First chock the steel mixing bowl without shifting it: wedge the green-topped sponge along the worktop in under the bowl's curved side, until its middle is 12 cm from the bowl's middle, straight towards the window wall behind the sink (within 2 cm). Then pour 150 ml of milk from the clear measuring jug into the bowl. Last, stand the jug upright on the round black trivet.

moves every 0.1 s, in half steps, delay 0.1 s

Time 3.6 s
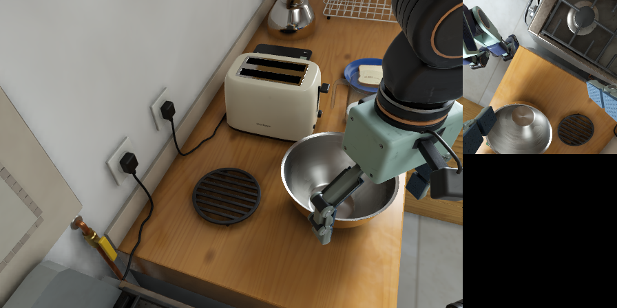C548 R538602314500600500408500461138e626529309

hold
R503502506500502500500
R507504515500504500492
R512506535502506500500
R519510554502510500483
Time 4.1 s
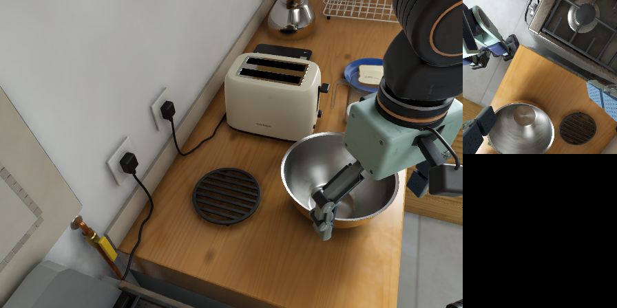C548 R539602316500600500407501463136e626529309

R528516570502514500500
R535518585504518501492
R536520591504520501500
R536520595504520499488
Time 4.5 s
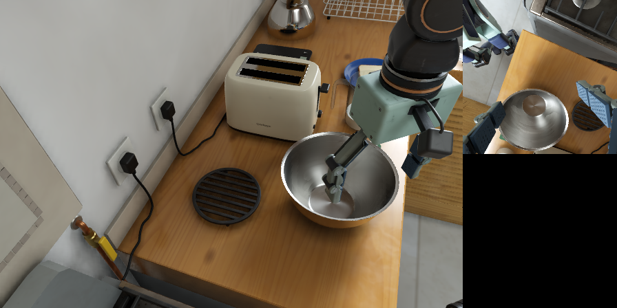C548 R546606333500600503403501474113e630528310

R534520594504520499500
R536520591506520499488
R538520593506520499500
R538522595506520499489
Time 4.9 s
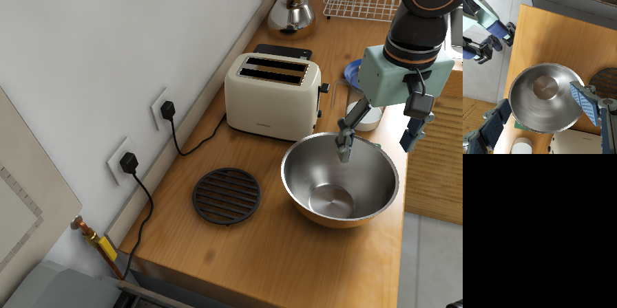C548 R554611353501600505401501489095e631528311

R534522594504520501500
R536520593504520501488
R536520595506520499500
R536520595506520499488
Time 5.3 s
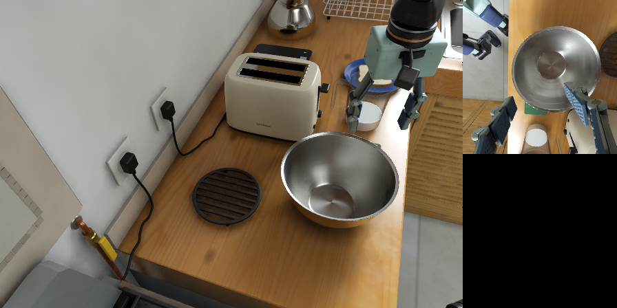C548 R562615374502600507400501505078e629529315

R536520591506520501500
R538520593506520499489
R536522593506520499500
R534524592504520501490
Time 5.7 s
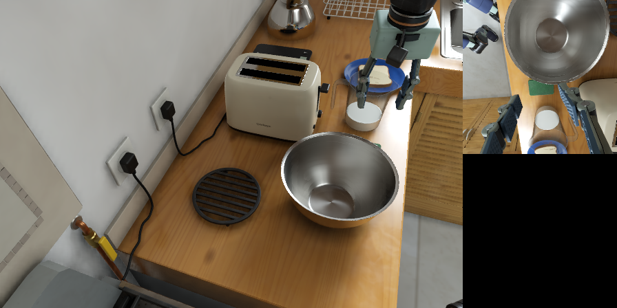C548 R570620395503599510402501520061e623530321

R535534589504518501500
R532550582504516499496
R525570563504514499500
R515586542504510499500
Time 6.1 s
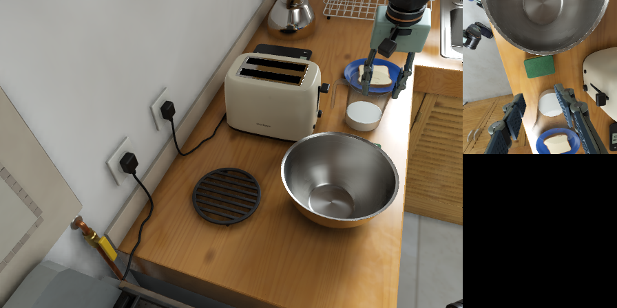C548 R578629414505599511406501533051e616534331

R510594523e466520526
R503600508502502502500
R500592500
R500580498502500500500
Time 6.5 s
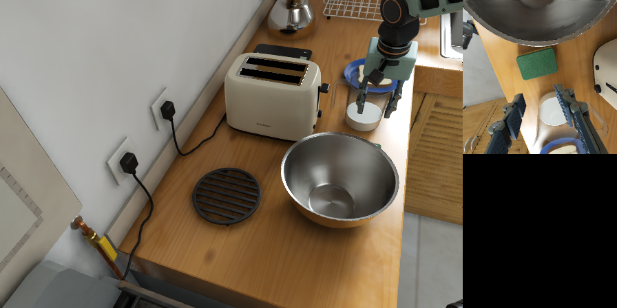C548 R579650418505599512407500537051e608539338

R500560498
R500540498
R500520500
hold
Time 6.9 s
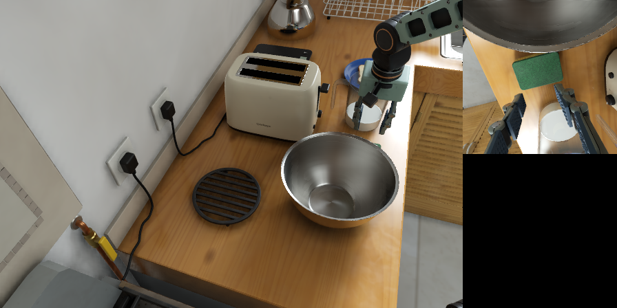C548 R579662418506599513407501537051e604543342

hold
R500500500
R503508506502500500500
R504518513506500499500
R506534525512500496500
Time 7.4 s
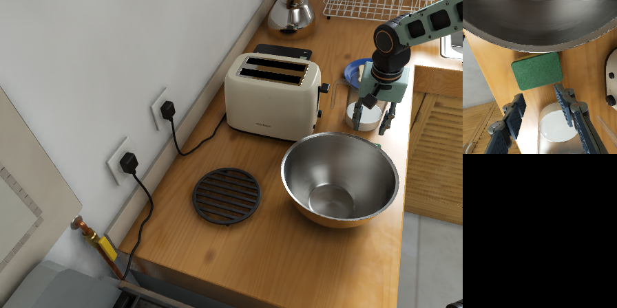C548 R579663419505599514407500537051e603543343

R510548535515500493500
R510558535513500494500
R506558525508500497500
R499550506504500499500
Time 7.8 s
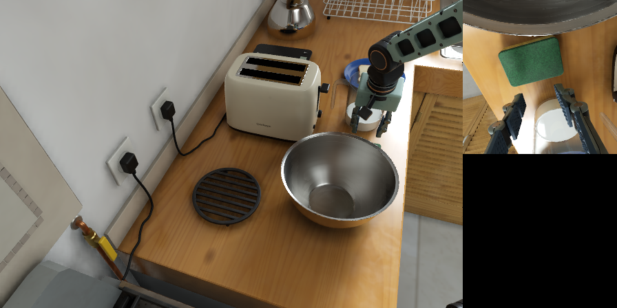C548 R581673425509597522407500537051e597548347

R490538488498502502500
R480522479489504506500
R472508480477508510500
R466504477470506513500
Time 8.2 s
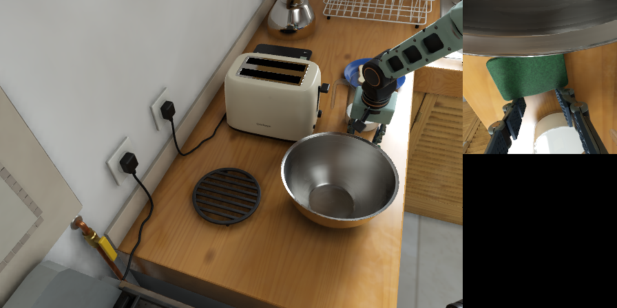C548 R579682424508598520408500538051e594552350

R462504476468502513500
R460500480470500513500
R463500484472496513500
R469500487478494512500
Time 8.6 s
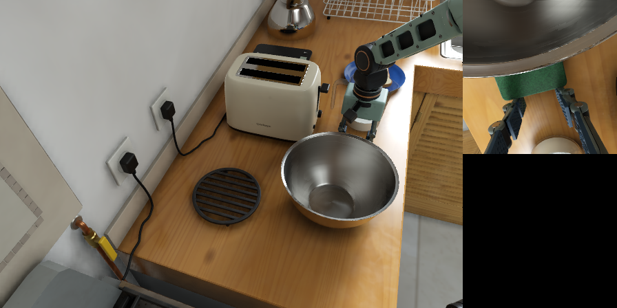C548 R571682419499600497409501541051e598556359

R476500492483494509500
R483498495487496506500
R489498496490498504500
R493500497496498503500
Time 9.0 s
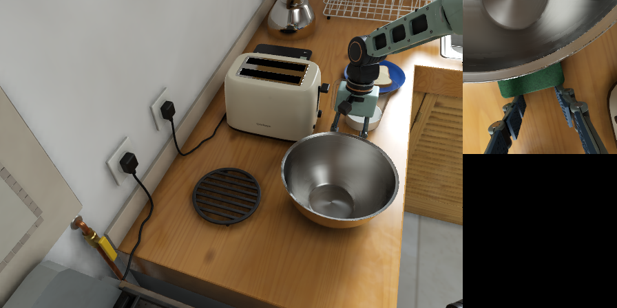C548 R566682417493598482407500537051e600561366

hold
hold
hold
R503490506504500497500
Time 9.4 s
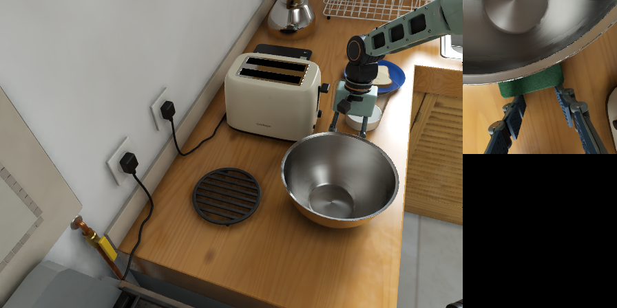C548 R565682417492598481407500536051e600561366

R506478511508500497500
R508460521515504493500
R509444529519510493500
R504436526515520493500
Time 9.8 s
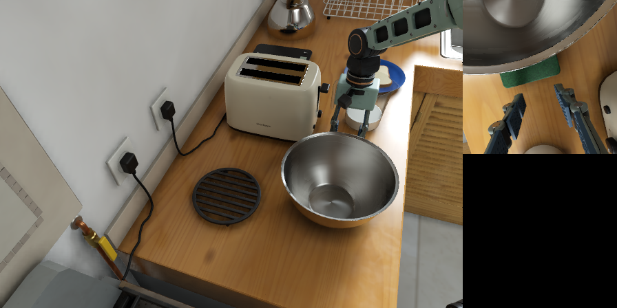C548 R566675420496599489408500538051e600558363

R503440520509530494500
R501442520505536495500
R501444516503536495503
R500448514501536496500
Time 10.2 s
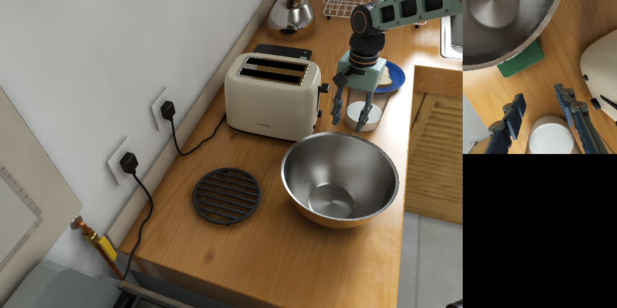C548 R567662425498600496419500559052e600553356

R500448514502536498500
R501446516502536498500
R501448516503536495500
R499452516503536495500
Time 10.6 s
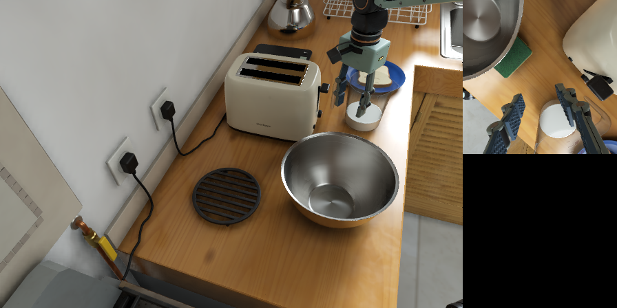C548 R567650428500600498438501579054e600551353

R499454516502536498500
R501462520502536498500
R502468526501536496500
R501478530501536496500
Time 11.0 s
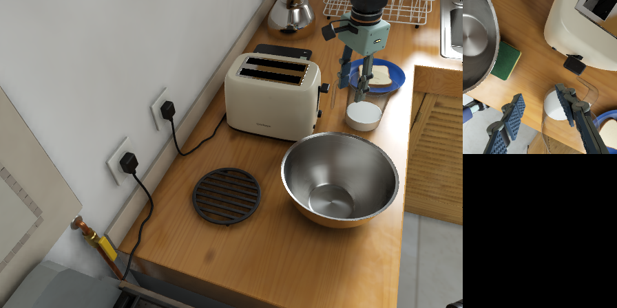C548 R567640432502600500463501593054e598551353

R499486533502536498500
R502494538501536496500
R503504540501536496500
R501514544501536496500
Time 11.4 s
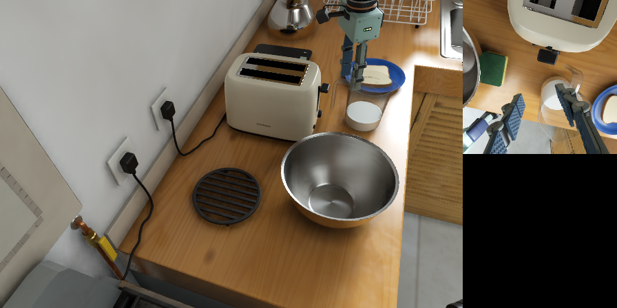C548 R568638440505600500490501599054e595557358

R500518547501536496500
R502522550501536496500
R502526550502536498500
R502524546500532498500
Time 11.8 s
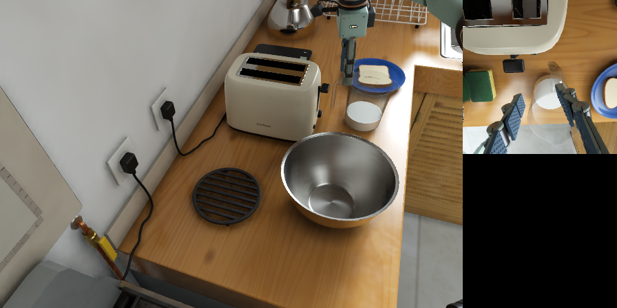C548 R568642450509600498518500598054e593569368

R500520538500528498500
R498514527500520498500
R499506516502512500500
hold
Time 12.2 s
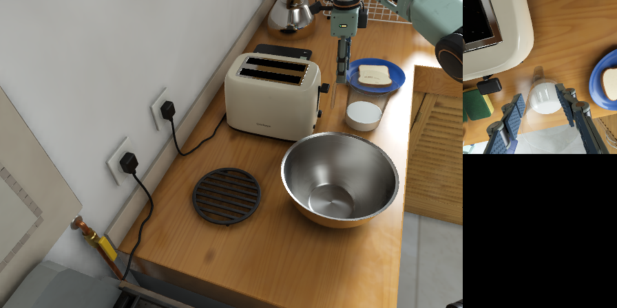C548 R568646458510599496536500593054e595586379

R500500502
hold
hold
R500510500
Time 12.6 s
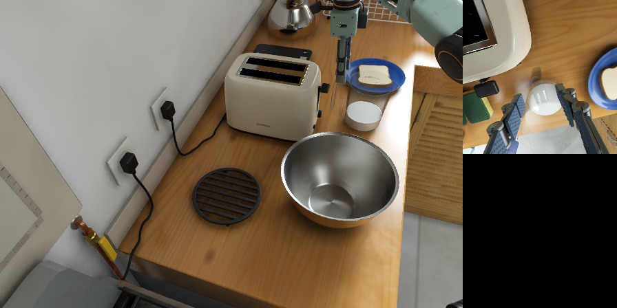C548 R569646458509599496537500593054e596587380

R502522498
R502540498
R504554497
R506566497
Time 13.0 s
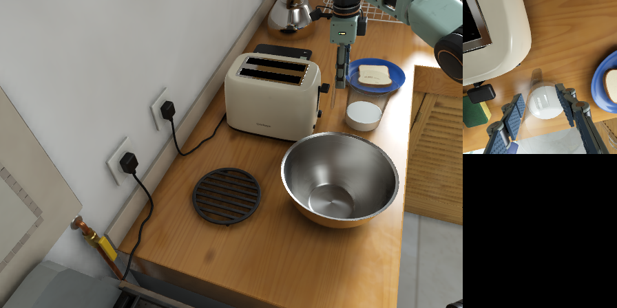C548 R569652458509599496537500593054e594585379

R507562495
R511548494
R513532494
R513520496
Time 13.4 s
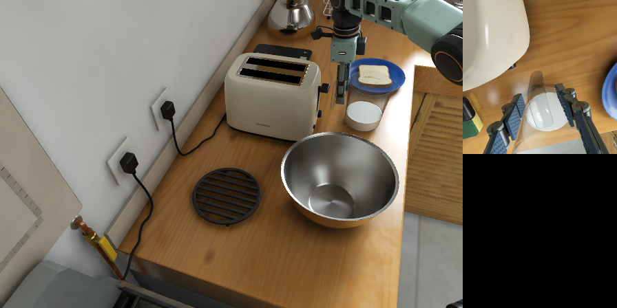C548 R571665457509599496537500593054e592584377

R510514496
R506508497
hold
hold
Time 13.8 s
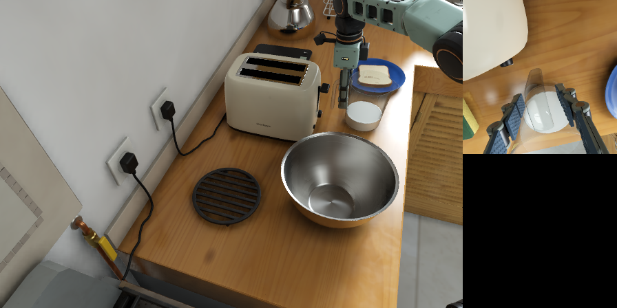C548 R572667456509600496537500593054e592583376

R500500502500500498460
R500500502500500498460
R500500500500500500460
R502500498500500500490
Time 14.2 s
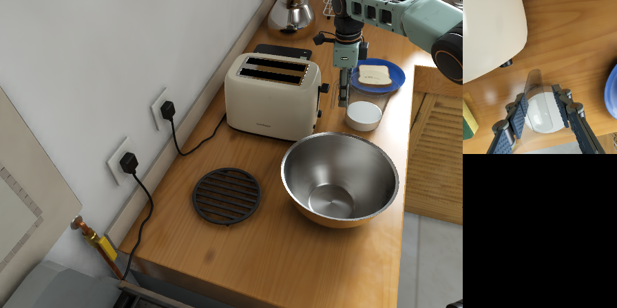C548 R572667456510599496537500593038e592583376

R502500500500500500470
hold
hold
R500500500
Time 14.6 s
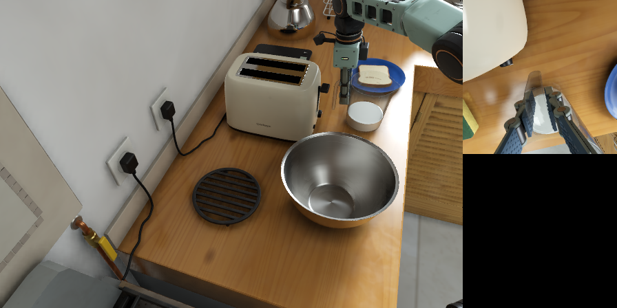C548 R573667456510599496537500593019e592583376

hold
hold
hold
hold
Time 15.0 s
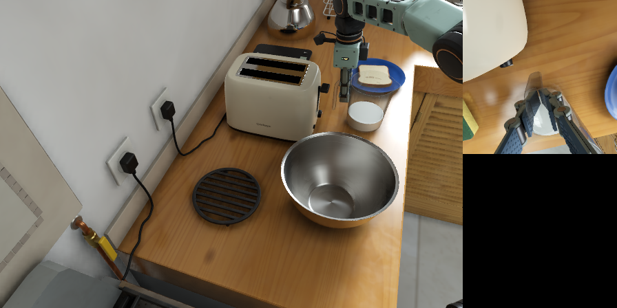C548 R572667456509600497537500593014e592582376

R502490500
R502478500
R504460497
R509444494
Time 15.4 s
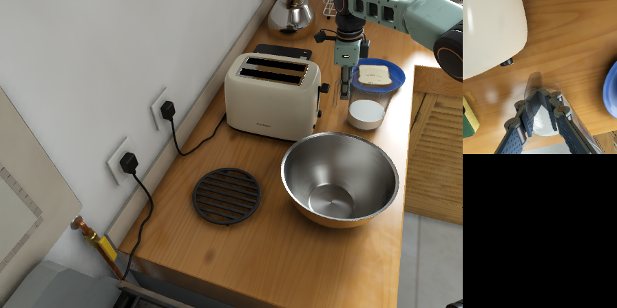C548 R573665456509600497537500593014e592582375

R523426490
R534420486
R536428486
R529442489
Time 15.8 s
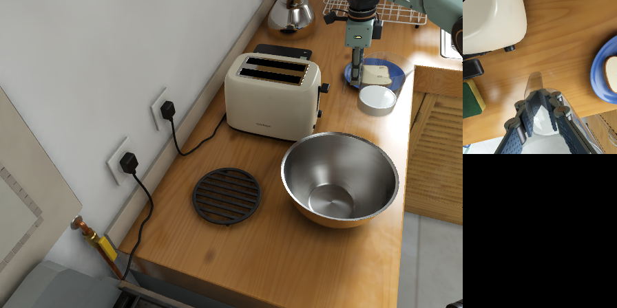C548 R578650454509600497537499593014e595573372

R519460493
R511476494498500498500
R506488497
hold
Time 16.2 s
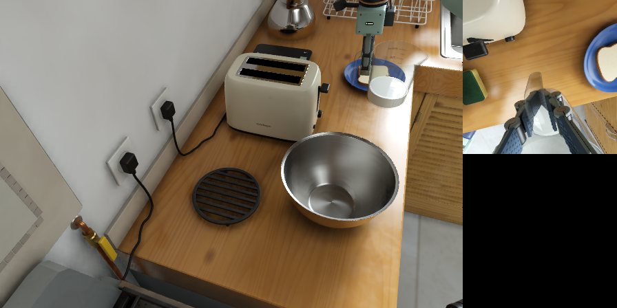C548 R582642452509600496537500593014e597568370

hold
hold
hold
R495492493500498498500
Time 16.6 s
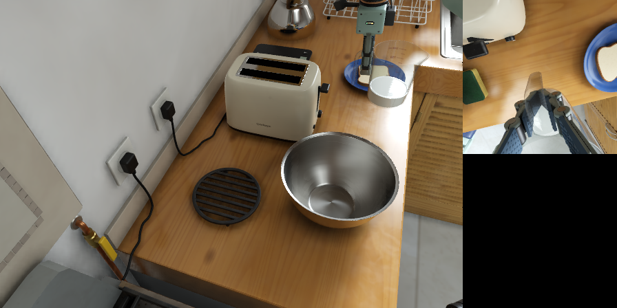C548 R582642452509600496537500593014e597568370

R491486485500496498500
R483474472500494500500
R475464462500490502500
R467454447500486502500
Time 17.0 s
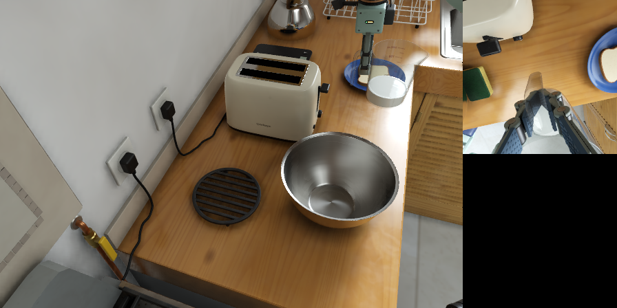C548 R579639448508600497534500594014e597565367

R459446436500484502500
R454442429501482506500
R455446426499482508500
R455450424498480511500
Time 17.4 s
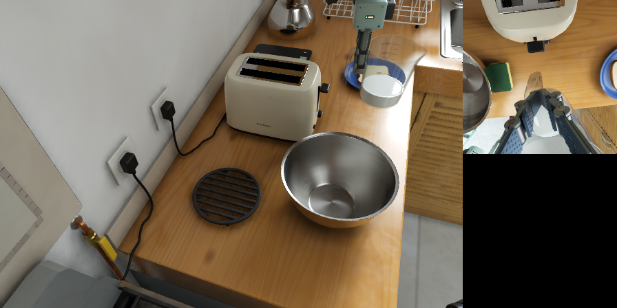C548 R570628434504600500521500598014e597553354

R452456421498478511500
R452464417496476515500
R451468413495476519500
R453474413495476521500
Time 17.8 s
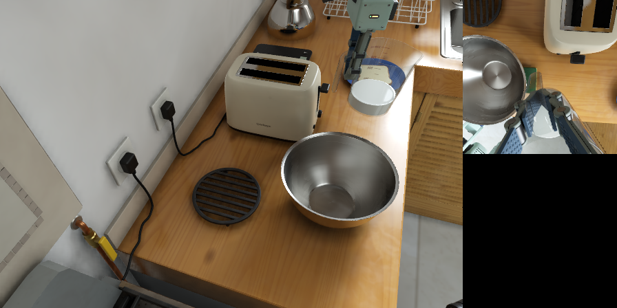C548 R559619416492600498503502600014e602543341

R453478413495474521500
R452480409493474521500
R455480412493474521500
R453480413493474521500
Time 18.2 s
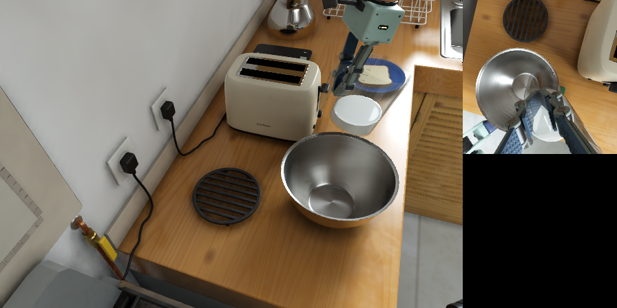C548 R548615397475597492483504599014e612535331

R453480413493474521500
R453480413495474521500
R455482412495474521500
R456488418493476521500
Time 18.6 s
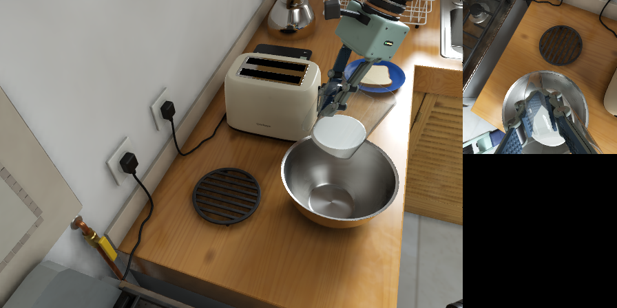C548 R537611377461590482463503593014e619532324

R457496426493476519500
R459504434492478515500
R459512438490480514500
R458518442490480514500
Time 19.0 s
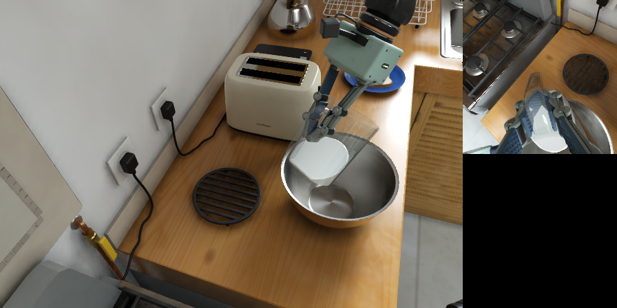C548 R528611361452582469447501585014e621531322

R463520449490480514500e473508507
R466520453492482512500
R469520459491484510500
R477514469495488507500
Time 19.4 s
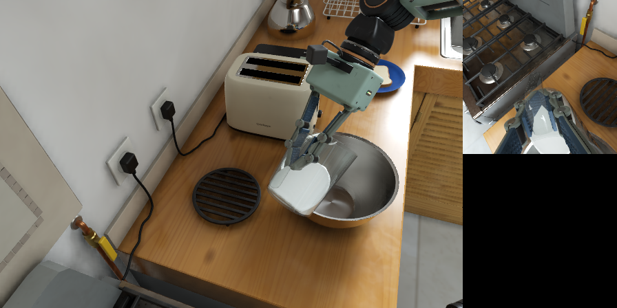C548 R519616350450575457435501576014e615532324

R487506482497494505500
hold
R500498498500498500500
hold
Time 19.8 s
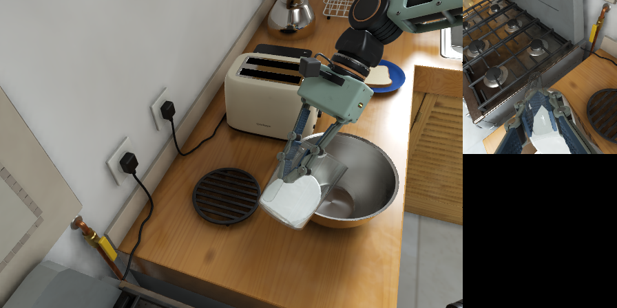C548 R516618346449572452432500573014e612534325

hold
R502498502
hold
hold
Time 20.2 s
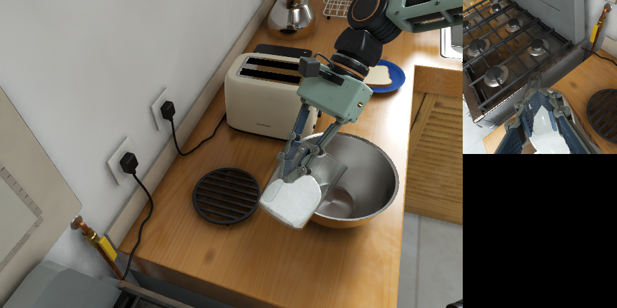C548 R516618346450572452431500573014e612534326

hold
hold
hold
hold
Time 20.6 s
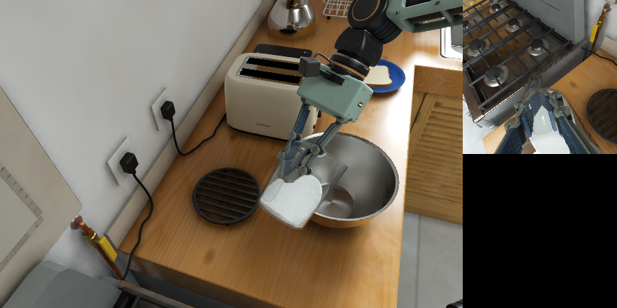C548 R516618346450572452431500573014e612534326

hold
hold
hold
hold
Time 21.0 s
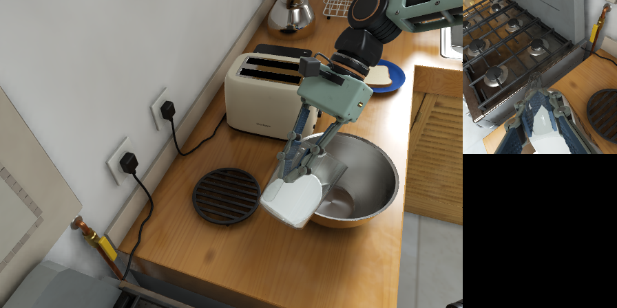C548 R516618346450572452431500573014e612534326

hold
hold
R507504505495500507500
R512510510488500514500
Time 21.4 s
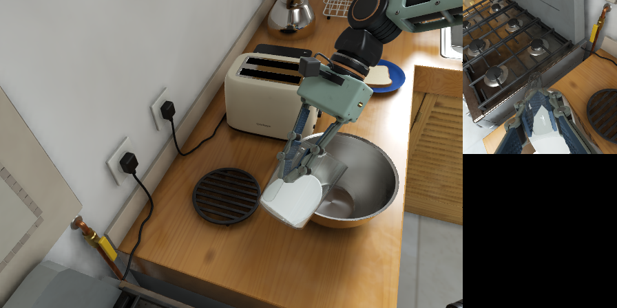C548 R516618346449571452431500573014e612534326

R517510517485500517500
R519506517485500517500
R519502517486500514500
R519500515486500512500
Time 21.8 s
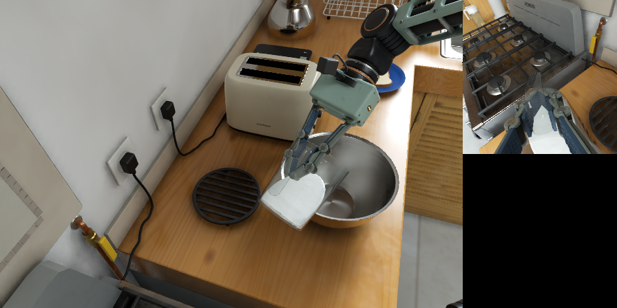C548 R520620350440557444432499573014e611535330

R517500515488500510500
R517500515488500512500
R516498513488500512500
R516498513488500512500
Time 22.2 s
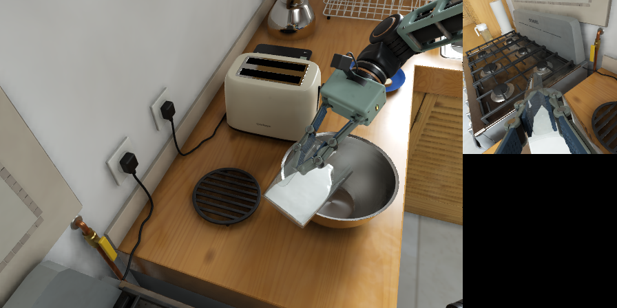C548 R524620353435545439432500573014e610537336

R514498512489498510500
R512498508491500510500
R510498509493500507500
R509498507493500507500
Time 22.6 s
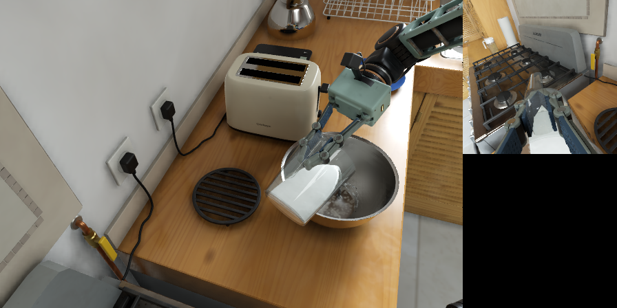C548 R526620356431535436432500573014e609540342

R505498505
hold
hold
hold
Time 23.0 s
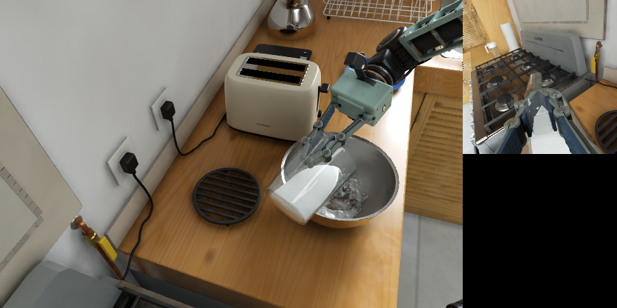C548 R527620357431532435432500573014e609541344

hold
hold
hold
hold
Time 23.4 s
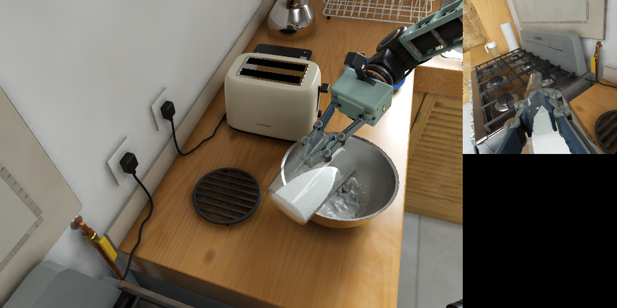C548 R527620357431532435432500573014e609541344

hold
R500500498
R493500493505500495500
R485500484514500488500
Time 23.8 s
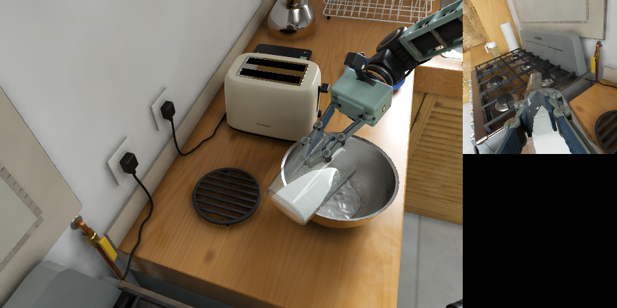C548 R527620356431533435432500573014e609541344

R478500475521500478500
R471498470522500476500
R469496471524500476500
R471492472524500476500
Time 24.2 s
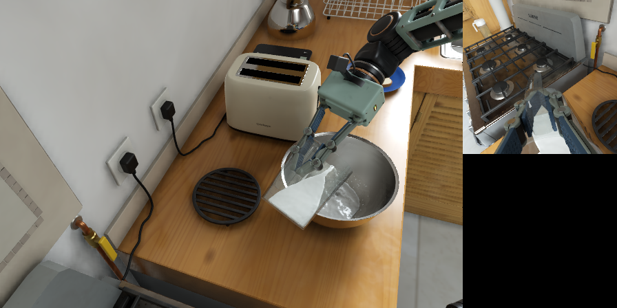C548 R521621351439553442431500573014e610537335

R476486476524500476500
R481482483523500478500
R486482488519500481500
R488486492516502485500
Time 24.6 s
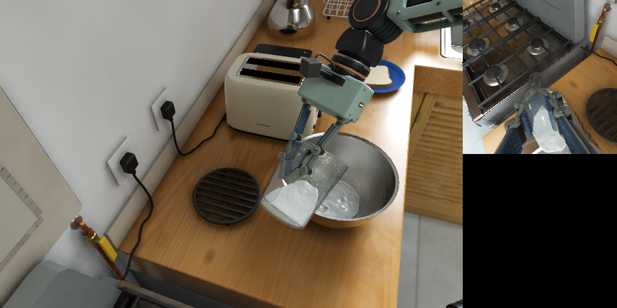C548 R516618346451574454431500573014e612534326

R493490495
hold
R502500502500500500500
hold
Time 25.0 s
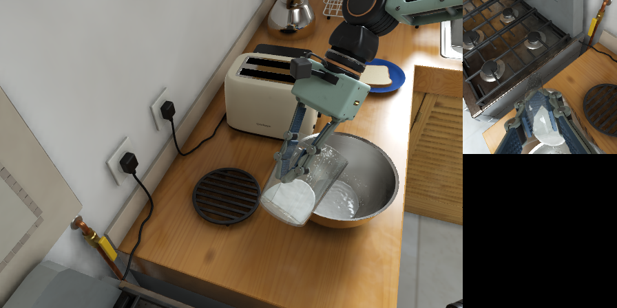C548 R515617345454579458432499573014e613533323

hold
R500498500
hold
hold
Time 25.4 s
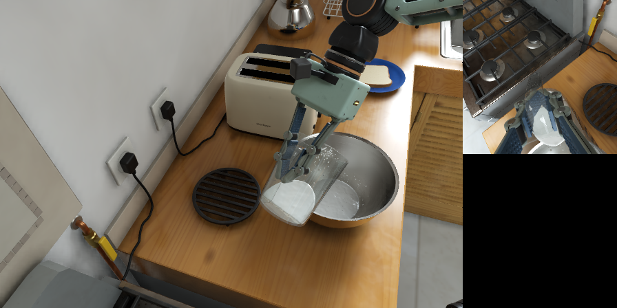C548 R515617345455579458432499573014e612533323

hold
hold
hold
hold
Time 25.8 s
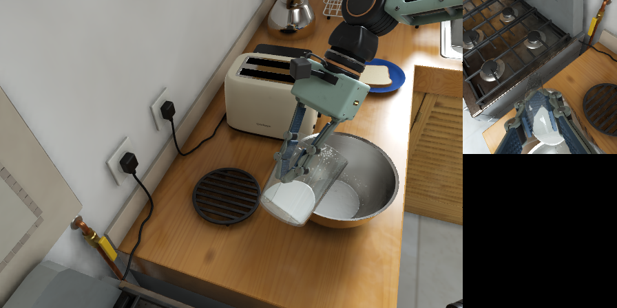C548 R515617345455579458432499573014e612533323

hold
R500498500502500498500
R496500501503498495500
R490500502507494495500
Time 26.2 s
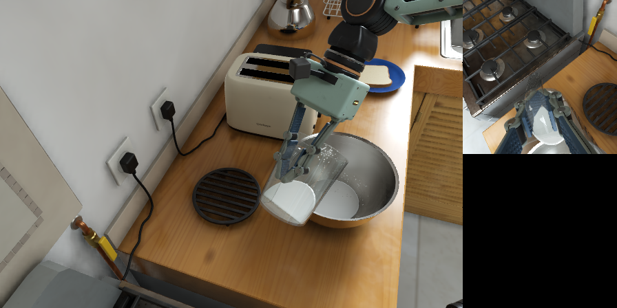C548 R515617345455580459432500573014e612533323

R479502506513490492500
R469502507516486487500
R459506509519482483500
R455508512523480482500
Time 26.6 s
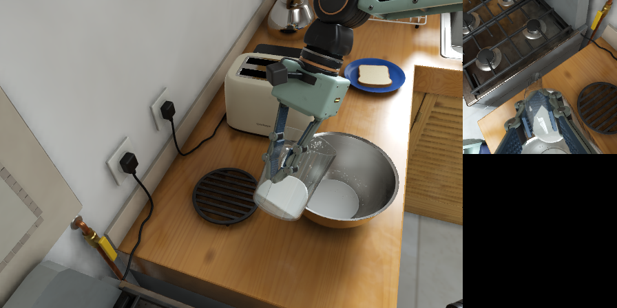C548 R510617347466587464425499566014e606536324

R457510511526478484500
R462512512524478486500
R468516513522476488500
R472520515521472490500e448536494
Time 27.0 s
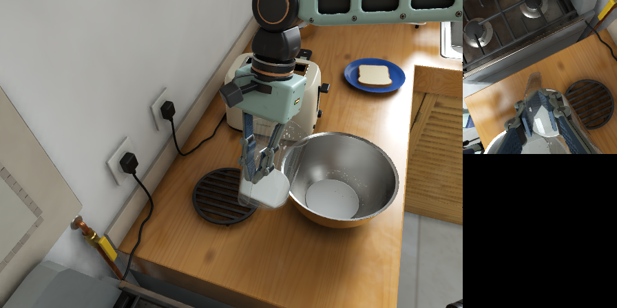C548 R501620350484596477415499553014e591544325

R478524514519470493500e458532493
R484528513517468495500e467528495
R488532516518466497500
R490534516516466497500
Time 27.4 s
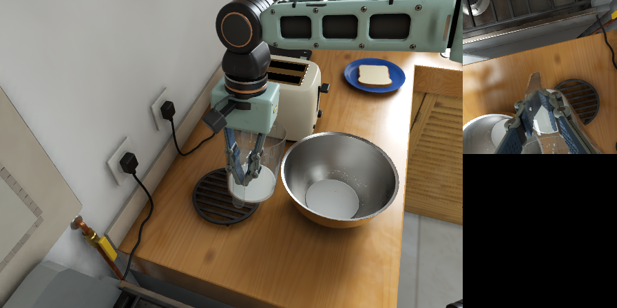C548 R496626353493599488405497530014e581551325

R488532514516468497500
R488534516515466495500
R489536518516466497500
R487542520516468497500
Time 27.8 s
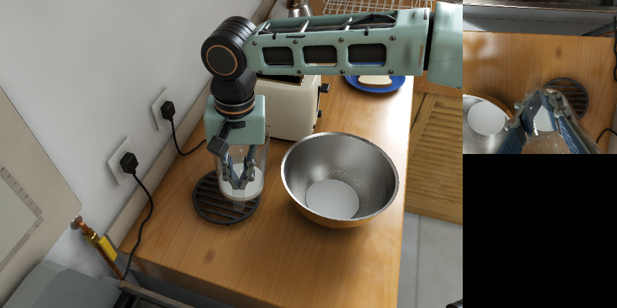C548 R494634357498600498400498504014e576556324

R483558529516470497500
R476574536512472500500
R478576540508480501500
R482566537506488501500
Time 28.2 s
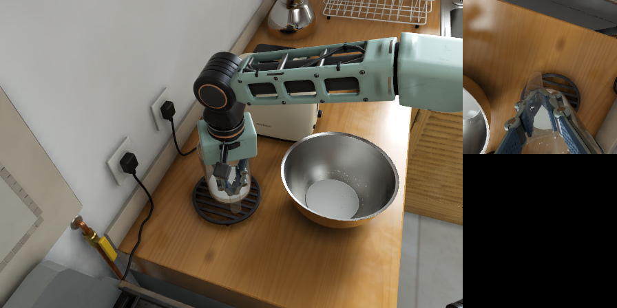C548 R489649363498600507402500482014e571562325

R486554527504492501500
R492540513
R499524504
R500518500502500502500
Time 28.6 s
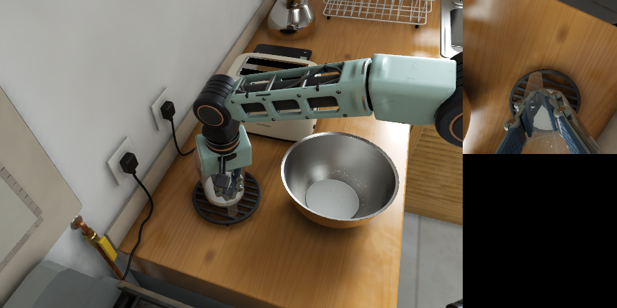C548 R487660368498600508403500477014e567569328

R500514500
R500512500
hold
hold
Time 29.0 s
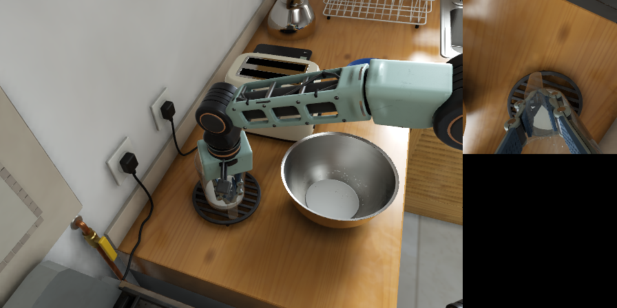C548 R487663368497600509403500477014e566570328

hold
hold
R500498500
hold
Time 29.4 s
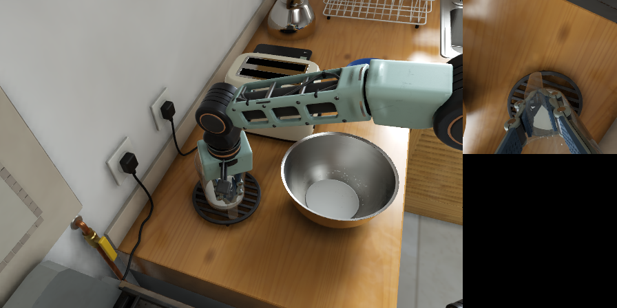C548 R487663368497600509403500477014e566570328

hold
hold
R500500500500500500537
hold
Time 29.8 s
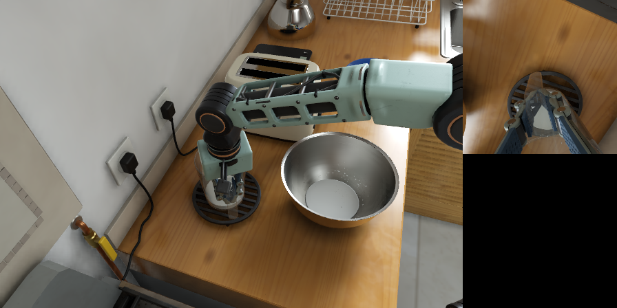C548 R487663368497600509403500477014e566570328

hold
hold
hold
hold
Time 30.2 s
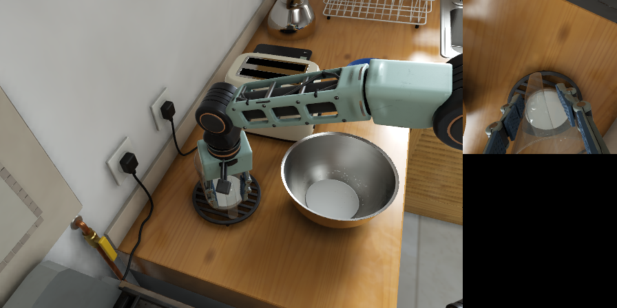C548 R487663368497600509403500477056e566570328

hold
R501492494
R502480488500500500513
R505458479
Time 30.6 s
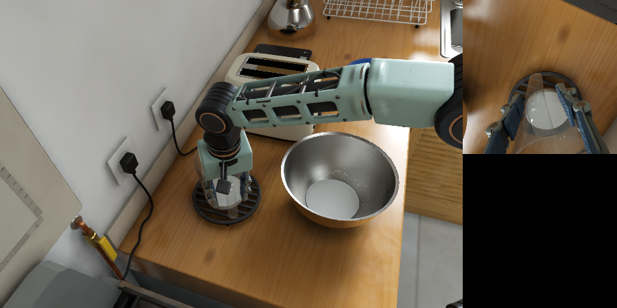C548 R487662368497600509403500477056e567569328

R508438472500500500540
R509416468500500500538
R509404468500500500540
R507412470500500498537
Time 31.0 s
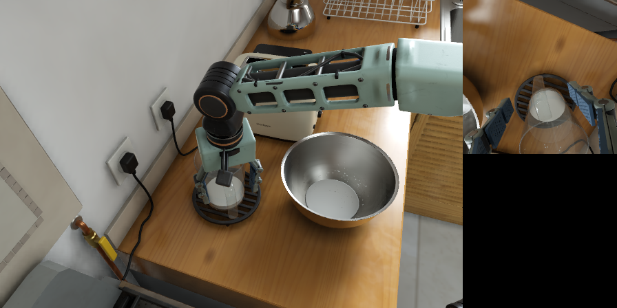C548 R489646361497600509403499477100e571562324

R504426475500500498532
R503448481
R502466489
R501486496
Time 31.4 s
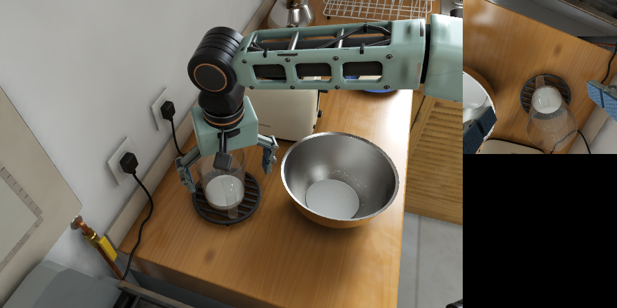C548 R490632357497600509403500477138e574557321

hold
hold
hold
R499510504500500500487
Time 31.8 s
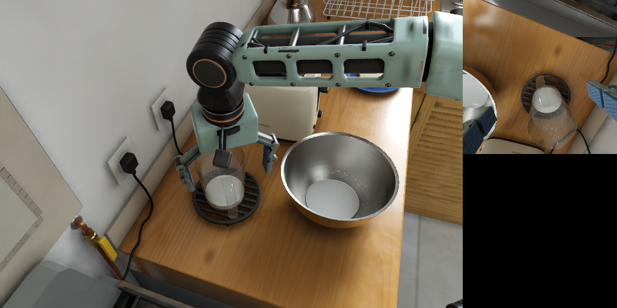C548 R490631356498600509403500477138e574557321

R498522511500500500460
R495540521502500500460
R493556532502500500460
R493574534500500500460
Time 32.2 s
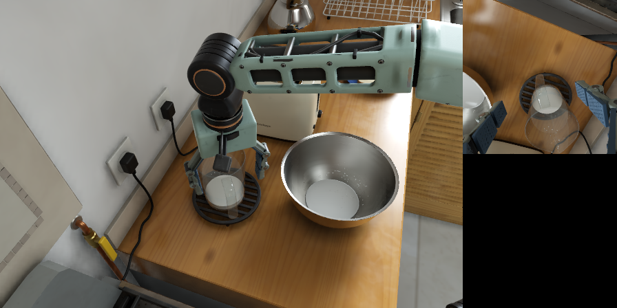C548 R489637360498599510403500477105e573559322

R495584531500500500460
R496580525502500502473
R495568517
R496552515500500500500
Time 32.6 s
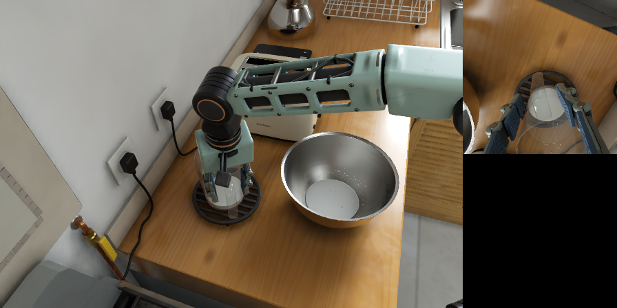C548 R488654366498599510403500477057e569565326

R497536517
R496524515
R498518511
R497508507
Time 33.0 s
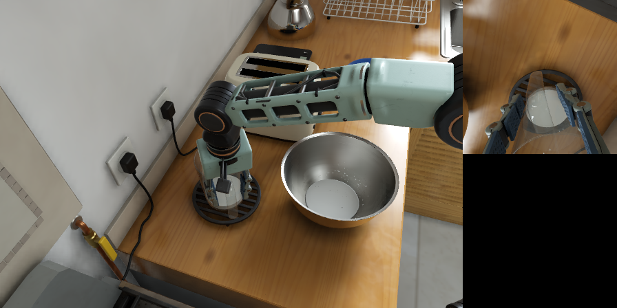C548 R487662369498599510403500477057e566569328

hold
R500500500
R500500500500500500460
R500500500500500500460
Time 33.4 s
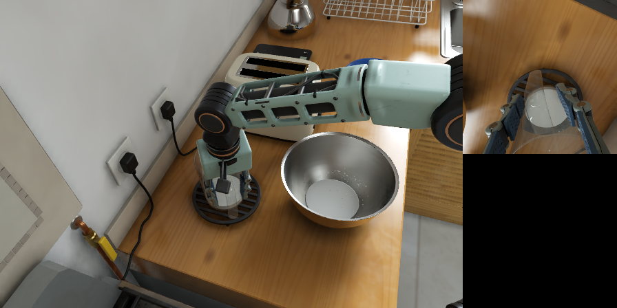C548 R487663369498599510403500477057e566570329

R500500500500500500460
R500500500500500500460
R500500500500500500462
hold
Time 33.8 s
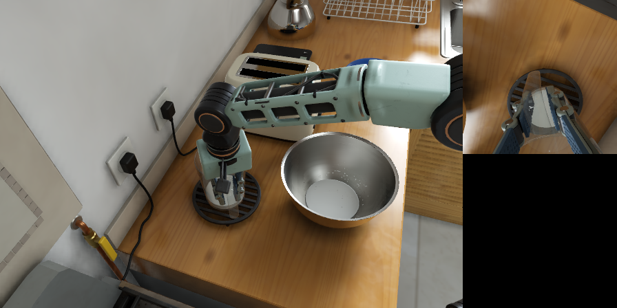C548 R487663369498599510403500477019e566570329

hold
hold
hold
hold
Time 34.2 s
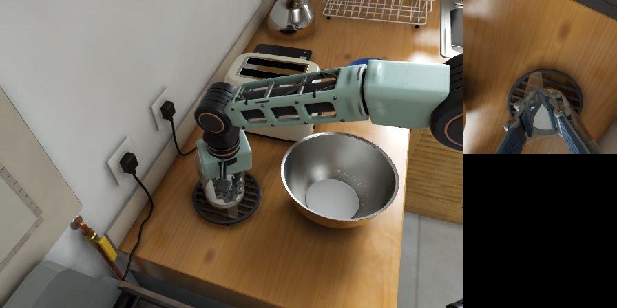C548 R487663369498600509403500477014e566570329

R500488500
R500474500
R500448500502500502500
R500428500
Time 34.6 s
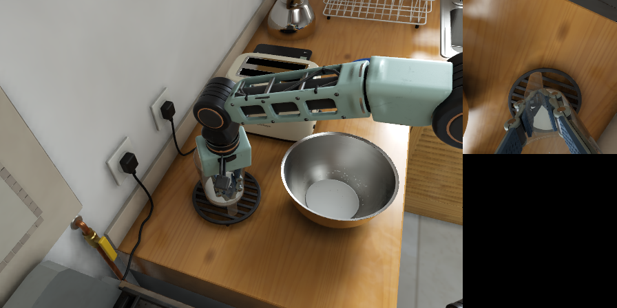C548 R487659369498600509403500477014e566570329

R500418500
R500426500
R500446500
R500464500
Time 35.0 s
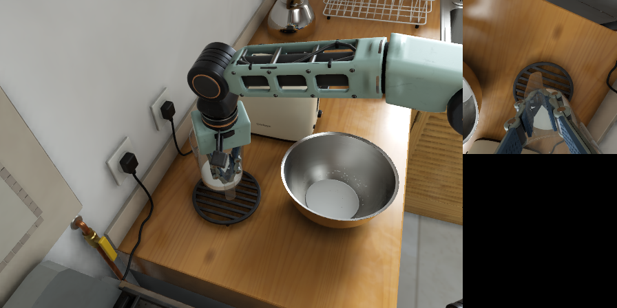C548 R487643369498599510403500477014e569566328

R500484500
hold
hold
R500498500
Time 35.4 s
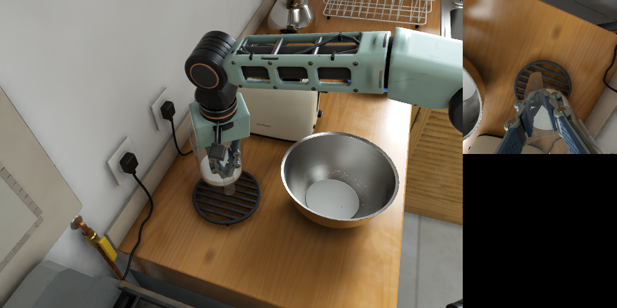C548 R487640369498599510403500477014e569565329

hold
R502494498500502500500
R503488493496506501500
R506480489492514501500
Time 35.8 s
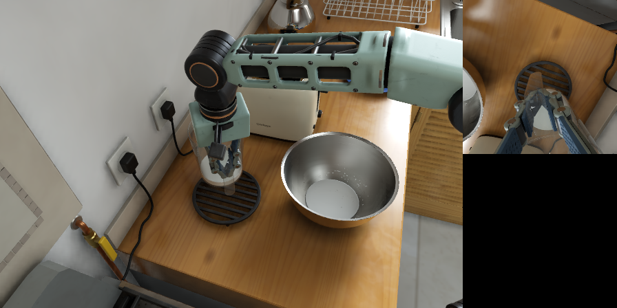C548 R487640369498600509402500478014e569565329

R510472486486520500500
R513464480482522499500
R514460477480526499500
R516460477480528501500
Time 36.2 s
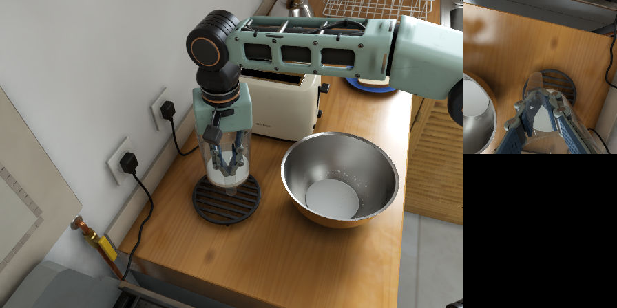C548 R489633365499600497400498493014e570565331

R516462477480526501500
R519464479480526501500
R519470479480526503500
R523472480481526505500
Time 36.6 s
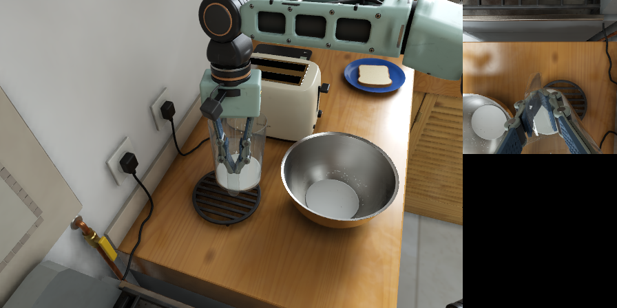C548 R493626360495598481401498515014e574562334

R525476480481524505500
R525482482483524505500
R526486484483524505500
R528486483483522507500
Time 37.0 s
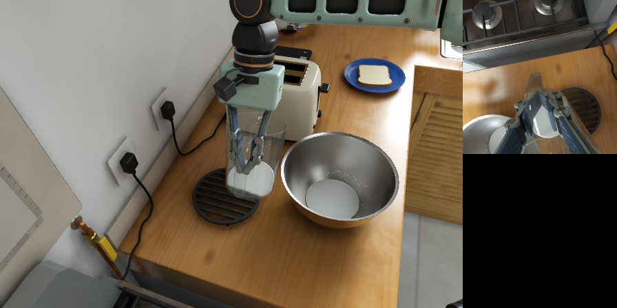C548 R498622356486594468406497533014e583553334

R530490485483520509500
R532492485483522509500
R532494485485522509500
R530494487485522509500
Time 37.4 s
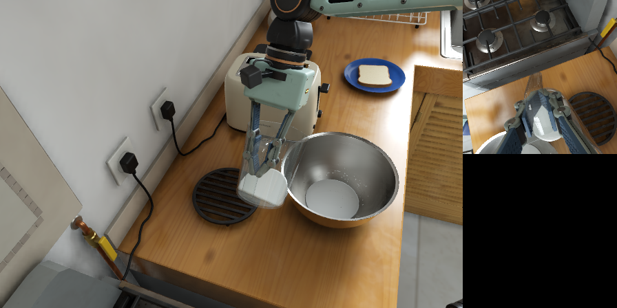C548 R505620352473587459413496549014e594544333

R530494487485520509500
R530494487483520507500
R530492485483520507500
R528494487485518509500
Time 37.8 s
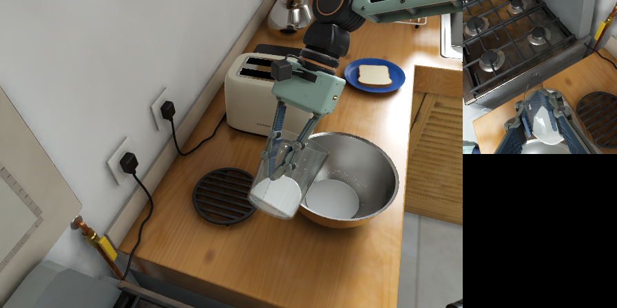C548 R511619349460579454423497563014e605538331

R526494488487518508500
R521496490490514504500
R513496494494508501500
hold
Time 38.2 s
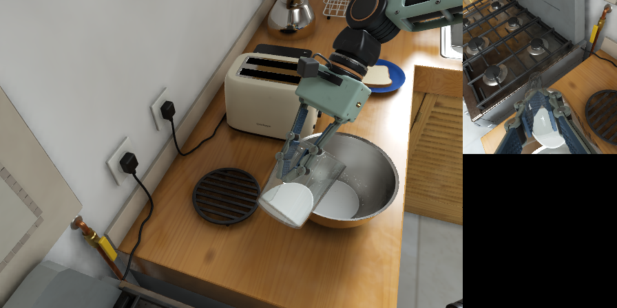C548 R516618346450572453431499572014e613534328

hold
hold
hold
R507506505493500507500
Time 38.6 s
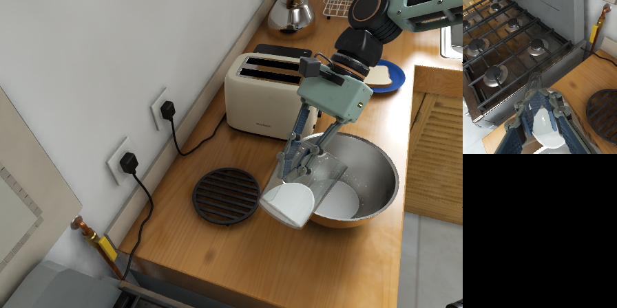C548 R516618346450572452431500573014e614534327

R514512512486500514500
R519512519483500517500
R519504519483500517500
R519502517485500517500
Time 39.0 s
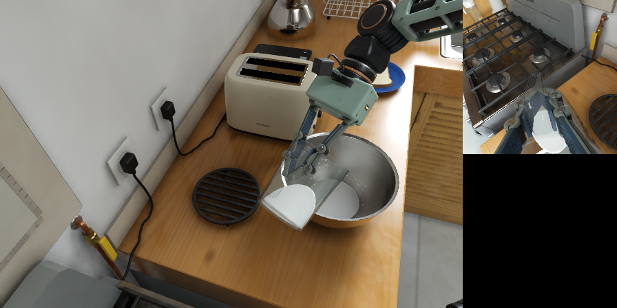C548 R519620349442561446431500573014e613535331

R521500517484500515500
R521500519484500515500
R522500521485500517500
R519500517486500514500
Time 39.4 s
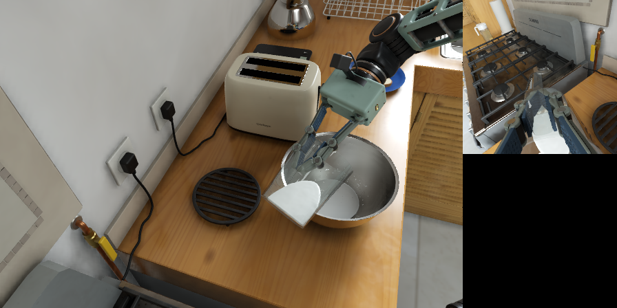C548 R524620353435546439432500573014e613537338

R514500514488500512500e490514524
R512500508491500510500
R507498507493500507500
R505498503
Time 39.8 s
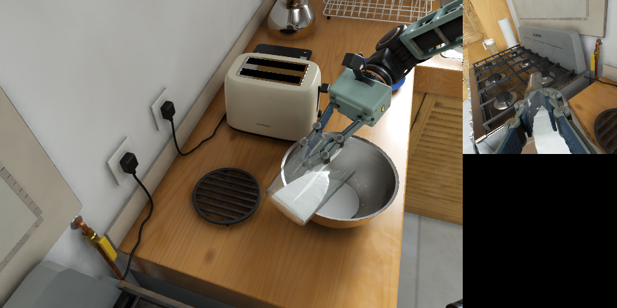C548 R527620356431534436432500573014e611540343

R502498502
R500500500498500500500
hold
hold
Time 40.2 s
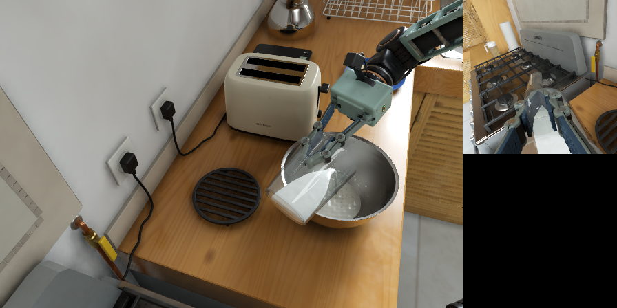C548 R527620356431532435432500573014e611541345

R500498500502500500500
R495498493507500495500
R486500486514500488500
R478500475519500479500
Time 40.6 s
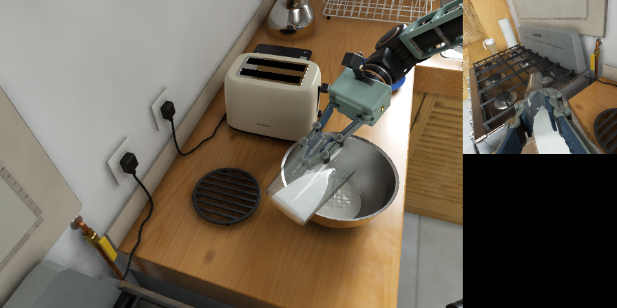C548 R526620355432537437432500573014e611540343

R471498470522500474500
R469496471524500476500
R471492472524500476500
R476486476524500476500
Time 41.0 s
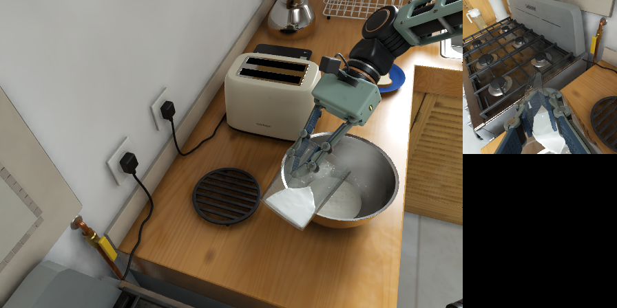C548 R520620349442560445431500573014e613536333

R481482481525500478500
R486482488519500483500
R489486494514502488500
R495492497507502493500
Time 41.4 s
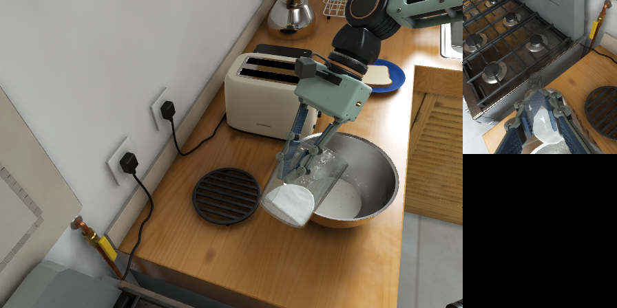C548 R516617346453577456432500573014e613533326

R500498498502500498500
hold
hold
R500498500
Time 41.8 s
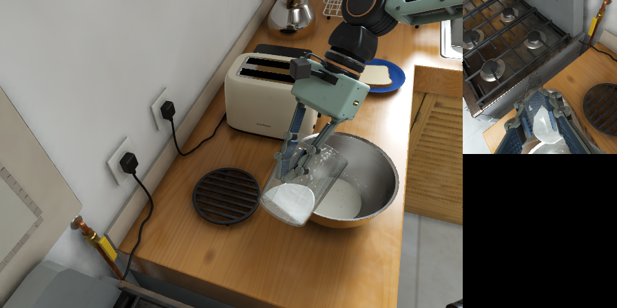C548 R515617345455579458432500573014e613533325

hold
hold
R502498500502500500500
hold
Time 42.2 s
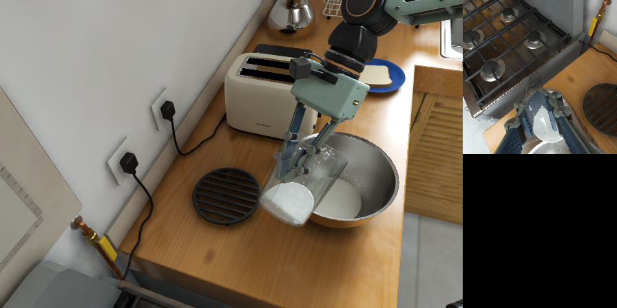C548 R515617345455579458432500573014e613533325

R500498500
hold
hold
R496500501502498498500
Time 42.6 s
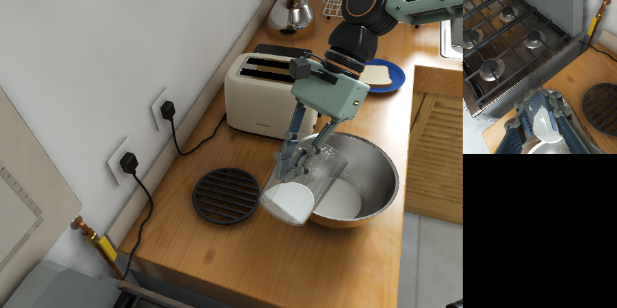C548 R515617345455579459432499573014e613533324

R490502502505494493500
R479504506512490490500
R467504508518486487500
R461504509521482482500
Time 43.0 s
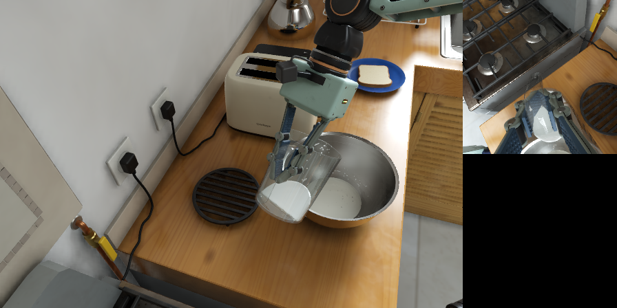C548 R512617346462584462428499569014e610535325

R457506511521480482500
R458510513524478484500
R462514512524476486500
R467516512522474488500
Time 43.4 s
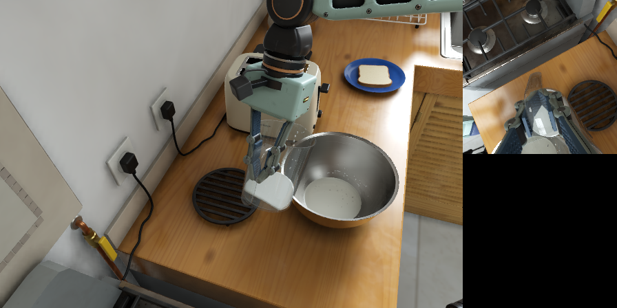C548 R503619349480594472417499556014e596542327

R472520513521472490500
R478526516519470493500
R482530515517468495500
R486532514516468497500
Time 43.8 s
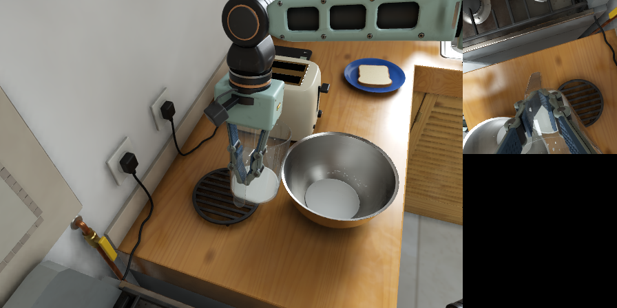C548 R497625352492598484407498536014e584550328

R490532514516468497500
R490534514516466497500
R488534516515466495500
R489536518515466495500
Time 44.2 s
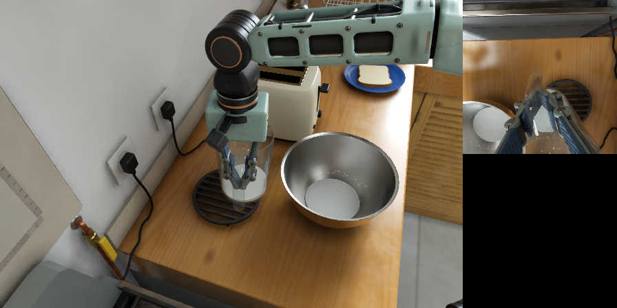C548 R494632355497600494401498511014e578555328

R488544522516468497500
R483560529516470499500
R478572536512474500500
R476576540508480501500
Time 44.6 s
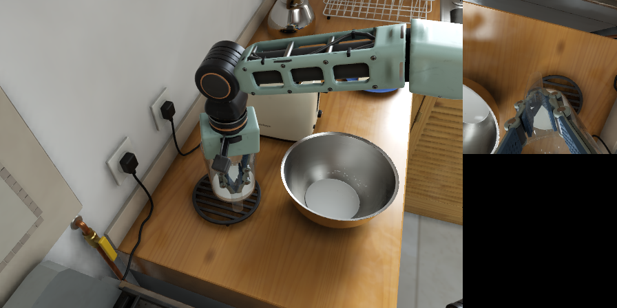C548 R491644361499600505401500487014e574560328

R480568538506486501500
R488552524504492501500
R494538511504496501500
R497526505
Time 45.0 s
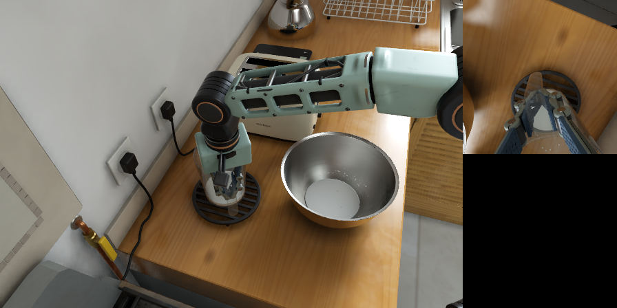C548 R487658368499600508403500477014e568568331

R500520500
R500514500
R500510500
R500504500
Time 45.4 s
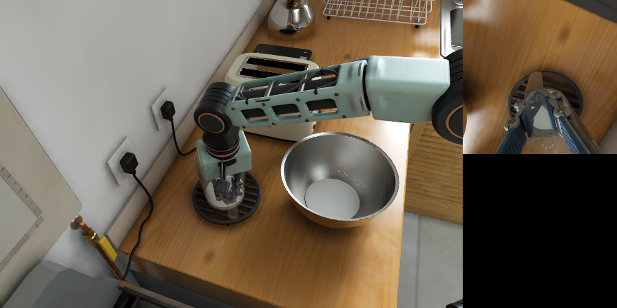C548 R487663368498600509403500477014e567570331

hold
hold
R500500500
hold
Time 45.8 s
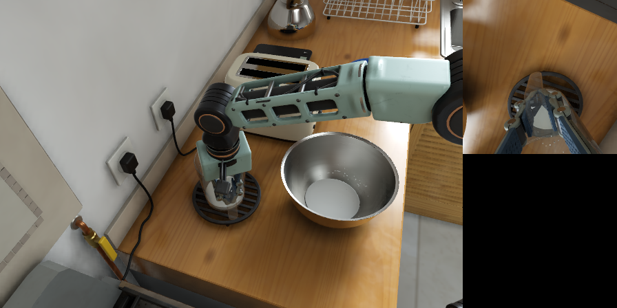C548 R487663368498600509403500477014e567570331

hold
hold
R500498500
hold
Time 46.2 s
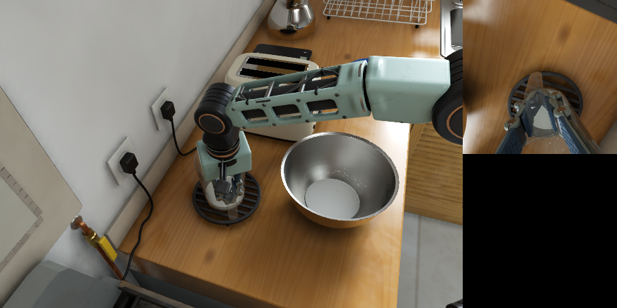C548 R487663368498600509403500477014e567570331

hold
hold
R500500500500500500537
hold
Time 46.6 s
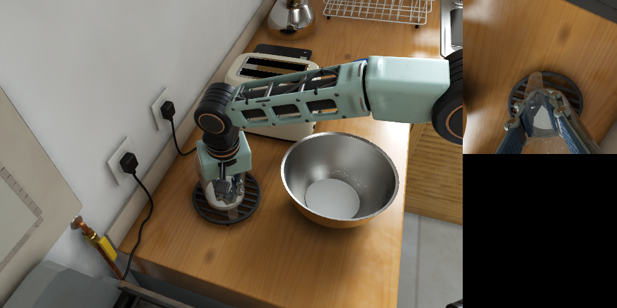C548 R487663368498600509403500477014e567570331

hold
hold
hold
hold
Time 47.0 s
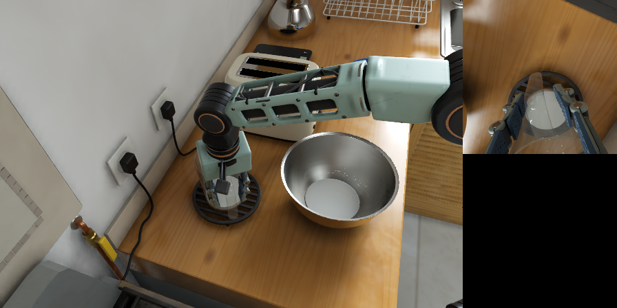C548 R487663368498600509403500477056e567570331

R500498498
R501492494
R504480489500500500513
R507456481
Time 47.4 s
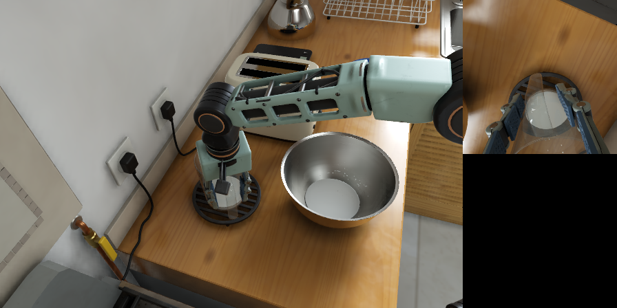C548 R487662367498600509403500477056e567570331

R508434472500500500540
R507416466500500500539
R507406466500500500540
R507412470500500498539
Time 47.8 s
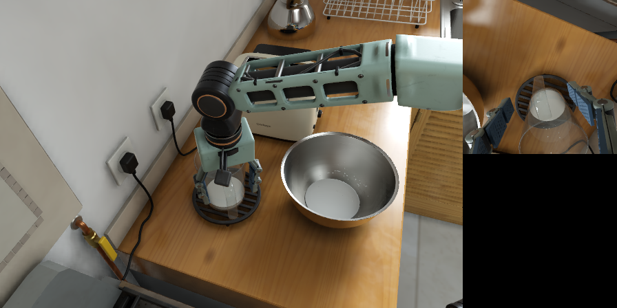C548 R488646361498600509403500477098e571563327

R506428477500500498533
R503450483
R502472489
R499486496
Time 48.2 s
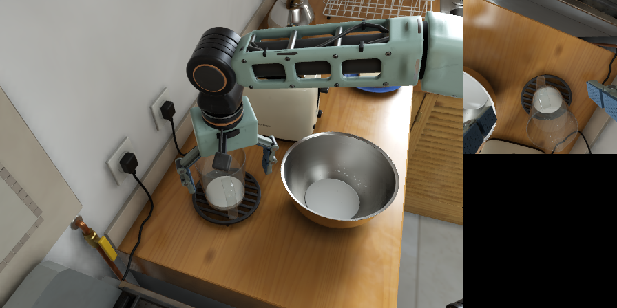C548 R490632356498600509403500477138e575558324

hold
hold
hold
hold
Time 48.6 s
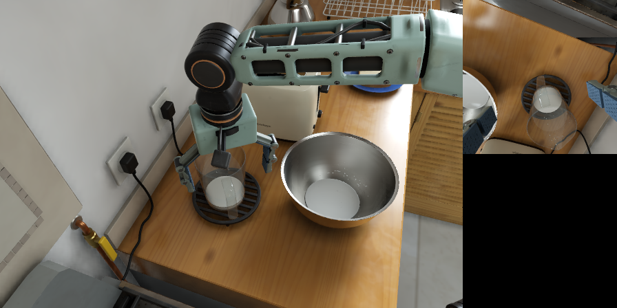C548 R490631356498600509403501477138e575558324

hold
hold
hold
hold
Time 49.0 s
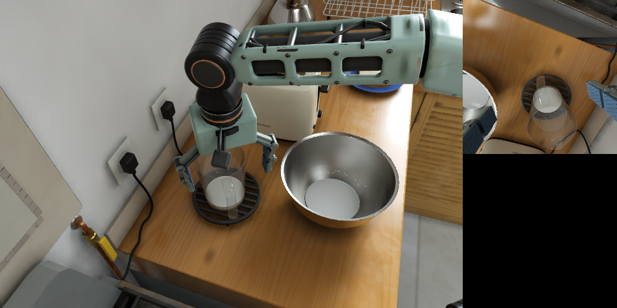C548 R490631356498600509403501477138e575558324

hold
hold
hold
hold
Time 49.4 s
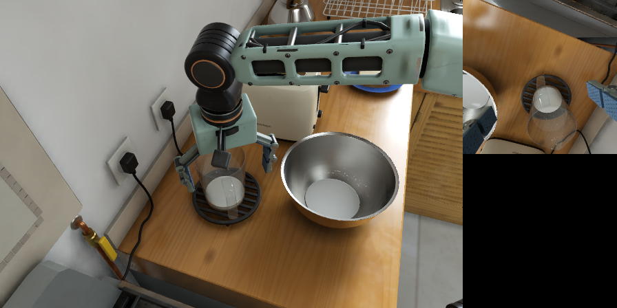C548 R490631356498600509403501477138e574558324

hold
hold
hold
hold
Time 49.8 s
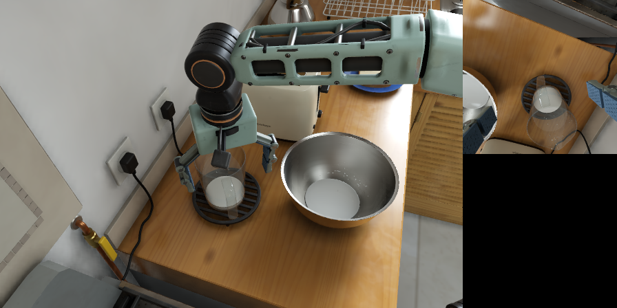C548 R490631356498600509403501477138e575558324

done
